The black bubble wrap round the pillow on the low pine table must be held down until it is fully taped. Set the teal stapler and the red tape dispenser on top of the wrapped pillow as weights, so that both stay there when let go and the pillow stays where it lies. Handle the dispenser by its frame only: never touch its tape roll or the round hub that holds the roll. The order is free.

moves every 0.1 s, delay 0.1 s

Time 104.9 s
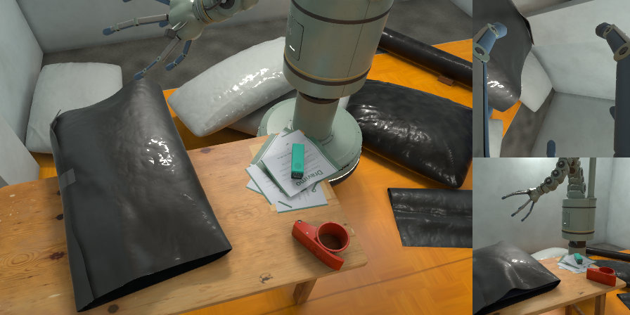C552 R442627443418551526503459591182t500400692i595469692m559581692r441581692l405469692e529539428

hold
R500497500
R500491500e500491500
R500482500e500482500
R500475500e500476501
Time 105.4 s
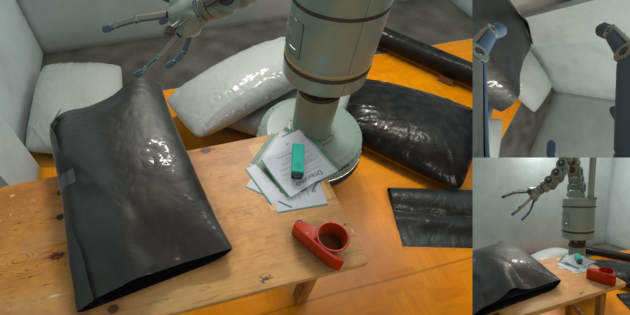C552 R442623443418551526503459591182t500400692i595469692m559581692r441581692l405469692e529535428

R500475500e500475502
R500477500e500477501
R500479500e500479500
R500480500e500480499
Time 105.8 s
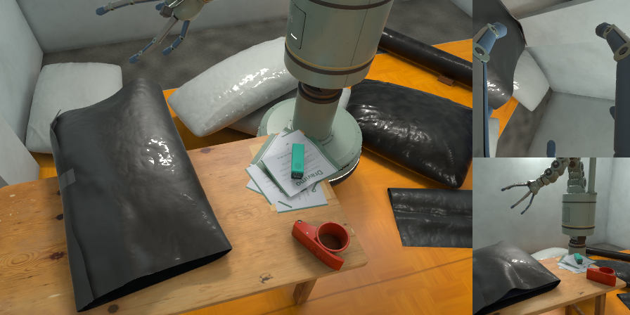C552 R442613443418551526503459591182t500400692i595469692m559581692r441581692l405469692e529525429

R500484500e499483498
R500491500e499490497
hold
hold
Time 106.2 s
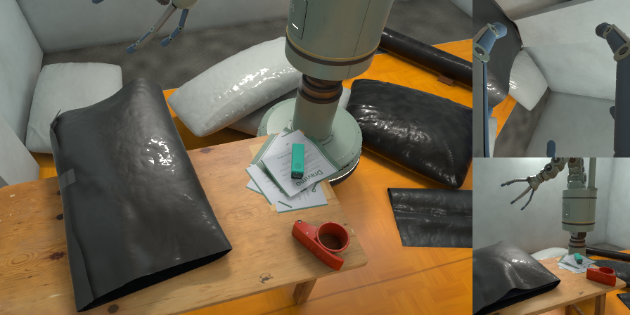C552 R442608443418551526503459591182t500400692i595469692m559581692r441581692l405469692e529521428

hold
hold
hold
hold
Re506502497
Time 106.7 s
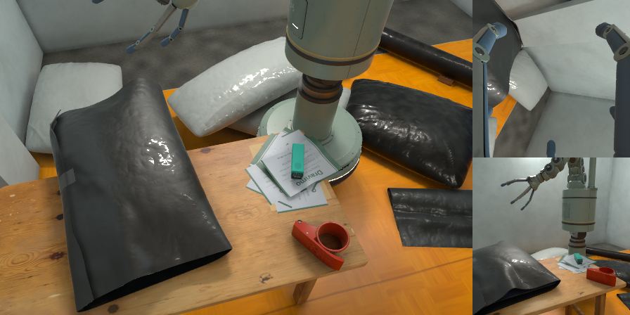C552 R442608443418551526503459591182t500400692i595469692m559581692r441581692l405469692e529521428

Re511504495
Re512505494
Re513506495
Re512507496
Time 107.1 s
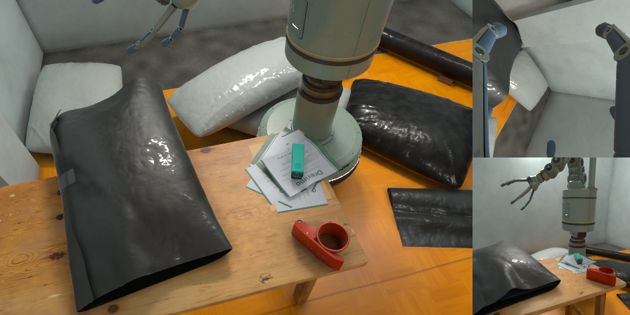C552 R442608443418551526504459591182t500400692i595469692m559581692r441581692l405469692e534523426

Re511506497
Re510506498
Re509506498
R500500500e508505499
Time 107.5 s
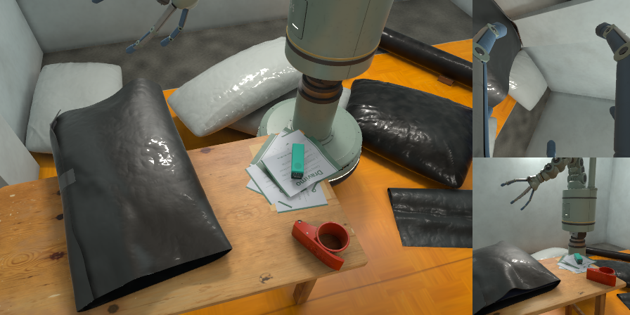C552 R442608443418551526504459591182t500400692i595469692m559581692r441581692l405469692e538526425

Re508506500
hold
Re507507501
hold
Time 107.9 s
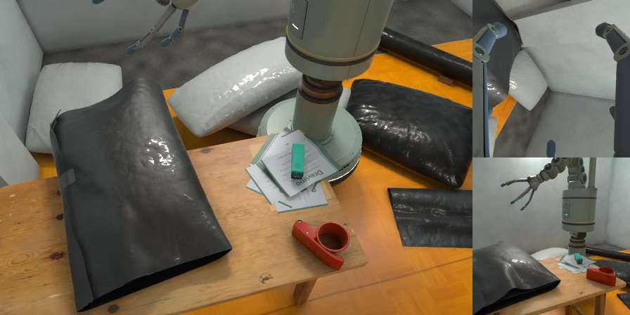C552 R442608443418551526504459591182t500400692i595469692m559581692r441581692l405469692e541528425

R501502499499500500500t500504500i497501500m498497500r502497500l503501500
R503504496497500499500t500509500i491503500m495493500r505493500l509503500
R506507493493500497500t500511500i489504500m493491500r507491500l511504500
R510512489489500495500t500510500i490503500m494491500r506491500l510503500
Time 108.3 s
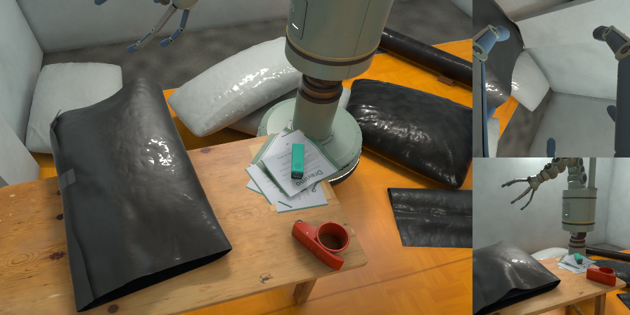C552 R444610441419555522503466594166t500411692i584473692m552572692r448572692l416473692e542528425

R513516487486501494500t500507500i490503500m494491500r506491500l510503500
R515519484483501493500t500505500i490503500m494491500r506491500l510503500
R516520485482502493500t500505500i490503500m494491500r506491500l510503500
R516520484482502492500t500507500i490503500m494491500r506491500l510503500
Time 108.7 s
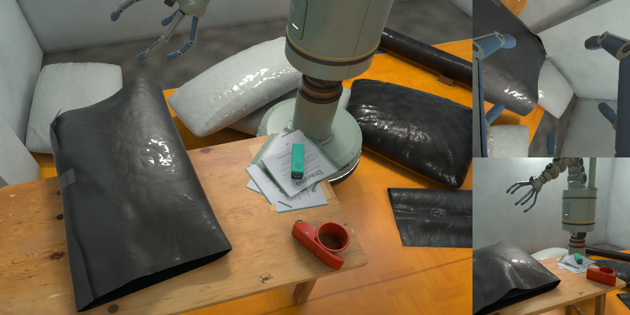C552 R451619433425566509503489599142t500419692i572477692m544561692r456561692l428477692e546529426

R516520482482501491500t500508500i490503500m493491500r506491500l510503500
R516520484482502491500t500508500i489503500m493491500r507491500l511503500
R517520485482503491500t500508500i489503500m493491500r507491500l511503500e501507503
R518521485483503490500t500509500i496501500m497496500r503496500l504501500
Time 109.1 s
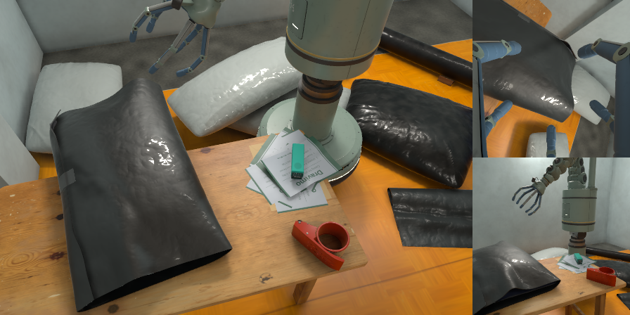C552 R459629426434575494507514599116t500430692i559481692m536549692r464550692l441481692e549533427

R517521484483502490500t500509500i496501500m497496500r503496500l504501500
R518522484483503489500t500510500i497501500l503501500
R518522485484503489500t500502500i492503500m495494500r505494500l508503500e484502501
R519523487484504489500t500498500i500500499m500500499r500500499l500500499e482503501
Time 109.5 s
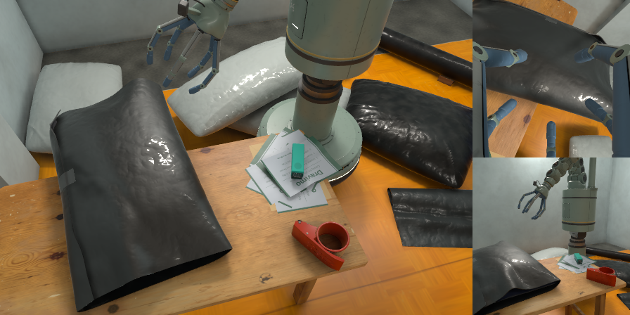C552 R467638418444580477515536592103t500438692i553483692m533545692r467545692l447483692e546536428

R519524487484504489500t500502500i501500500m501501500r499501500l499500500
R520523486485504488500
R521523486485504488500
R522524487485504487500t500502500l501500500
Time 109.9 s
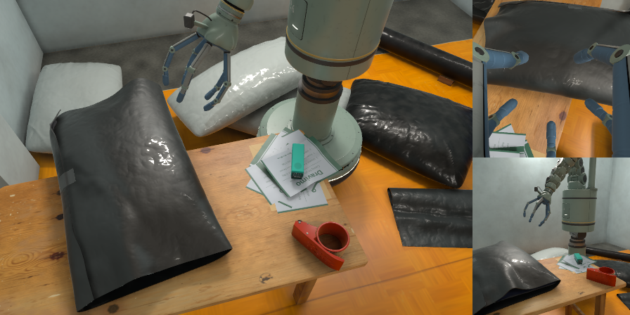C552 R475647412454581464526551582105t500441692i556482692m534547692r465548692l444482692e541541428

R523526488485504487500i499500500
R523526489486505487500
R525526490487505486500
R527527491487505485500e475520504
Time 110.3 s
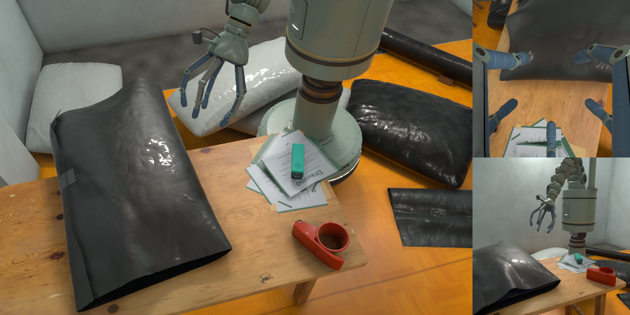C552 R487659405467580449544560567105t500442692i555482692m534547692r465548692l445482692e535550428

R529528492488506485500
R533530494489506485500
R537530496490507484500e486529502
R542531502494508484500
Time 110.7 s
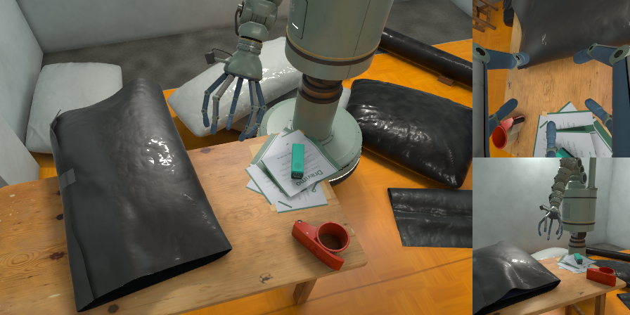C552 R503669403478577440561559553105t500442692i555482692m534547692r465548692l445482692e529561429

R535532502498510485500
R537531507500511486500
R548526514501510487500
R546526516503511486500
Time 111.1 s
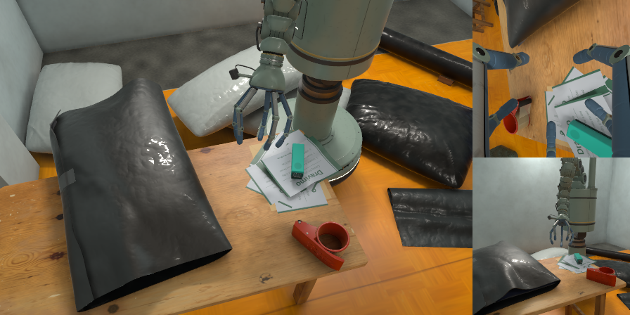C552 R520682407484580442579546541105t500442692i555482692m534547692r465548692l445482692e531573427

R542524517503512486500e504520499
R537522517504513486500e500518501
R530518517504513486500
R523514515504512487500
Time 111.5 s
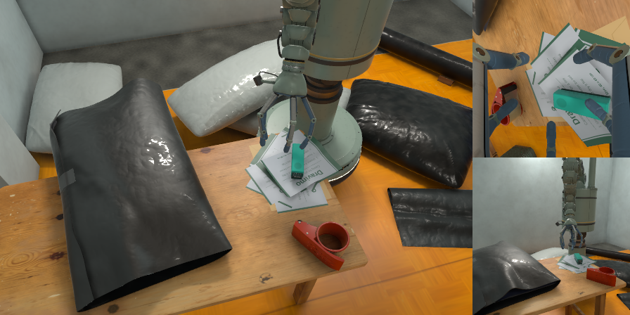C552 R535691414489585449592527526105t500442692i555482692m534547692r465548692l445482692e533581427

R516510513503510489500
R509506510503508492500
R504503507502505495500
R501501503
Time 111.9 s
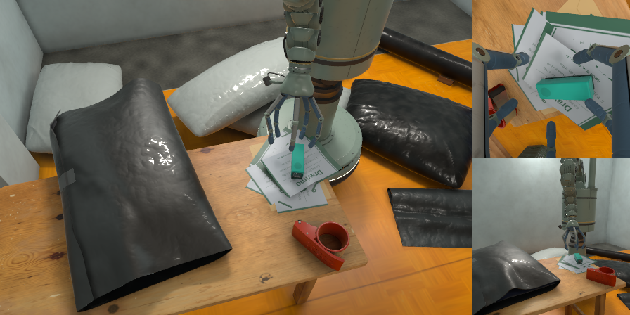C552 R540695419494588453598515515105t500442692i555482692m534547692r465548692l445482692e530583429

hold
hold
hold
R504502496496500500500t500504500i496501500m498497500r502497500l504501500
R509505492492500501500t500505500i495501500m497496500r503496500l505502500
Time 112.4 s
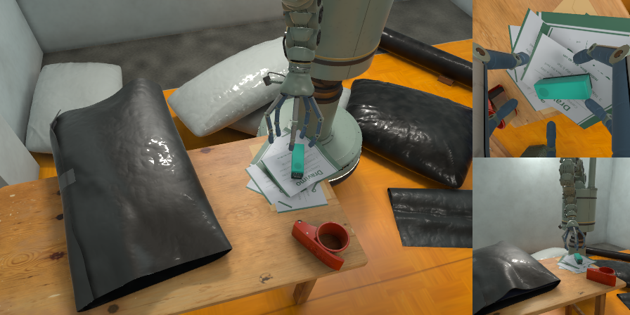C552 R541695419494588453598515515105t500442692i555482692m534547692r466547692l445482692e530584429

R513511488489500501500t500505500
R513517484487500502500t500505500i495502500m497496500r503496500l505502500
R510521485488500502500t500505500i495502500m497496500r503496500l505502500
R507523489492500501500t500505500i495502500m497496500r503496500l505502500
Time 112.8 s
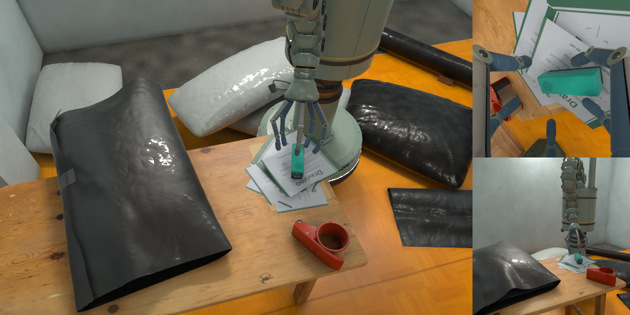C552 R545700412492579440597519513092t500449692i549484692m531542692r469543692l451484692e536599431

R503519493496500500500t500505500i495502500m497496500r503496500l505502500
R500513496498500500500t500505500i495502500m497496500r503496500l505502500
R499507499t500505500i495502500m497496500r503496500l505502500
R500504501t500506500i495502500m497496500r503496500l505502500
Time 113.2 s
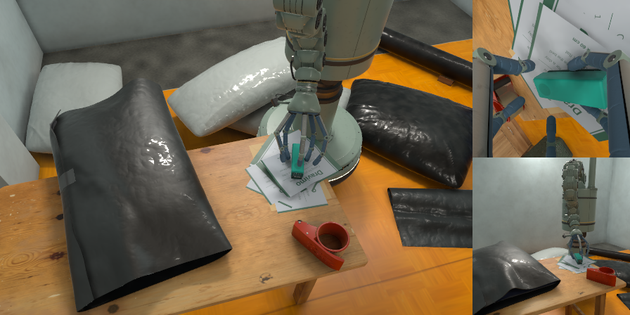C552 R546706409492576435597520511079t500455692i543486692m527537692r473538692l457486692e536606433

R501503500t500506500i495502500m497496500r503496500l505502500
R500502500t500506500i495502500m497496500r503496500l505502500
R500502500t500506500i495502500m497495500r503496500l505502500
R500502500t500506500i495502500m497495500r503495500l505502500
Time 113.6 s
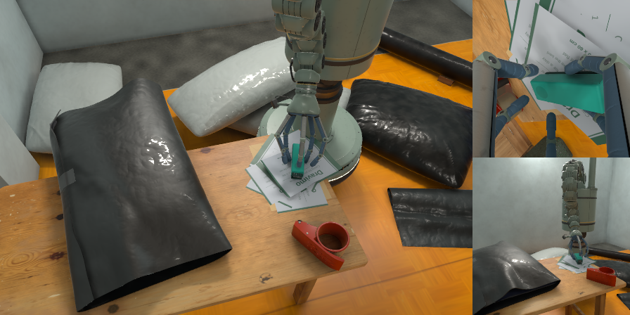C552 R546708409492576435597520511065t500464692i537488692m524533692r477532692l464488692e536607433

R500502500t500506500i499500500m500500499r503495500l505502500
R500502500t500506500r503495500l505502500
R500502500t500506500r503495500l505502500
R500502500t500506500r503495500l505502500
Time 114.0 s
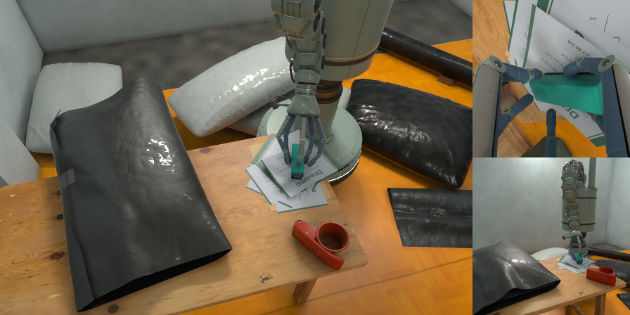C552 R546708409492576435597520511056t500471692i536488692m524533691r480527692l470490692e536608433

Rt500506500r503495500l505502500
Rt500506500m500500501r503495500l505502500
Rt500506500r503495500l505502500
Rt500501500r503495500l505502500
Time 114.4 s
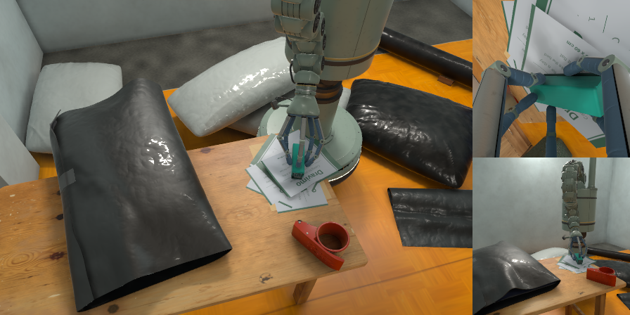C552 R546709409492576435597520511048t500478692i536488692m524533692r484522692l476492692e536608434

Rt500500499r501499500l505502500
Rl505502500
Rr500500499l501500500
Rt500507498i492503498m495493498r506491497l507502497
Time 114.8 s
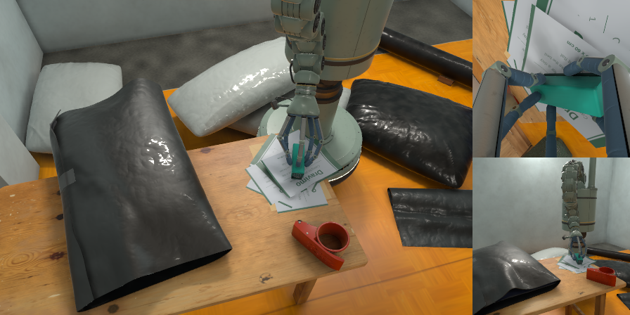C552 R546709409492576435597520511048t500477692i536488692m524533692r485521692l480494692e536608434

Rt500512496i486505496m491487496r510486494l513504494
hold
Rr509487495l512504496
Rt500512496r510487495
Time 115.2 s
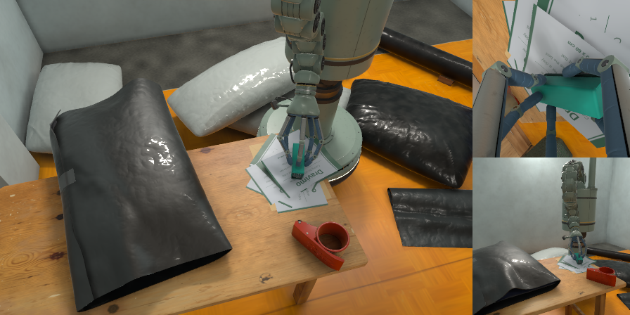C552 R546708409492575435597520511044t500478691i533489691m523531691r486520692l483494690e536608434

Rt500513496i486504497m491488497r511485494l512504496
Rt500514495i485505496m490486496r512483493l514505495
Rt500515495i484505496m489485496
hold
R500501500m490486496
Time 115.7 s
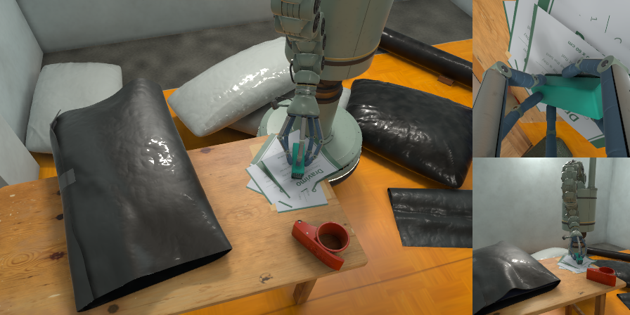C552 R546708409492575435597520511043t500479691i532490691m522530691r486520692l483494690e536608434

hold
hold
R500496500501501500500
R499488500501502500500e502488495
R493476497500504500500t500513496i487504497m490488497r511484494l511504497
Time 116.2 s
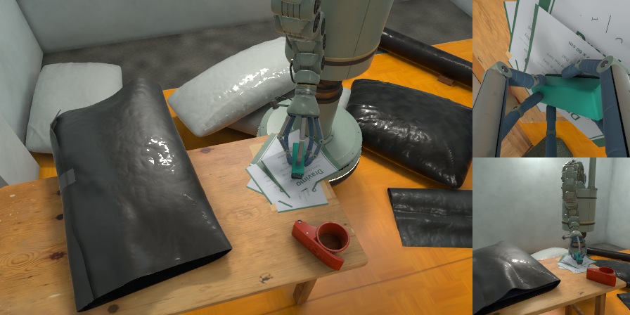C552 R546707409491576435597520511043t500479691i531490691m522530691r486520692l484495689e537606433

R486466495500505500500t500510496i492502498m493491497r509487495l505502499
R476463491500507500500t500511496i490503498m492490497r510485494l506503499
R465466487499508500500t500513495i488504497m490488496r512483492l508503497
R458472486499508500500t500514495i486504497m489487496r513481492l510504497
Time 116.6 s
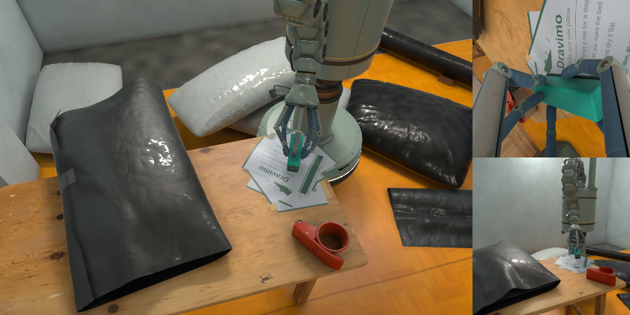C552 R538694407486576436598520502043t500479692i532490691m522530691r485520692l485495690e531591431

R454477485499507501500t500515495m489487496r513481492l510504497e468467505
R452482484499507501500m489487496r512482493l510504497
R450485485499507500500t500514495m489487496l510504497
R451487487499507500500m489487496l510504497
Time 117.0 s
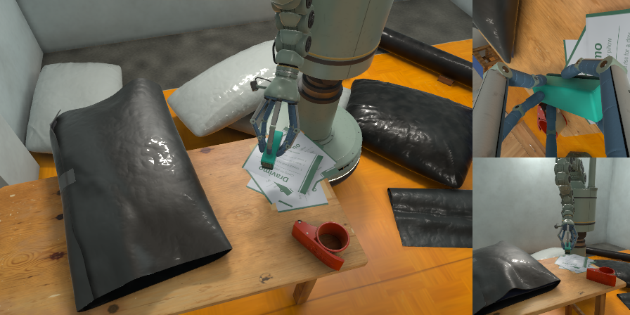C552 R519684400479575437597521492043t500479692i531490691m522530691r485520692l485495690e518578433

R449487488499507501500m489487495r512482492l510504496
R448488490499506501500i487505496m489487495l510504496e471482513
R448489493499506500500m489487495l509504496e469483517
R448489496499506500500m489487496l509504497
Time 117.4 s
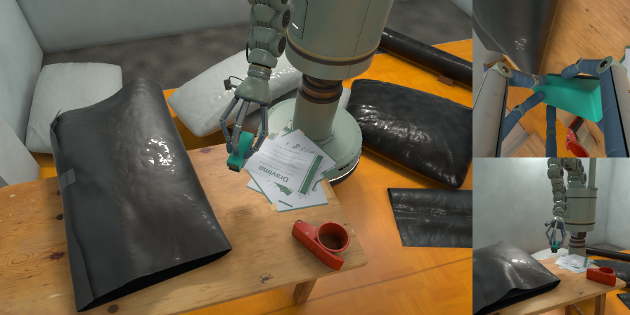C552 R497680396473574438596521483043t500479692i531490691m522530691r486520692l485495690e505570438

R448489497499506501500m489487496l509505497
R448489499499506501500m489487496l509505497
R447488500498506501500m489487496l509505497
R448489503498505501500m488487496l509505497
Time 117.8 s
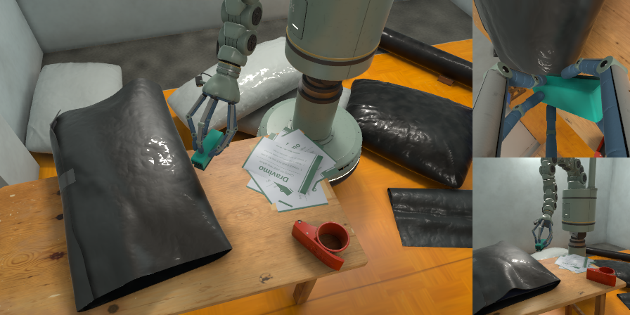C552 R474675394468572439594521474043t500479692i531490690m522530691r486520692l485495690e495565444

R448489503498505501500i487505497m488488496l509505497
R448490505499505500500i487505497m488488496r512482492l509505497
R448490506499506501500i487505497m488488496r512482492l509505497
R448492508499506501500i487505497m488488496r512482492l509505497
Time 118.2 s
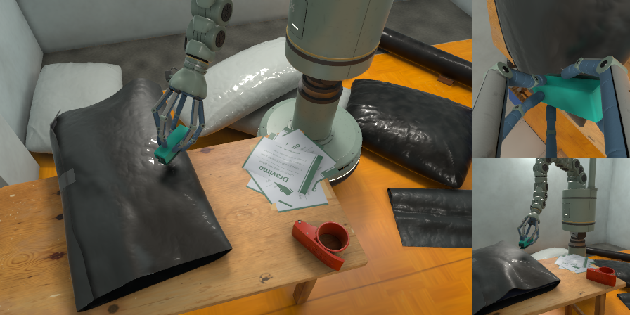C552 R452671396463571440592520467043t500479692i531490691m522530691r486520692l485495690e485563451

R448493506498506501500t500515494i487505497m488488496r513482492l508505497
R448496508498506500500m488488496l508505497
R448497507497506501500m488488496l508505497
R452503507497507501500m488488496l508505497
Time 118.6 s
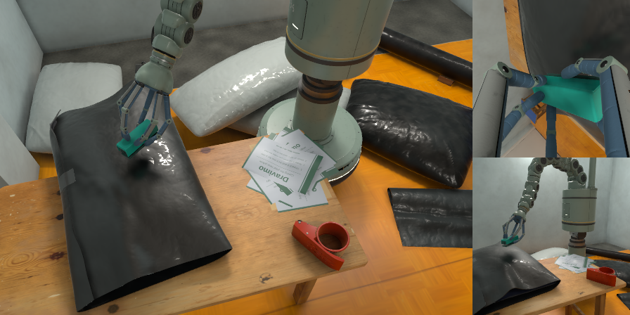C552 R429668399458569441589519459043t500479692i531490691m522530691r486520692l485495690e477566457

R459509505497507501500m488488496l508505497
R472514504498507501500m488488496l508505497
R485514502498505502500m488488496l508505497
R497512499498503501500m488488496l508505497
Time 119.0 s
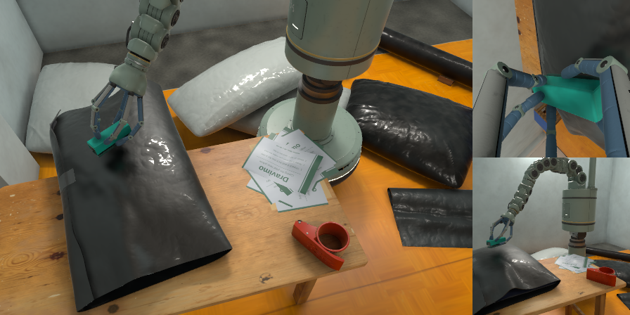C552 R413673401451566443585519450043t500479692i531490691m522530691r486520692l485495690e474575460

Rm488488496l508505497
R500500499i488505497m488488496l508505498
Ri488505497m488488496r513481491l508505498
Ri488505497m488488496r513481491l508505498
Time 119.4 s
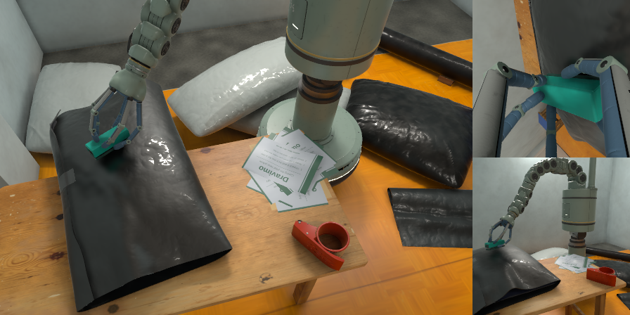C552 R413674401451565443584519449043t500479692i531490691m522530691r486520692l485495690e474577459

R500500500i488505496m488488496r513481491l508505497
R500502500i488505497m488488496l508505497
R500505500i488505497m488488496l508505497
R500506500i488505497m488488496l508505497
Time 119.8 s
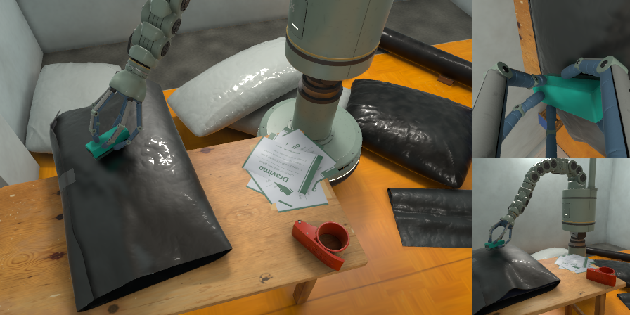C552 R413675401451565443584519449043t500479692i531490690m522530691r486520692l485495690e474578459

R500506500i488505497m488488496l508505497
R501506501i488505497m487488496l508505497
R501507501i488505497m487488496l508505497
R501507500i488505497m487488496l508505497
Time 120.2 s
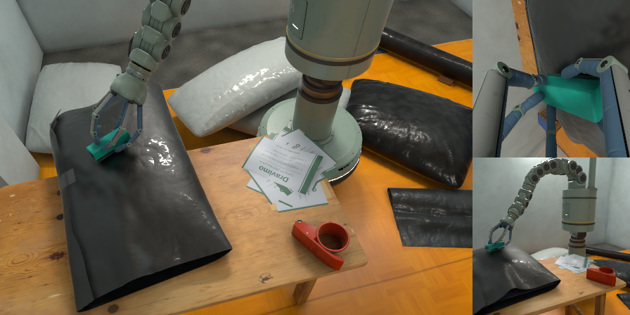C552 R413678401450565443584519449043t500479692i531490690m522530691r486520692l485495690e474580459

R501507500i488505497m487488496l508505497
R501507500i488505497m488489496l508505497
R500499500i488505497m488489496r513481491l508506497
Ri488505497m488489497r513481491l508506497
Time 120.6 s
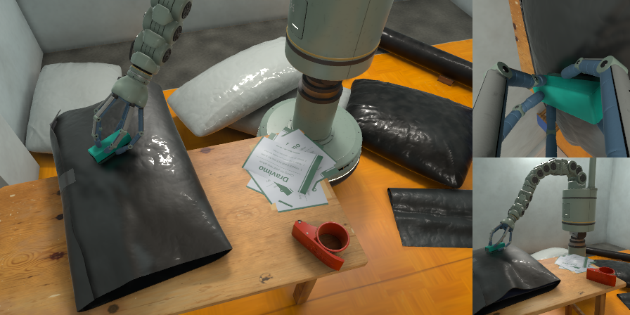C552 R413679401451565443584519449042t500479692i531490690m521529690r486520692l485495690e474582459

Ri488505497m488490497r513481491l508506497
Ri488505497m488490497r513481491l508505497
Ri488505497m488490496r513481491l508505497
Ri488505497m488490496r513481491l508505497
R500501500t500513495i490505498m490491498r511483493l507505498
R500500500t500505498i496502499m496496499r505493497l503502499
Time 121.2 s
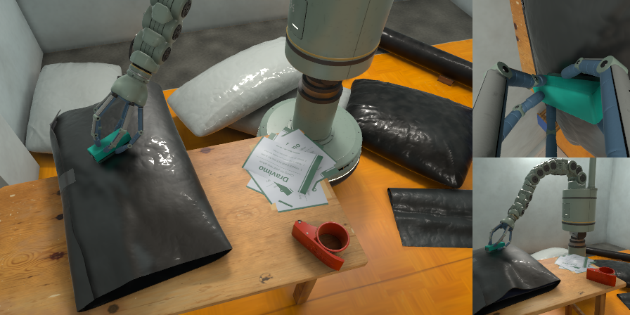C552 R413678401450565443584519449042t500479692i532490691m521530690r486520692l485495690e474581459

Rt500499500i501500500m500501500r500501500l499500500
R500499500t500499500m501501500
Rt500499500i501500500m501501500r499501500l498499500
Rt500498500i502499500m501502500r499501500l497499500
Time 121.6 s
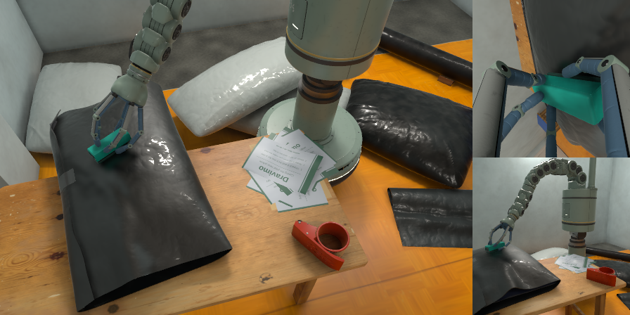C552 R413678401450565443584519449046t500477692i533489691m523531691r484522692l484495690e474581459

Rt500495500i504499500m503504500r497504500l495498500
R500499500t500486500i510497501m507510501r494508500l484495501
Rt500483499i514495500m509512500r492511499l480493501
R500498500t500482499i517494500m510514500r490513499l478493501
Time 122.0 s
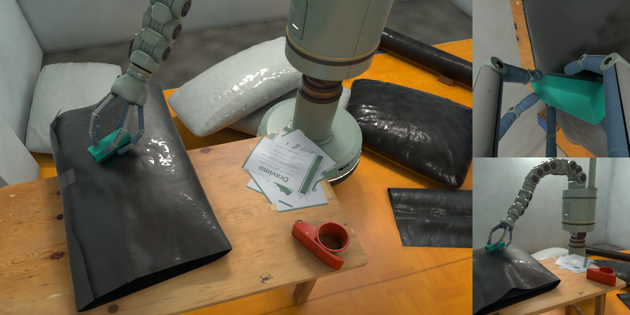C552 R413678401450565443584519449069t500463692i543486691m529540691r479529692l469490691e474581459

Rt500483500i519494500m511515500r490514500l481494501
R501498501t500483500i523492500m514520500r490514500l482494500
R501498501t500486500i524492499m515520499r492511500l486495500
R501496501t500492500i520493499m513517499
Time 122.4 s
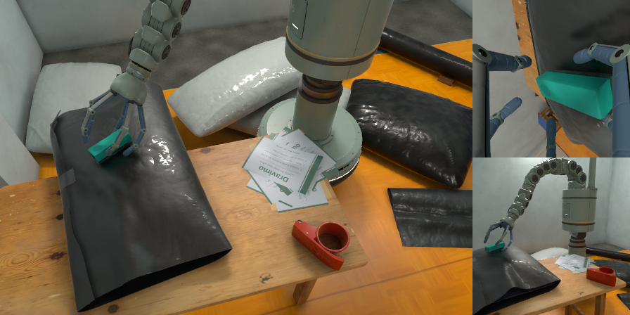C552 R413676401450565442584519449114t500440691i564479691m542558691r466547692l444482692e474579459

R501493501
R502484502i509497499m505507499
R502474503i503499499m501501499
R504464505i495502500m495494500
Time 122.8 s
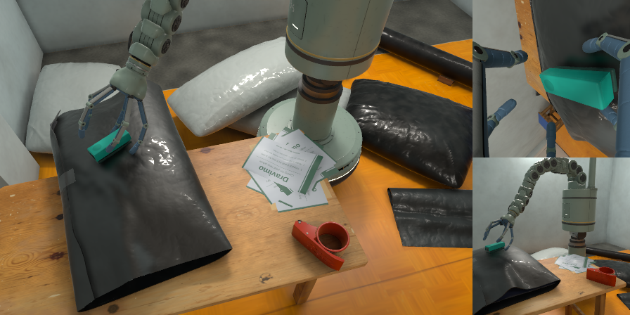C552 R413669402450565443584519449123t500439691i574476690m548566691r465549692l442481692e474572459

R507463508i487504501m492489501
R507463508i487504501m492489501
R508470508m494491501
R505477506i496501500m495494500
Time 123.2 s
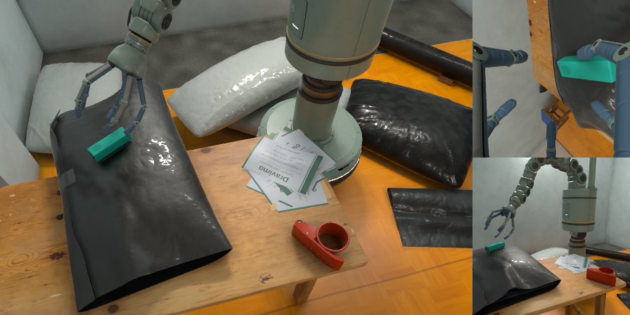C552 R417655405450565443584519449113t500439691i560481691m539553692r465549692l442481692e476556462

R503485505
R501492502
hold
hold
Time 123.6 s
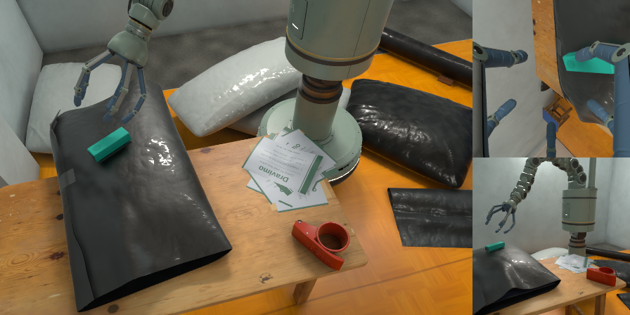C552 R417651407450565443584519449110t500438691i559481691m536550691r465549692l442481692e477552463

hold
R508502499501500500500i498501500m499499500r501499500l501500500
R517505499501500499500t500506500i493502500m496494500r504494500l507502500
R530508498502500498500t500511500i488504500m493490500r507490500l511504500
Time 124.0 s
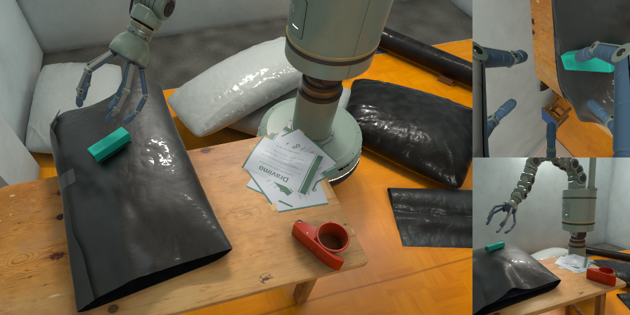C552 R421652406451566443584519449106t500440691i556482691m535548691r466547692l444482692e478552462

R541512498502500497500t500511500i488504500m493490500r507490500l511504500
R549513496503500497500t500505500i495502500m497496500r503496500l505502500
R552516496503500497500t500505500i496501500m497497500r502497500l504501500
R553516496504500497500i494502499m496495499r504495499l506502499
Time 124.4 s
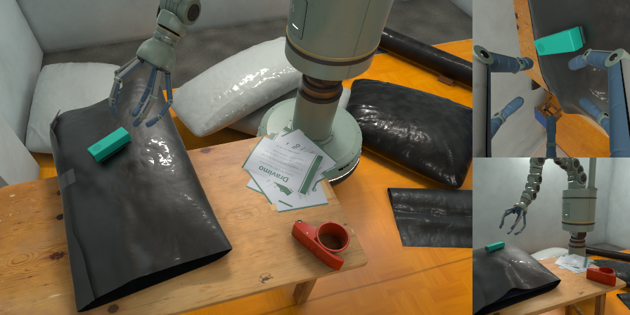C552 R440657405453570446584518449085t500450692i546485691m529540691r472539692l454485692e486551455

R553516498504500496500t500514497i481506496m488483496r512483496l520506496
R554516499504500496500t500503500i496501500m498497500r502497500l504501500
R553516498505500496500t500498500i505498501m503505501r496505501l494498501
R553516499505500495500
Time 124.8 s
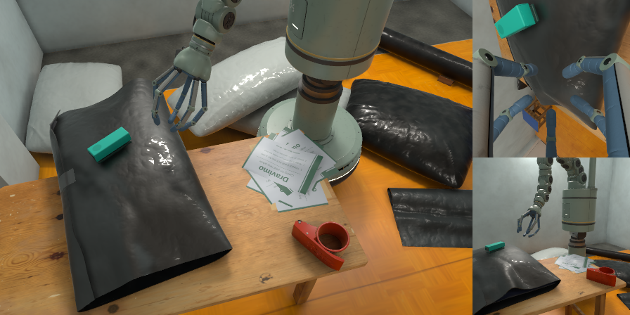C552 R463664405456575451585517450071t500457691i538488691m524533691r476532691l462488691e499553443

R552516499505500495500
R552517501506500494500
R552516500506500494500
R552516503507500493500
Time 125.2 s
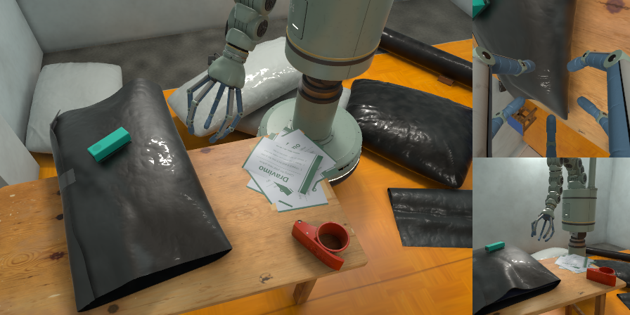C552 R485672406462582457586514451079t500454691i543486691m527537691r473537691l456486691e513555432

R552517505508500493500
R550518507509500492500
R550519509510500490500
R548520510512500489500
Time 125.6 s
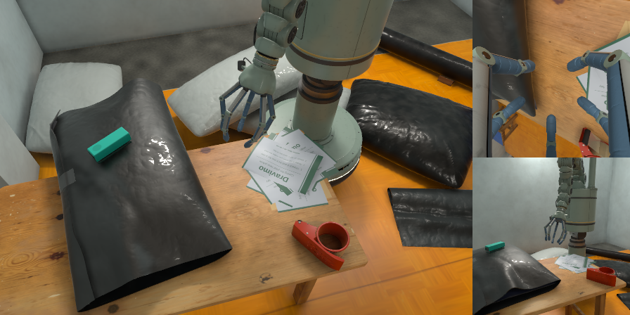C552 R508680410471590468587511452080t500454691i543486691m527537691r473537691l456486691e527557423

R546522511513500488500
R543527511513500487500
R539532511514500487500
R530535506513500488500
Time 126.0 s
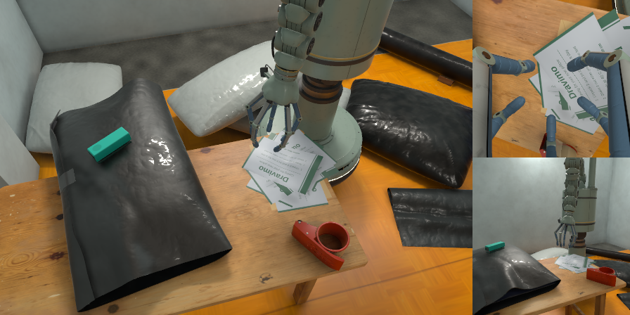C552 R527691415487598486588505453080t500454691i543486691m527537691r473537691l456486691e535563416

R520535504512500489500
R509529502508500491500e484524498
R503520501505500494500e484519500
R501510501
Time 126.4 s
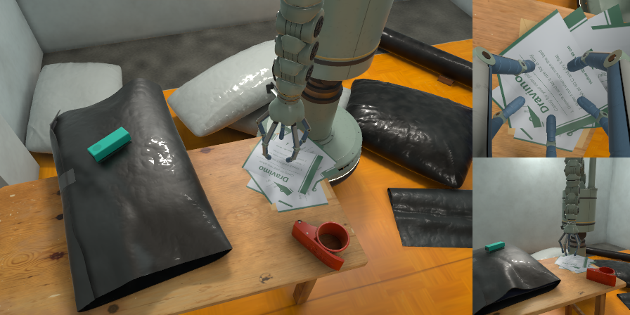C552 R533704418500600500588500453080t500454691i543486691m527537691r473537691l456486691e531573413

hold
hold
hold
hold
R500502500
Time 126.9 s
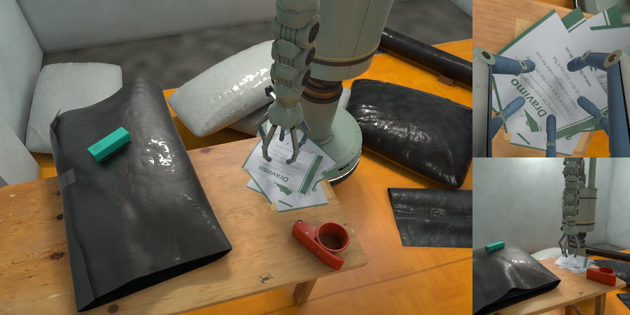C552 R533705418500600500589500453080t500454691i543486691m527537691r473537691l456486691e531573413

R500504500
R500506500
R500506501
R501506501
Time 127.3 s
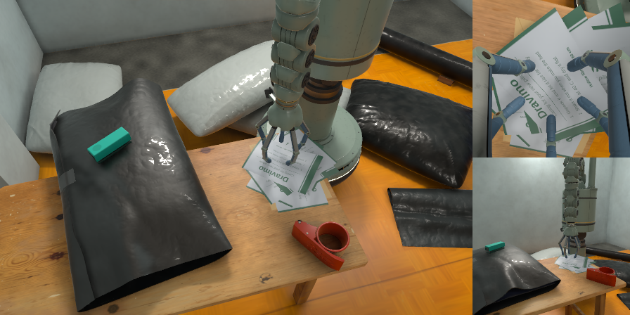C552 R533707417500600500589500453080t500454691i543486691m527537691r473537691l456486691e531576413

R501505501
R500505500
R500505500
R500506500
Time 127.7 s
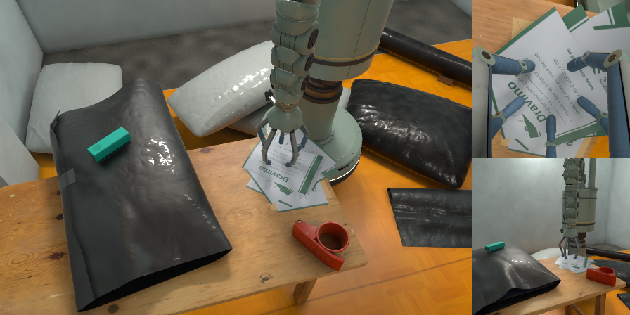C552 R534709418500600500589500453080t500454691i543486691m527537691r473537691l456486691e531578413

R500506500
R500505500
R500505500500500500500
R500505500
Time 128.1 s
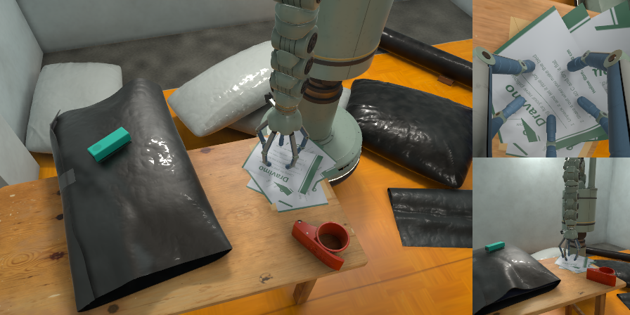C552 R534711418500600500589500454080t500454691i543486691m527537691r473537691l456486691e531580413

R499505499
R500505499
R500506500
R500505501
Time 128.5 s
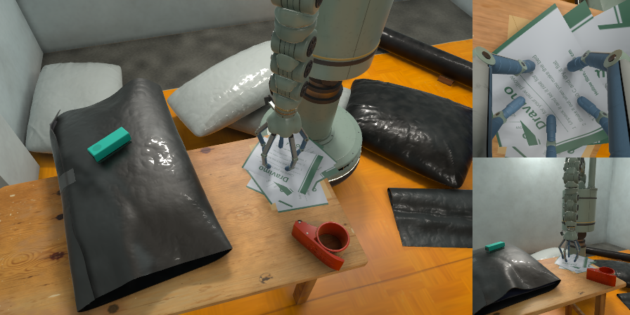C552 R533714417500600500588500453080t500454691i543486691m527537691r473537691l456486691e531582413

R500504501
hold
hold
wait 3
R501500499500498500500
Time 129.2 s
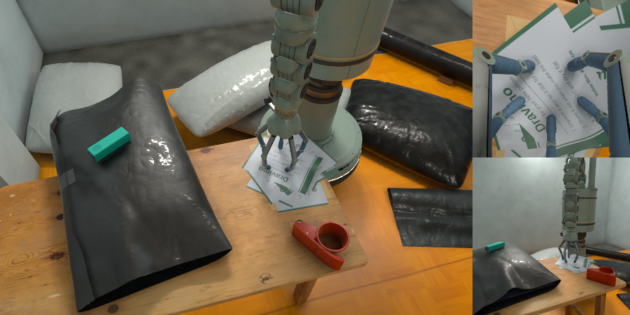C552 R534715418500600500589500454080t500454691i543486691m527537691r473537691l456486691e531583413

R502500499500495500500
R503500499500492500500
R504500498500489500500
R505500498500488500500
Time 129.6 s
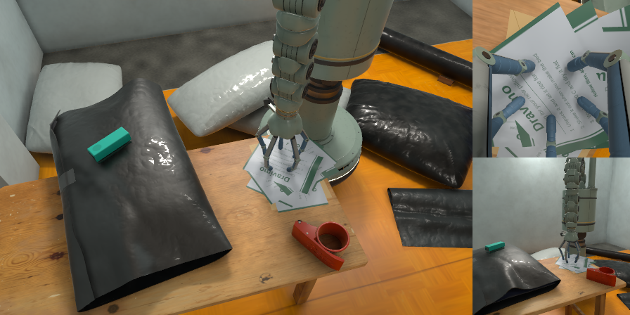C552 R535715417500600500593500463080t500454691i543486691m527537691r473537691l456486691e533583412

R505500498500489499500
R504500498500489499500
R504500498500489500500
R504500499500491500500
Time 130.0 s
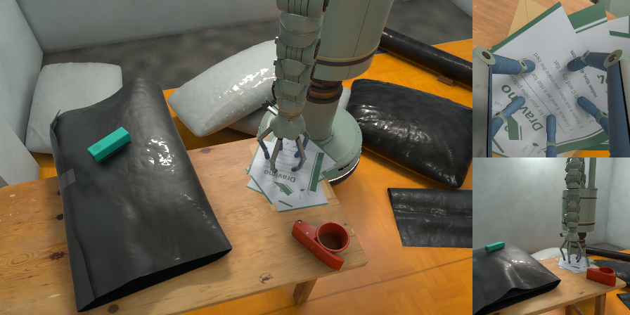C552 R537715416500600500598500479080t500454691i543486691m527537691r473537691l456486691e534583411

R503500499500493500500
hold
hold
hold
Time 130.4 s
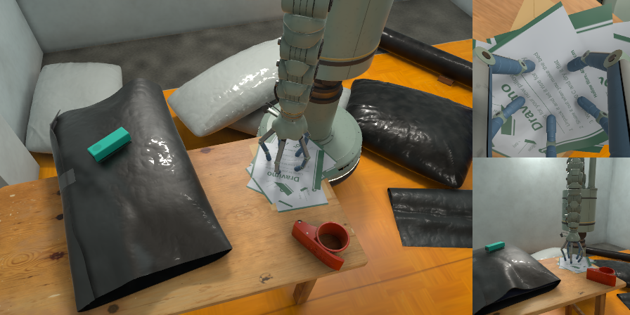C552 R537715416500600500599500486080t500454691i543486691m527537691r473537691l456486691e535583411

R501500500499497500500
R502500500499494500500
R502500499500492500500
R503500498500490500500
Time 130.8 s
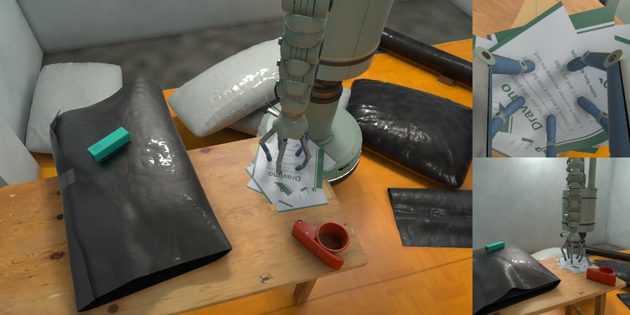C552 R538715416500600500600500493080t500454691i543486691m527537691r473537691l456486691e536583411

R504500498500488500500
R504500499500488500500
R503500499500488500500
R504500499500488500500
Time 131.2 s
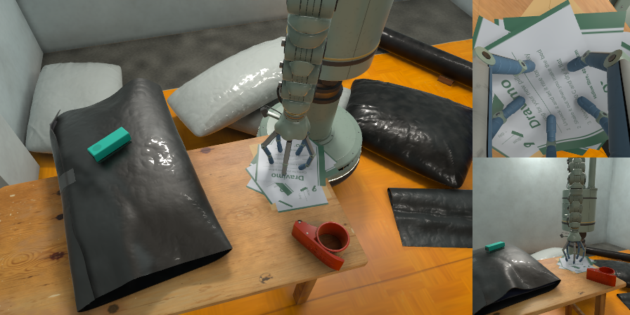C552 R540715415500600500599500510080t500454691i543486691m527537691r473537691l456486691e538583410

R504500499500488500500
R504500499500488500500
R504500499500488500500
R504501499500488500500
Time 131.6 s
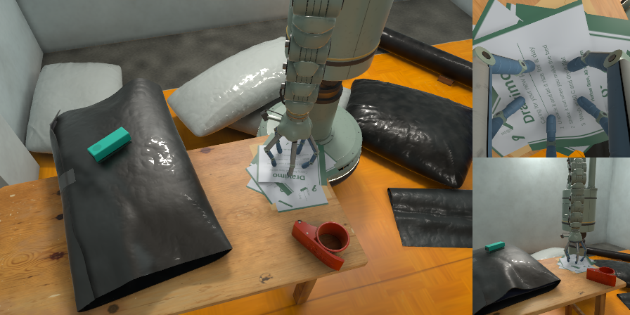C552 R541714415500600500596500528080t500454691i543486691m527537691r473537691l456486691e541583410

R504501499500488500500
R505500499500488500500
R505500499500488500500
R505501498500488500500
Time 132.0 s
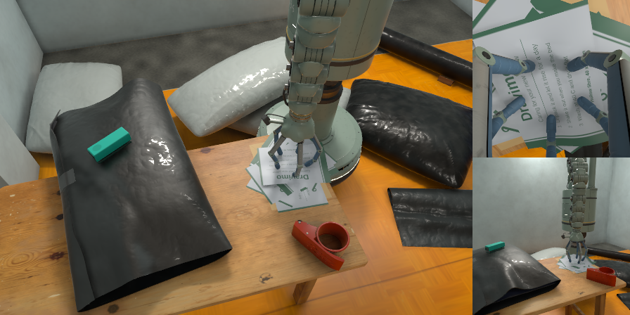C552 R543714414500600500590500544080t500454691i543486691m527537691r473537691l456486691e543583410

R504501498500489500500
R503500499500490500500
R503500499500492500500
R502500499500494500500
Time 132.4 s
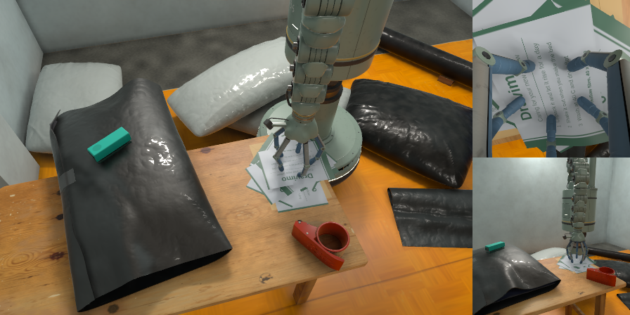C552 R545714414500600500582500557080t500454691i543486691m527537691r473537691l456486691e545583410

Re498501496
Re497501496
R501499500
R501496500
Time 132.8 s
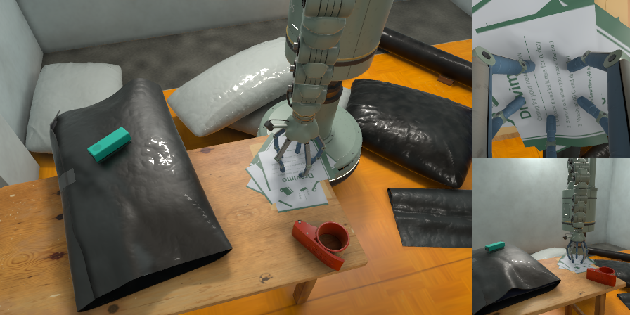C552 R545714413500600500581500559080t500454691i543486691m527537691r473537691l456486691e545583409

R500493501500500500500
R500491500
R500488500
R500484499
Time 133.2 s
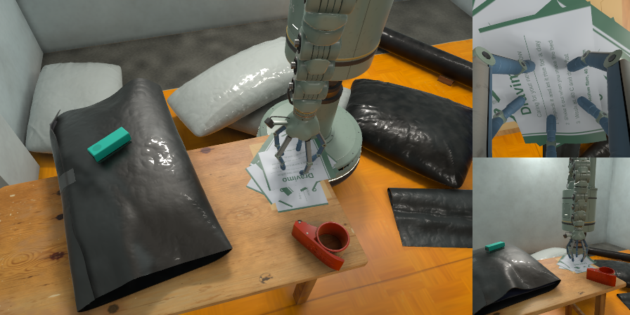C552 R545711414500600500581500559080t500454691i543486691m527537691r473537691l456486691e545579408

R500481499
R500480500
R500483501
R500487499
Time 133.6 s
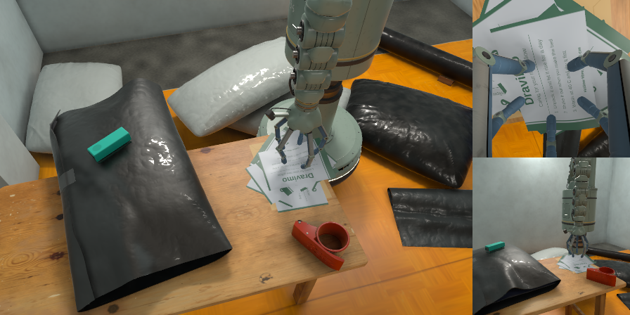C552 R545703414500600500581500559080t500454691i543486691m527537691r473537691l456486691e546572408

R500492499
hold
hold
hold
hold
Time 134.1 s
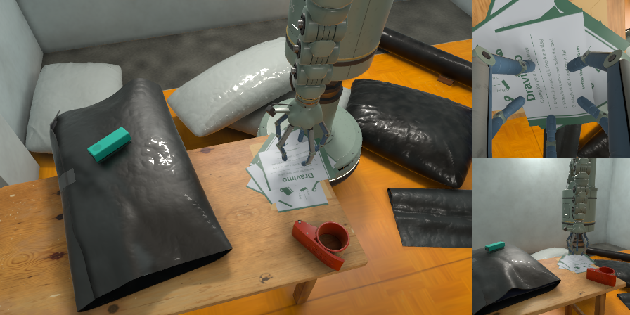C552 R545701414500600500581500559080t500454691i543486691m527537691r473537691l456486691e546570408

Rt500499501i501500501
Rt500492503i515495503m505506502r495507502l487496502
Rt500478504i544486501m515520504r485521504l460487501
Rt500462502i564479492m523532502r477532502l424475486
Rt500457498i566479480m522530499r478530499l433478481
Ri550484474m517524496r483524496l456486480
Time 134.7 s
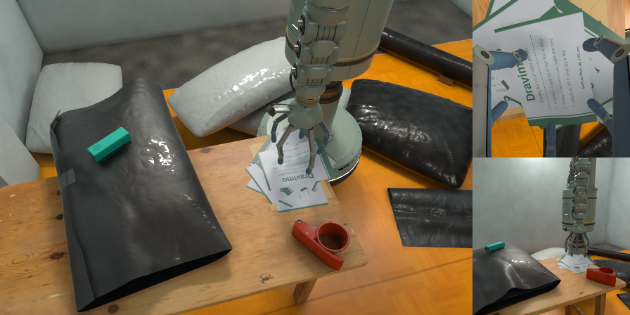C552 R545701414500600500581500559145t500421695i599468690m546564695r454564695l396466688e546570408

Rt500486497i526492483l478493484
Rt500496499i513496489l488496490
hold
hold
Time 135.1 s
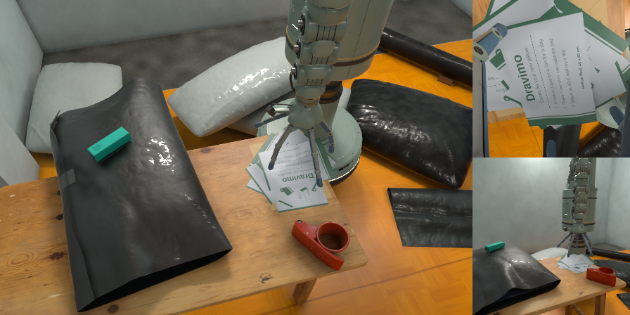C552 R545701414500600500581500559182t500399692i637456667m559581691r441581691l364456668e546570408

hold
hold
hold
Re505501500
hold
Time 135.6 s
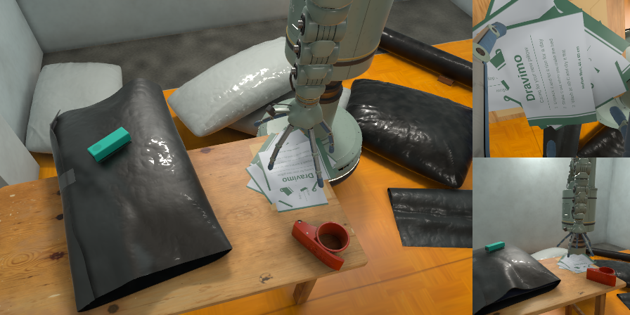C552 R545701414500600500581500559182t500399692i638455665m559581691r441581691l362455666e546570408

Re507500501
R500500499
Re508500503
hold
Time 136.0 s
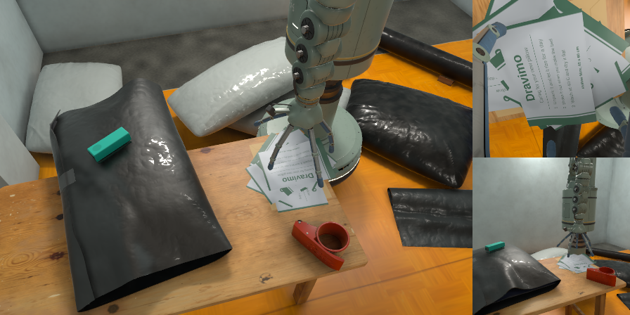C552 R545701413500600500581500559182t500399692i638455665m559581691r441581691l362455666e549570409

Re507500504
Rt500505500m497496500r503496500
R500499499499500500500t500511500m494491500r506492500
R500498498t500512500m493490500r507490500
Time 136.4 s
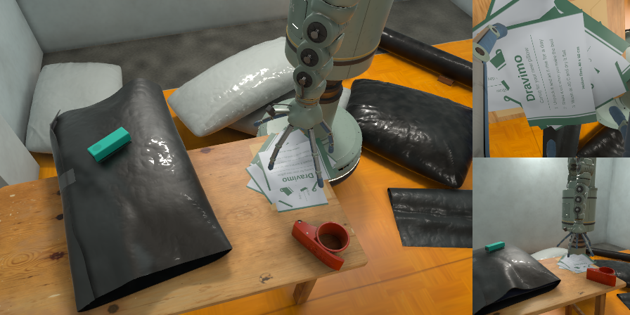C552 R545701413500600500580501559177t500405692i638455665m555576691r444576692l362455666e551570410

R500497497498500500500t500509500m493490500r507491500
R500495496t500506500m493490500r507491500
R500494495498500500500t500505500m493490500r507491500
R500493493497501501500t500506499m493490500r507491500
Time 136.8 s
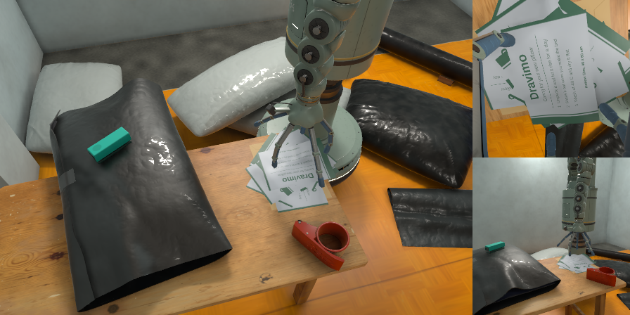C552 R545698411500600496581502559145t500417692i638455665m545561691r455562692l362455666e553568410

R499491492496501501500t500507499m493490500r507491500
R499490491496500501500t500508500m493490500r507491500
R499489489496500500500t500509500m493490500r507491500
R500489488496500500500t500509500m493490500r507490500
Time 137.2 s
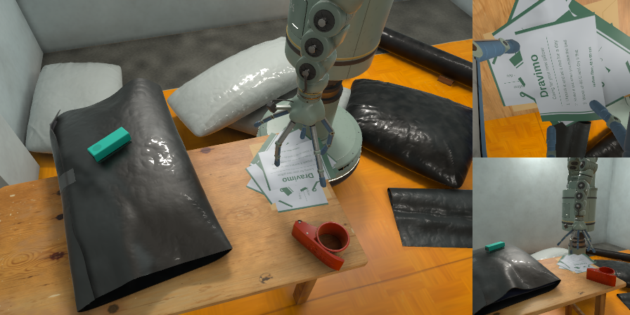C552 R545694407498600491581506559121t500427692i638455665m537550691r462552692l362455666e557565412

R499489488496500501500t500509500m493490500r507490500
R499489487496500501500t500509500m493490500r507490500
R499489485495500500500t500510500m493490500r507490500
R499489484495501500500t500510500m493490500r507490500
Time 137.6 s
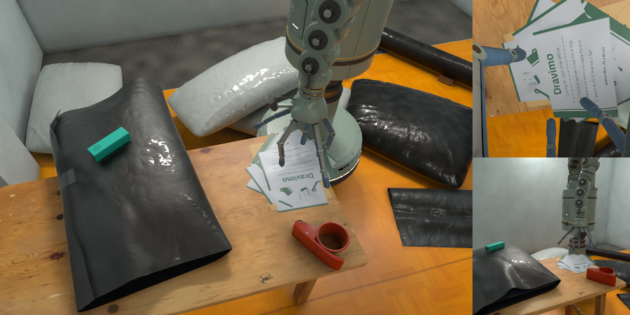C552 R545690401498599485581511558093t500439691i638455665m528538691r471540692l362455666e560561413

R500490484496501500500t500510500m493490500r507490500
R500491484496500499500t500511500m493490500r507490500
R499492484497500499500t500512500m494492500r507490500
R499492483497500499500t500512500m497496500r503496500
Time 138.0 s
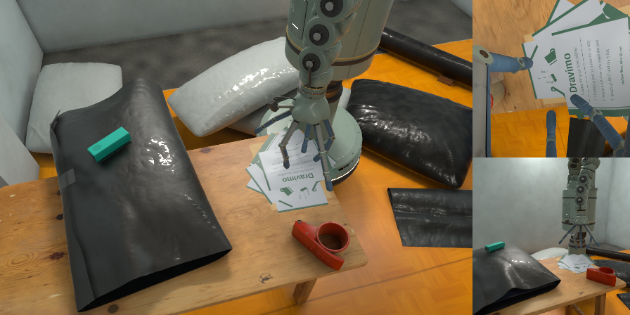C552 R544686394498598480581513557063t500453691i638455665m519526691r480527692l362455666e559558412

R500493482497500499500t500512500m498498500r503496500
R499494483497500499500t500512500
R499495482497500499500t500502499m498497499r502497499
R499495481498500499500t500510497i495502505m493491497r507491497l503501502
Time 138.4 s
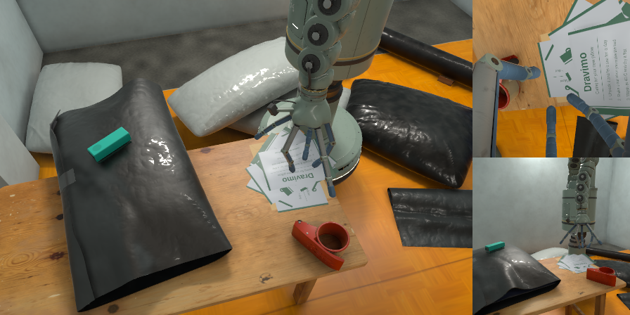C552 R544683385500597475582514556048t500466691i638455665m516523691r483523691l362455666e556556410

R500496481498500498500t500504500i500500501m500501500r500501500l500500499
R499497481t500509499i498501502m497496499r503495499l501500500
R499497481499501498500t500499502i503499498m504505502r496505502l497499498
R500498481499500498500
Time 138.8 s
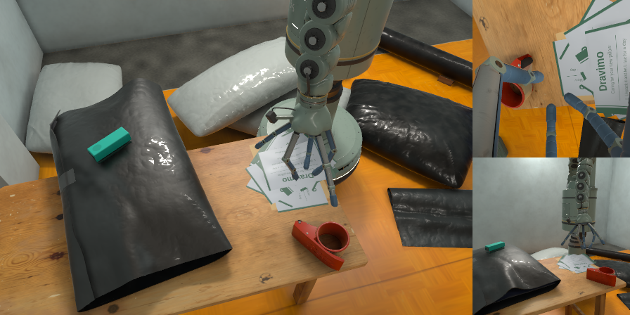C552 R544682378502597474582513556037t500474690i636456667m514520690r486520690l363455666e549554407

R499499481499500498500r497504501
R498499479499500498500
R497500479499500498500
R497501481500500498500
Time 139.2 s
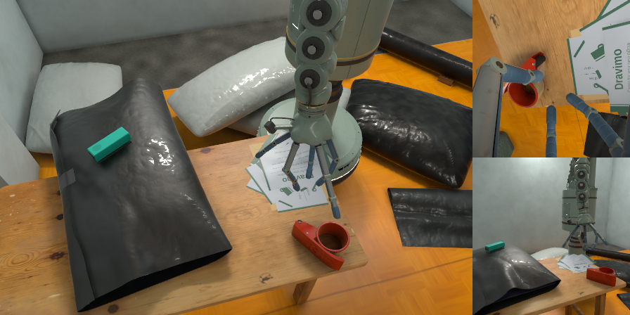C552 R544681370506596473583511555046t500471692i638455666m517523692r483524691l361455665e543555404

R498503481501500498500
R499505480501500497500
R499507481501500497500
R498507481501501497500
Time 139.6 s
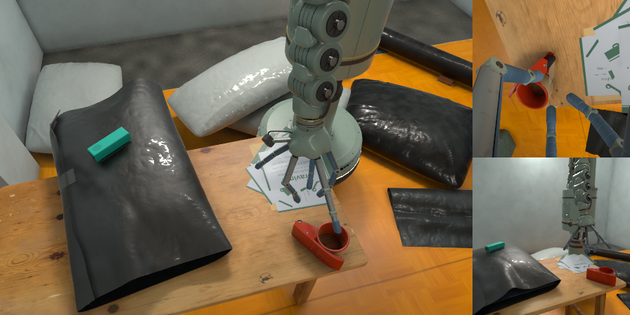C552 R544683363509596475583507556046t500471692i638455666m517523692r483524691l361455665e541559402

R499510483502500498500
R498512484502500498500
R499512486502500498500
R499513491502500498500
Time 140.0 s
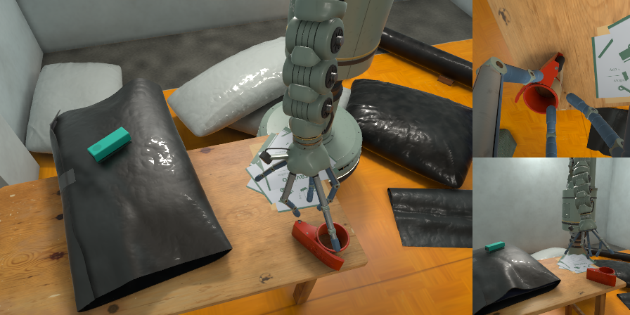C552 R543688357512597479583502556046t500471692i638455666m517523692r483524691l361455665e539566399

R500512492502500499500
R499511494502500499500
R500510495502500499500
R500509498
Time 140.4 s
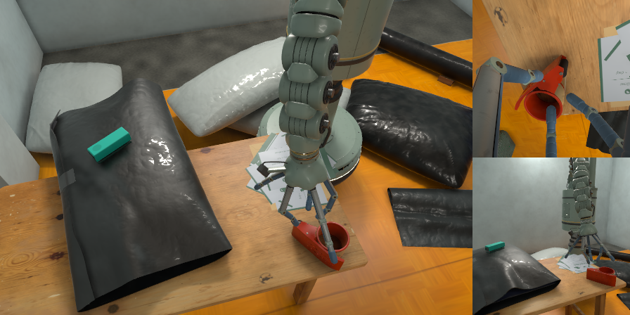C552 R544693354514598483583498556046t500471692i638455666m517523692r483524691l361455665e539573397

R499506497501500500500
R499506499
R500505500
R501503500
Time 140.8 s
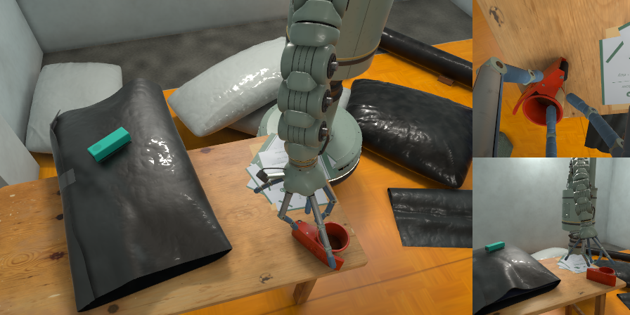C552 R543696354514598484583497556046t500471692i638455666m517523692r483524691l361455665e538576397

hold
hold
R500500500
R500501501501500500500
R500502503
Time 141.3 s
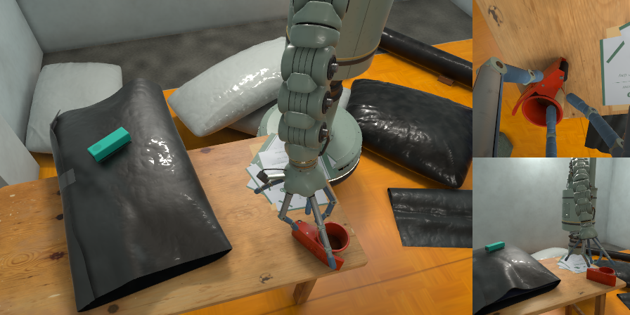C552 R543696354514598484583497556046t500471692i638455666m517523692r483524691l361455665e539577397

R501503504
R501504504
R501504504500501500500
R501505504
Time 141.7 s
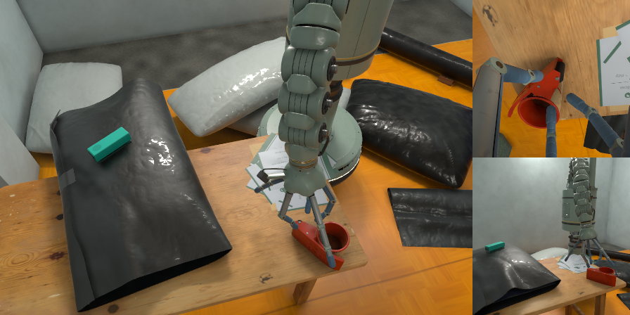C552 R544698355514598485583497556046t500471692i638455666m517523692r483524691l361455665e539578397

R501505503
R500506503
R500505502
R500505501
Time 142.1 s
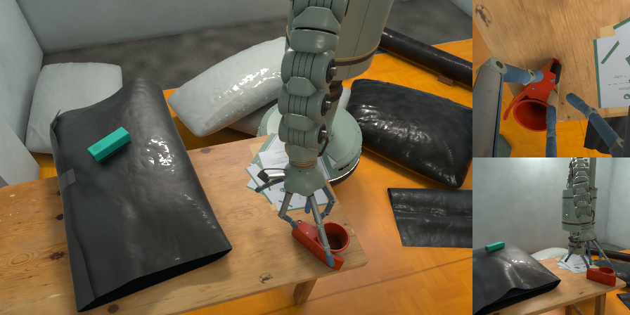C552 R544700357514598485583497555046t500471692i638455666m517523692r483524691l361455665e539579398

R500506500
R499506500e502507499
R498505500e504507498
R498505499
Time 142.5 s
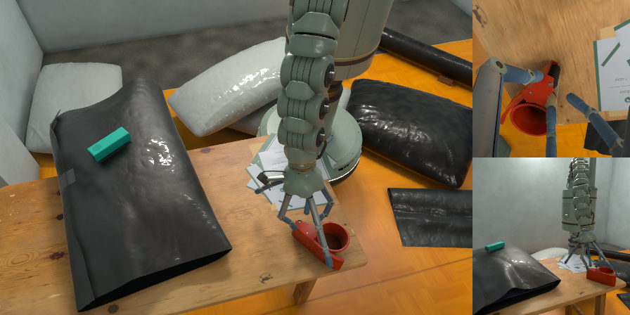C552 R543702357514598485583497555046t500471692i638455666m517523692r483524691l361455665e540582397

R498505499
R497506500
R497505500
R497505500
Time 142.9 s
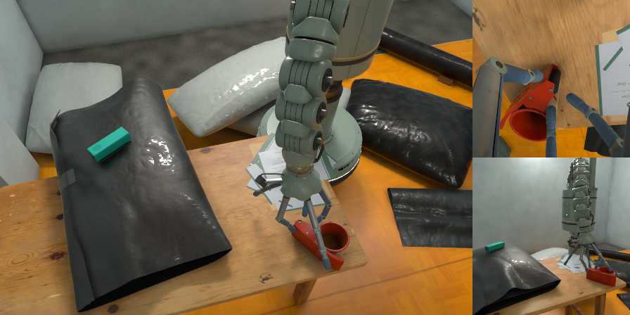C552 R542705356514598485583497555046t500471692i638455666m517523692r483524691l361455665e539584398

hold
hold
hold
R500501500t500504500m498497500r502497500
R500502500t500505500m497496500r503496500
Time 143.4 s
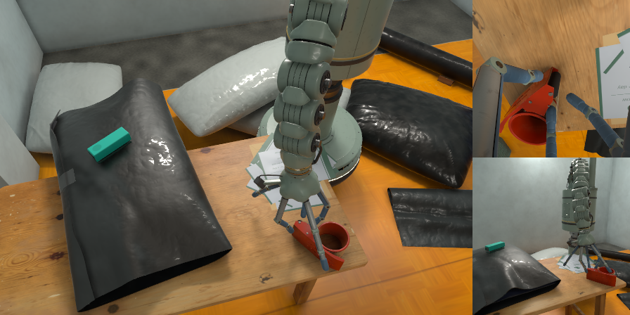C552 R542705356514598484583497555046t500471692i638455666m517523692r483524691l361455665e539585398

Rt500505500m497496500r503496500
Rt500505500m497496500r503496500
Rt500505500m497496500r503496500
Rt500502500m497496500r503496500
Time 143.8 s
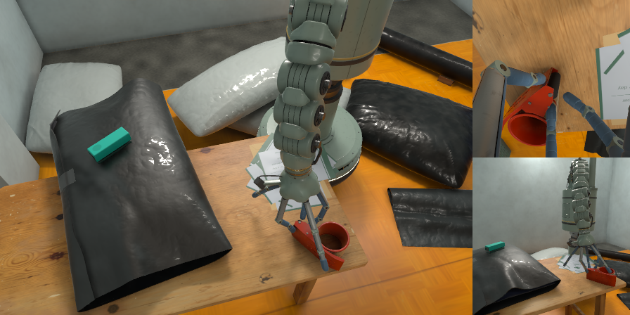C552 R542706356514598485583497555034t500477692i638455666m513518692r486519692l361455665e539586398

Rt500500499m497496500r504495500
Rm497496500r504494499
Rm497496500r504494499
Rm497496500r504494499
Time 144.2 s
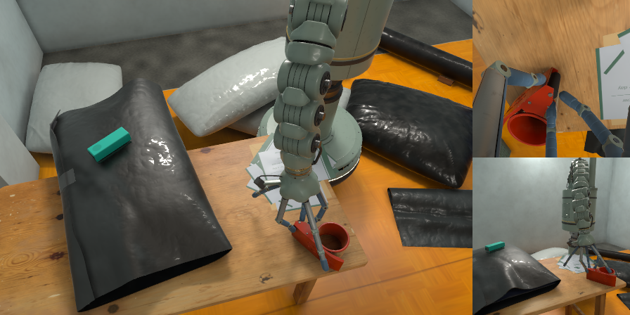C552 R542706356514598485583497555027t500476692i638455666m509513692r489516692l361455665e539586398

Rt500501500m497496500r504494499
Rt500501500m497496500r504494499
Rt500501500m499499500r504494499
Rr505494499
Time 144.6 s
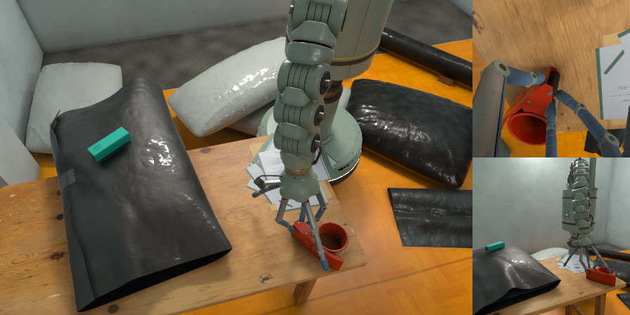C552 R542706356514598484583497555023t500475692i638455666m507510692r491513693l361455665e539586398

Rr505493499
hold
Rr505492498
Rr506492498
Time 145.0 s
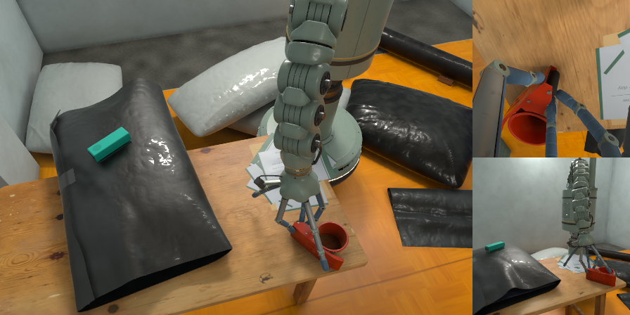C552 R542706356514598484583497555022t500474692i638455666m507510692r492510693l361455665e539586398

Rr506492498
Rt500508497m497495498r505493496
Rt500518494i493502506m492489494r510487492l504501504
Rt500527489i491503508m487482490r514481488l509503508
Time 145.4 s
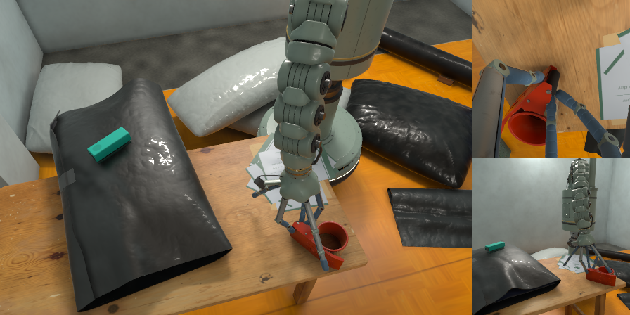C552 R542706356514598484583497555019t500474692i638455666m507509692r494508693l362455665e539586398

Rt500529488i491503507m486481489r514480488l509503508
Rt500528489i491503507l509503507
Rt500527489i491503507l509503507
R500495500499501499500i491503507l509503507
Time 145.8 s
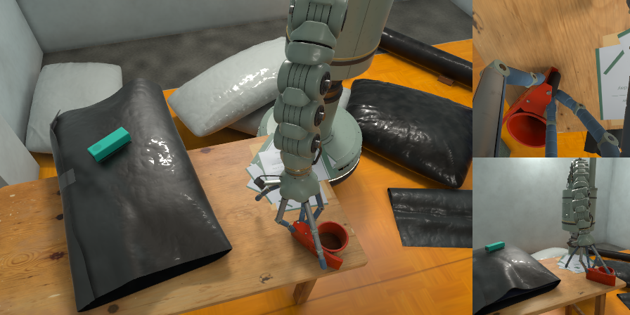C552 R542706356514598485583497555016t500476691i624460677m506508691r496506691l374459676e539586398

R500488501497503498500i490503506l510503506
R498478502494506498500i490503506r514482490l508503505
R494466502491509498500i490503506l506502504
R490462505491510498500i490503505l509503505
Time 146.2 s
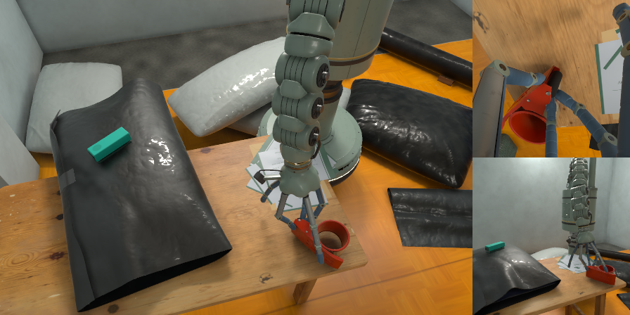C552 R542697356514596475587499548016t500476691i612464685m506508691r495507692l385463683e536575400

R486468508493510499500l507502504
R486475508494509499500i495502502l503501502
R485477507494510500500i497501501r514482489l503501501e498480517
R484478508495510500500r514482489l502501500e502482518
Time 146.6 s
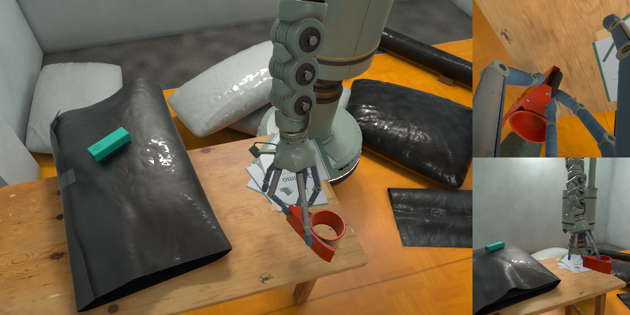C552 R536686359510593466593503537016t500476691i604466688m506508691r495506692l391464687e533564407

R481479509495511502500e506485521
R480481510495511502500r514482489l504501501e508489523
R480483509495511502500e509492522
R479486510495511502500e512493518
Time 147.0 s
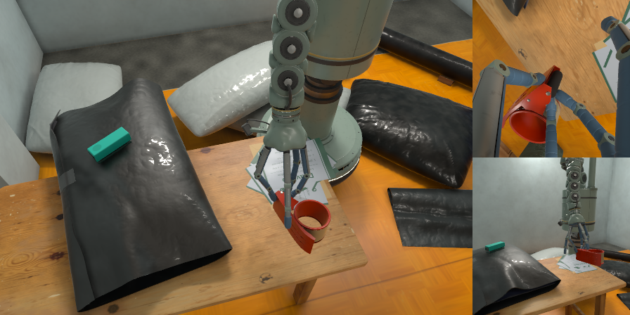C552 R527678362501591458597509522016t500476691i602467689m506508691r495506692l395466688e537558416

R478486512495511503500e515493509
R473485513494512504500e516492504
R465484516493515505500m486481489r514482489e516493503
R459482516493517505500m485481489r514483489e509494502
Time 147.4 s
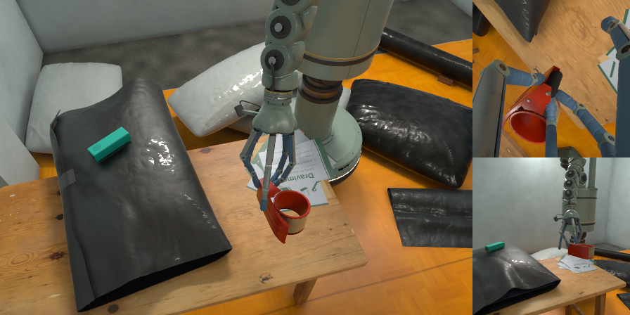C552 R516672367489587452599515505016t500476691i602467689m506508691r495506692l397467689e543555420

R457482517494518504500m485481489r514483489e499493500
R456485519495518502500m485481489r514483489e488492500
R456487521496517501500m485481489r515483489e480491502
R456488521497516500500m485481489r514483490e475492505
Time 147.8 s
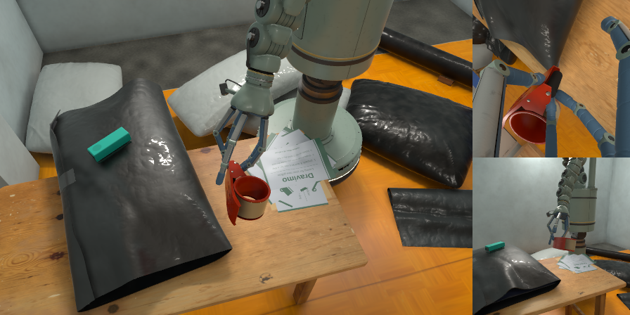C552 R494664376472582450595518476016t500476691i602467689m506508691r495506692l397467689e538552420

R456488520498515499500m485481489r515483490e471491508
R455490520499515497500m485481489r515483490e463487510
R453491521500515496500m485481489r515483490e457485511
R454493520502515495500m485481489r515483490e453486512
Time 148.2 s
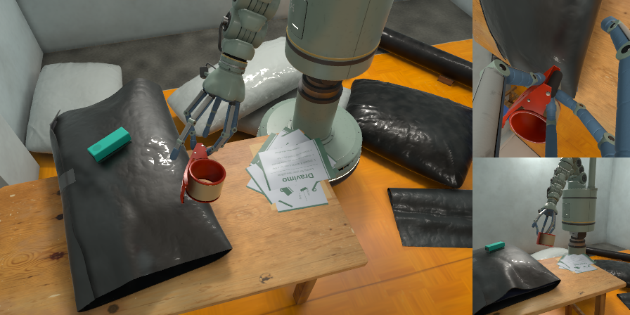C552 R474660385465583457588514455016t500476691i602467689m506509691r495507692l397467689e522546424

R454494519503516494500m485481489r515483489e454487514
R455497520504517494500m485481489r515484490
R456498519504517494500m485481489r515483490
R461503518504517495500m485481489r515484490
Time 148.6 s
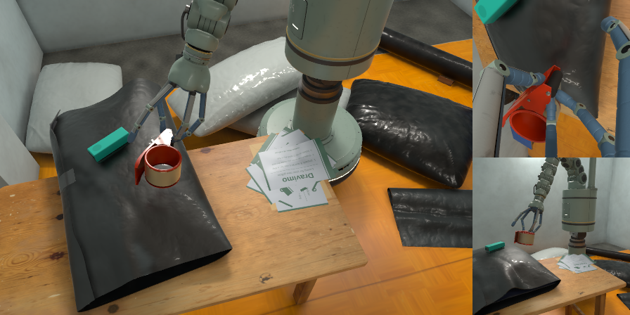C552 R457659393464588468578510439016t500476691i602467689m506508691r495506692l397467689e502542431

R464506515504518496500m485481489r515484490
R473509510504518496500m485481489r515484490
R481512504504516497500m485481489r515484490
R488512500503513499500m485481489r515484490
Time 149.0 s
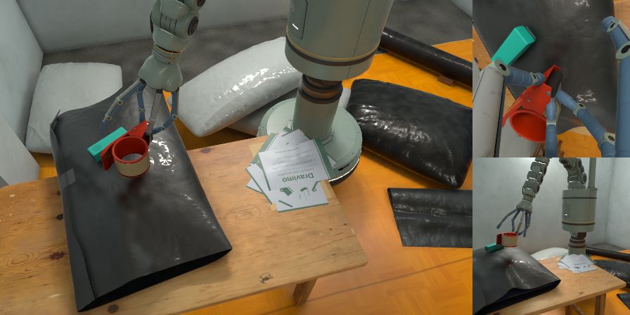C552 R443664401466593485559509420016t500476691i602467689m506509691r495507692l397467689e493547432

R495510499503509500500m484481489r516484489
R499506498501505501500m484481489r516484490
R501503499500502501500m484481489r516484490
Rm484481489r516484490
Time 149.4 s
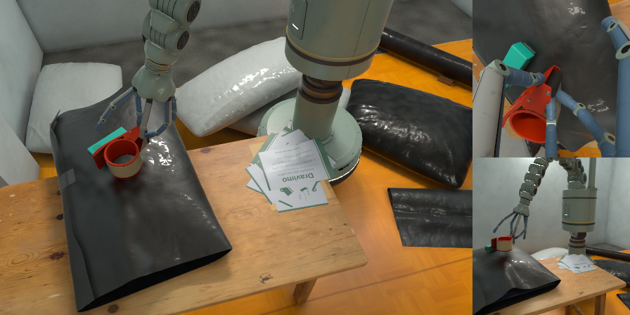C552 R442667401465593490552511415016t500476691i602467689m506508691r495507692l397467689e493551429

R500499499m484481489r516484490
Rm484481489r516484490
Rm484481489r516484490
R500502500m484481489r516484490
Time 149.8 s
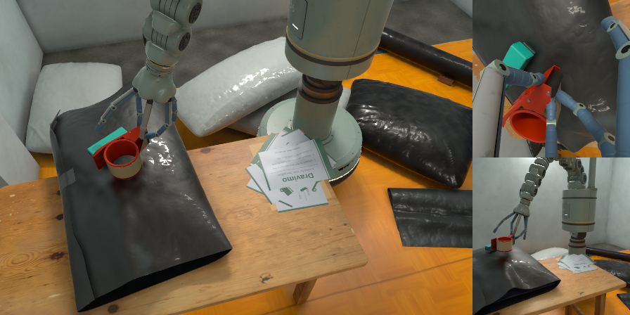C552 R442667401465593490552511415016t500476691i602467689m506508691r495507692l397467689e493551429

R500505500m484481489r516484490
R500506500m484481489r516485490
R500505500m484481489r516485490
R500505500m484481489r516485490
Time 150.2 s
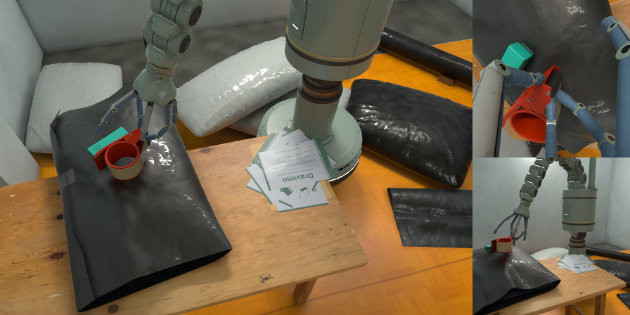C552 R442669401465593490552511415016t500476691i602467689m506509691r495507692l397467689e493553428

R500506500m484481489r516485490
R500506500m484481489r516485490
R500505500m484482489r516485490
R500505500m484482489r516485490
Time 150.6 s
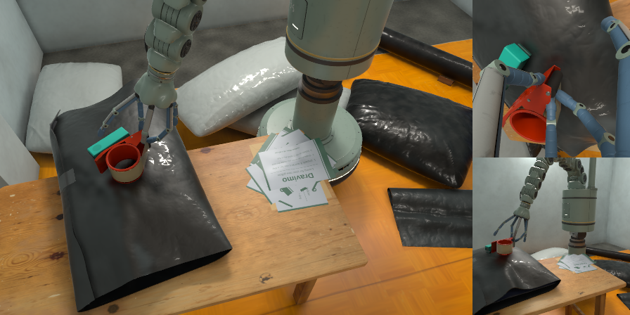C552 R442672401465593490552511415016t500476691i602467689m506509691r495507692l397467689e493556428

R499505500m483482489r517485490
R499505500m483482489r517485490
R500505500m483482489r517485490
R500505500m483482489r517485490
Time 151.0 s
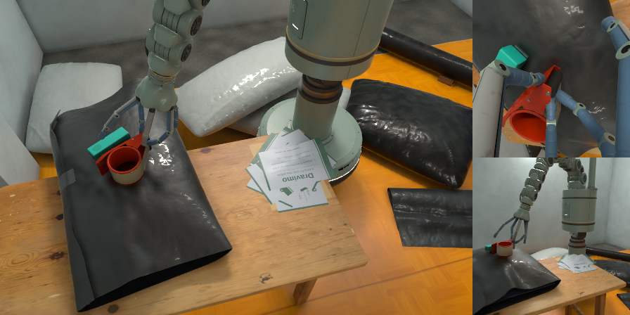C552 R442674401465593490552511415016t500476691i602467689m506509691r495507692l397467689e493558428

R500505500m483482489r517485490
R499505500m483482489r517486490
R500505500m483482489r517486490
R500506500m483482489r517486490
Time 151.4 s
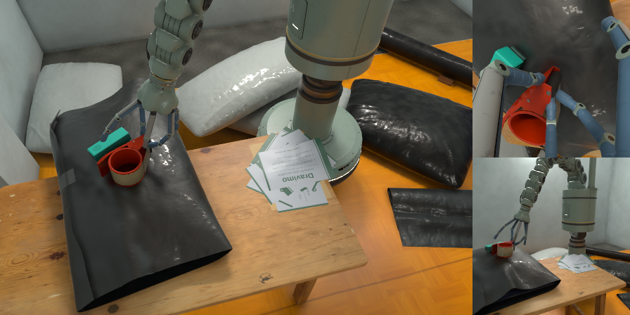C552 R442676401464593490552510415015t500476691i602467689m506508691r496506692l397467689e492560428

R500506500m483482489r517486491
R500507500t500527489m483482489r516487491
R500499500m483482489r516487491
R500497500m483482489r516487491
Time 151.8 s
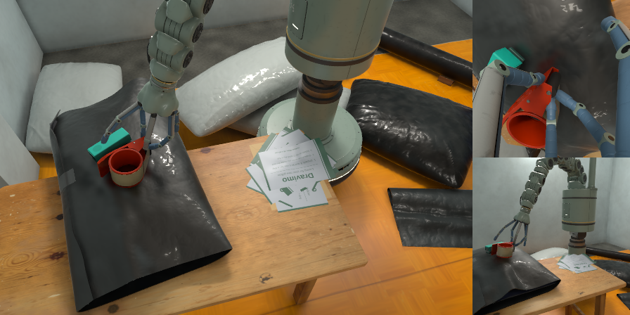C552 R442678401464593490552510415015t500476691i602467689m506508691r496506692l397467689e492561428

Rm483482489r517487491
Rm483482489r517487491
Rm483482489r517487491
Rm483482489r517487491
Rt500517494m490489494r510492495
Rt500503499m498498499r502499499
Rt500499500m500501500r500501500
Rt500499500m501501500r499501500
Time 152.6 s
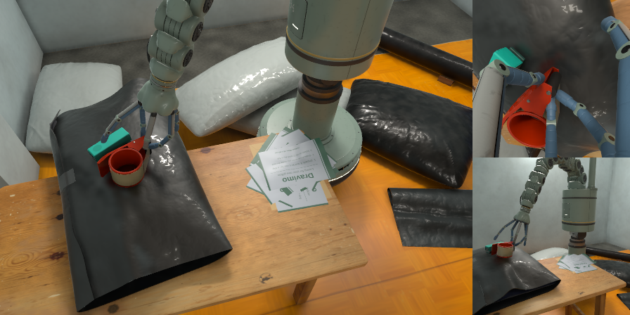C552 R442677401464593490552510415018t500475692i602467689m507509691r495507692l397467689e492560428

Rt500498500m501501500r499502500
Rt500498500m501502500r498502500
Rt500497500m502503500r497504500
R500501500t500499499
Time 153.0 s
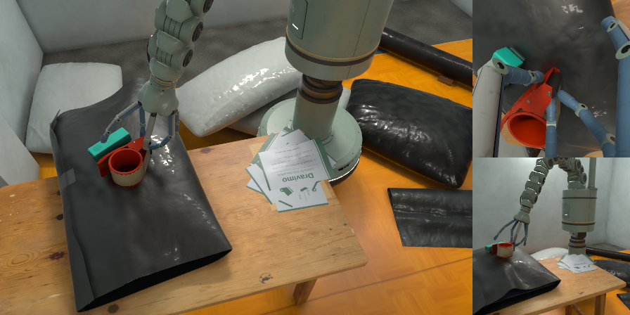C552 R442677401464593490552510415023t500472692i602467689m509512691r494509692l397467689e492561428

Rt500501500m501501500
Rt500503500r498502501
Rt500504500r499502500
R499502500t500504500
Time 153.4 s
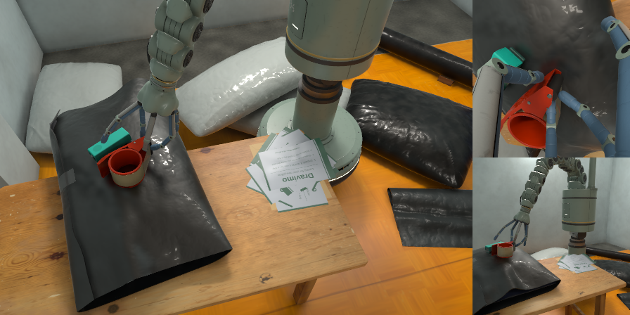C552 R442677401464593490552510415025t500475691i602467689m510513691r492511692l397467689e492561428

R499504499t500504500r499501500
R499505500
R500504500r500500501
hold
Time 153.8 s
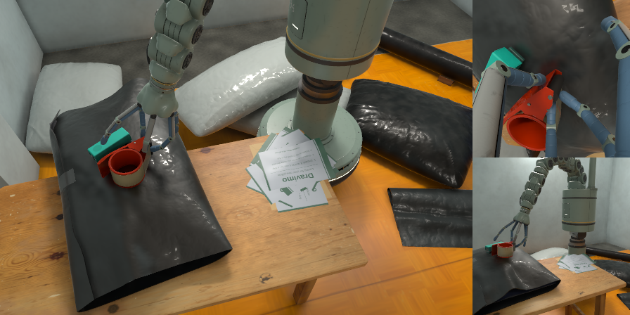C552 R441679401464593490552510415024t500478691i602467689m510514691r491512692l397467689e492562428

Rm499499499
Rr501499500
Rm499498499
hold
Rt500503500m498497500r502497500
Rt500497500i513496493m504505500r496505499l487496493
R501499500t500489500i524492486m510513500r488517499l476492486
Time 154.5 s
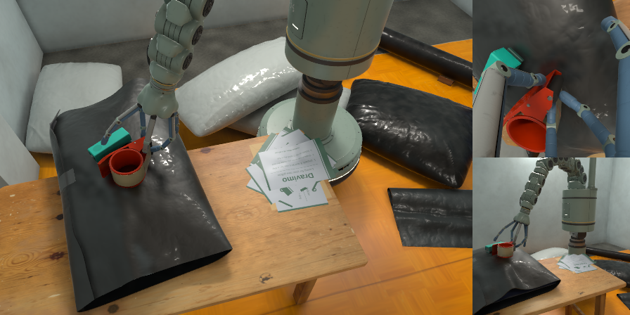C552 R441679401464593490552510415023t500478692i605466688m510514691r492511692l395466688e492562428

Rt500488499i524492486m511515499r485520498
R501498500t500493500i516495489m506509501r491512500l484495489
R500498501t500499500i512496490m501502501r498502500l488496491
R501497500i509497492r502498501l490497492
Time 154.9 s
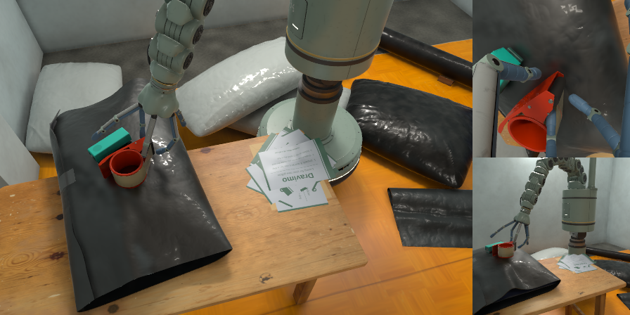C552 R442678401464593490552511415056t500467691i631457672m520527692r479529691l369457672e492562428

R501497500t500501500i507498494l493498494
R501496500
R500496500
R501496500
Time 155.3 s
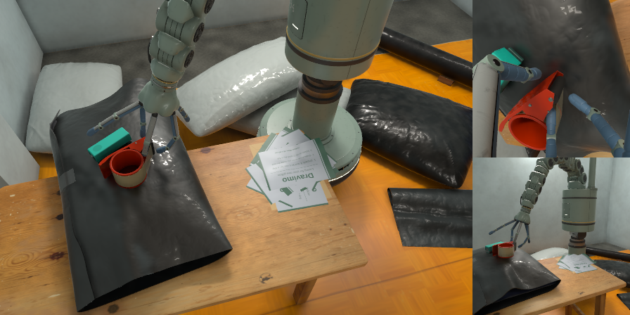C552 R442677401464593490552511415053t500468691i637455666m519526692r481527692l362455666e493560428

R501496500
R501496500
R501496500
R501496500
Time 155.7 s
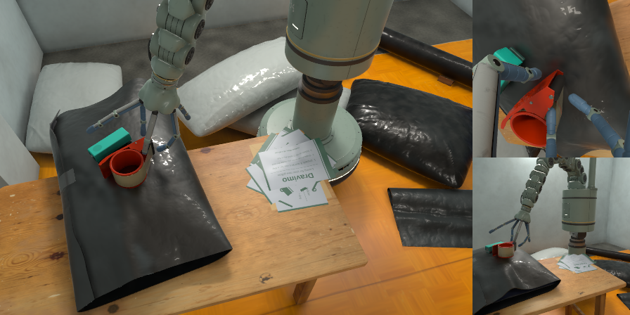C552 R443676401464593490552511415053t500468691i638455666m519526692r481526692l362455666e493558428

R501496500
R502496500
R502496501
R503496501
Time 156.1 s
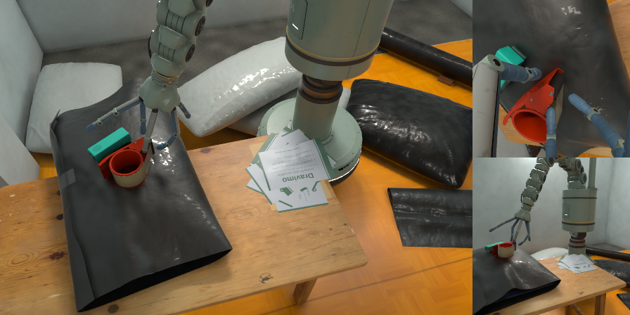C552 R443673401464593490552511415053t500468691i638455666m519526692r481527692l362455666e494556428

R503496501
R503495501
hold
hold
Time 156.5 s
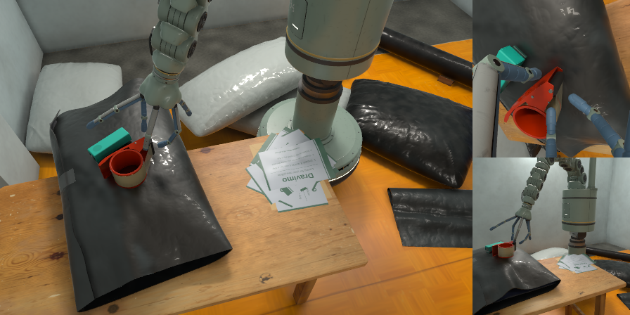C552 R444672402464593490552511415053t500468691i638455666m519526692r481527692l362455666e494554428

hold
hold
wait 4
Re500502503
hold
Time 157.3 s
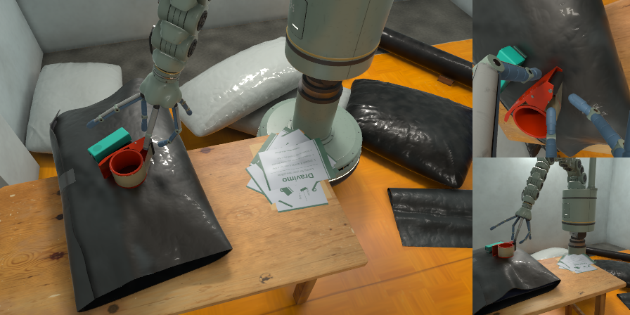C552 R444672401464593490552511415053t500468691i638455666m519526692r481527692l362455666e494554428

R500499502t500496500m502503500r498503500
R501493501t500491500m505507500r495507500
R501484502t500486500m508512500r492511500
R504472503498500501500t500484500m510514500r490513500
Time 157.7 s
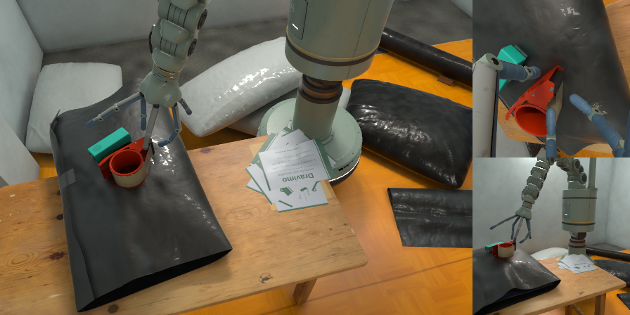C552 R444670402464593490551511415065t500461691i638455666m522531692r477531692l362455666e495552429

R507462504496499503500t500483500m510514500r490514500
R511457508494499505500t500483500m510514500r489515500
R515455511491499507500t500486500m508511500r492512500
R520458515489498509500t500492500
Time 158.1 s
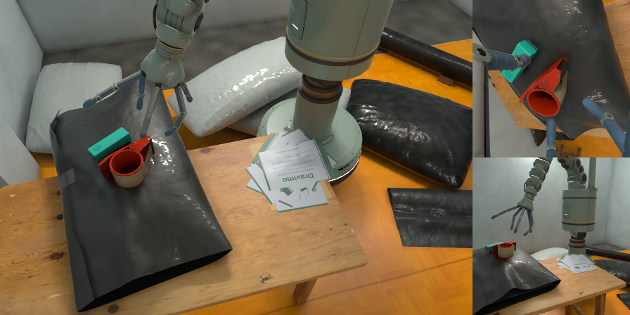C552 R448651404457588481552507415113t500437692i638455666m537550692r463551692l362455666e505535432

R523462518487498510500
R523467518486498510500
R522471518487498510500
R519478516489499509500
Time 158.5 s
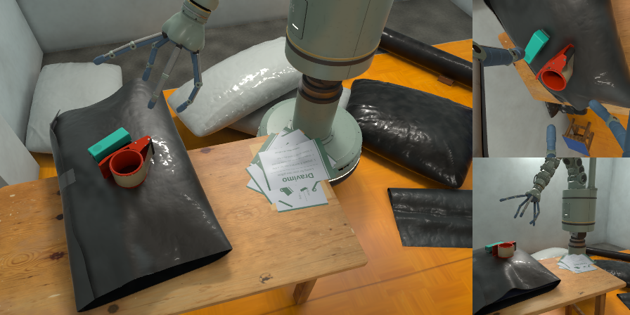C552 R456637410447577466554500416119t500434692i638455666m538553692r461553692l362455666e528532433

R515481512490499507500e507496508
R511488507493498505500
R507494505496499503500
R505498501
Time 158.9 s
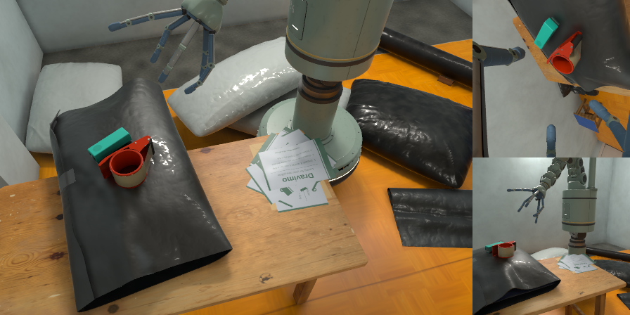C552 R461629415440567456555495417119t500434692i638455666m538553692r461553692l362455666e531532435

Re475487513
R500501500500500500500e461481523
Re474489516
hold
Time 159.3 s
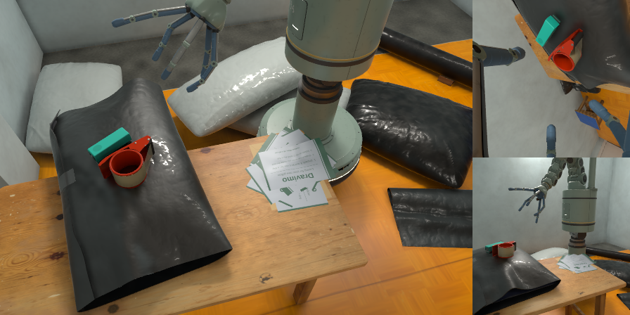C552 R461629415439566456555495417119t500434692i638455666m538553692r461553692l362455666e522527441

hold
hold
hold
hold
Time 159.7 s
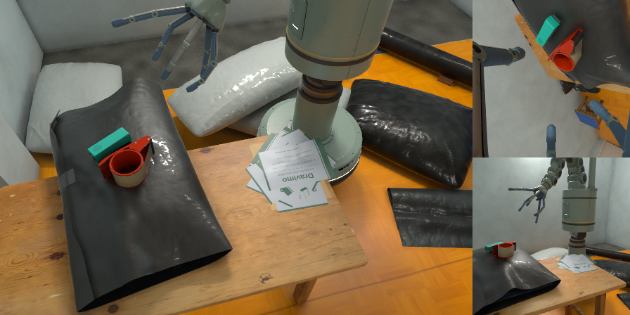C552 R462629415440566455555495417119t500434692i638455666m538553692r461553692l362455666e522527441

hold
hold
hold
hold
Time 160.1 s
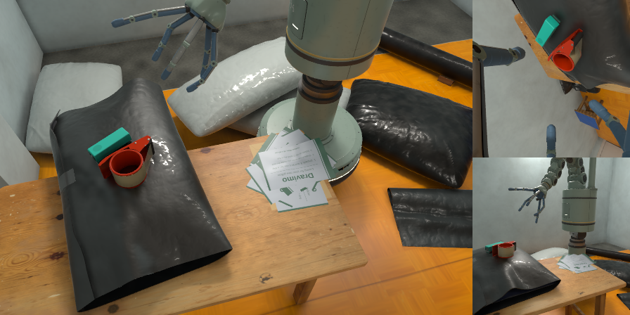C552 R462629415440566455555494417119t500434692i638455666m538553692r461553692l362455666e522527441

hold
hold
hold
hold
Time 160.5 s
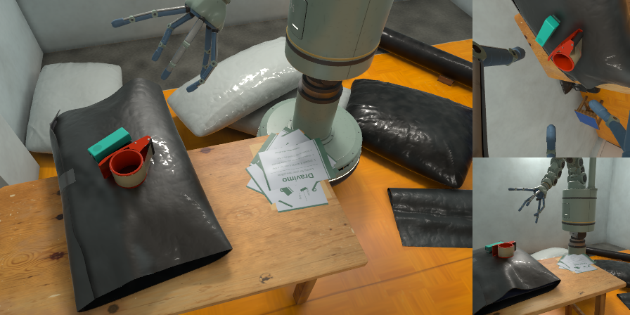C552 R462629415440566455555494417119t500434692i638455666m538553692r461553692l362455666e522527441

done
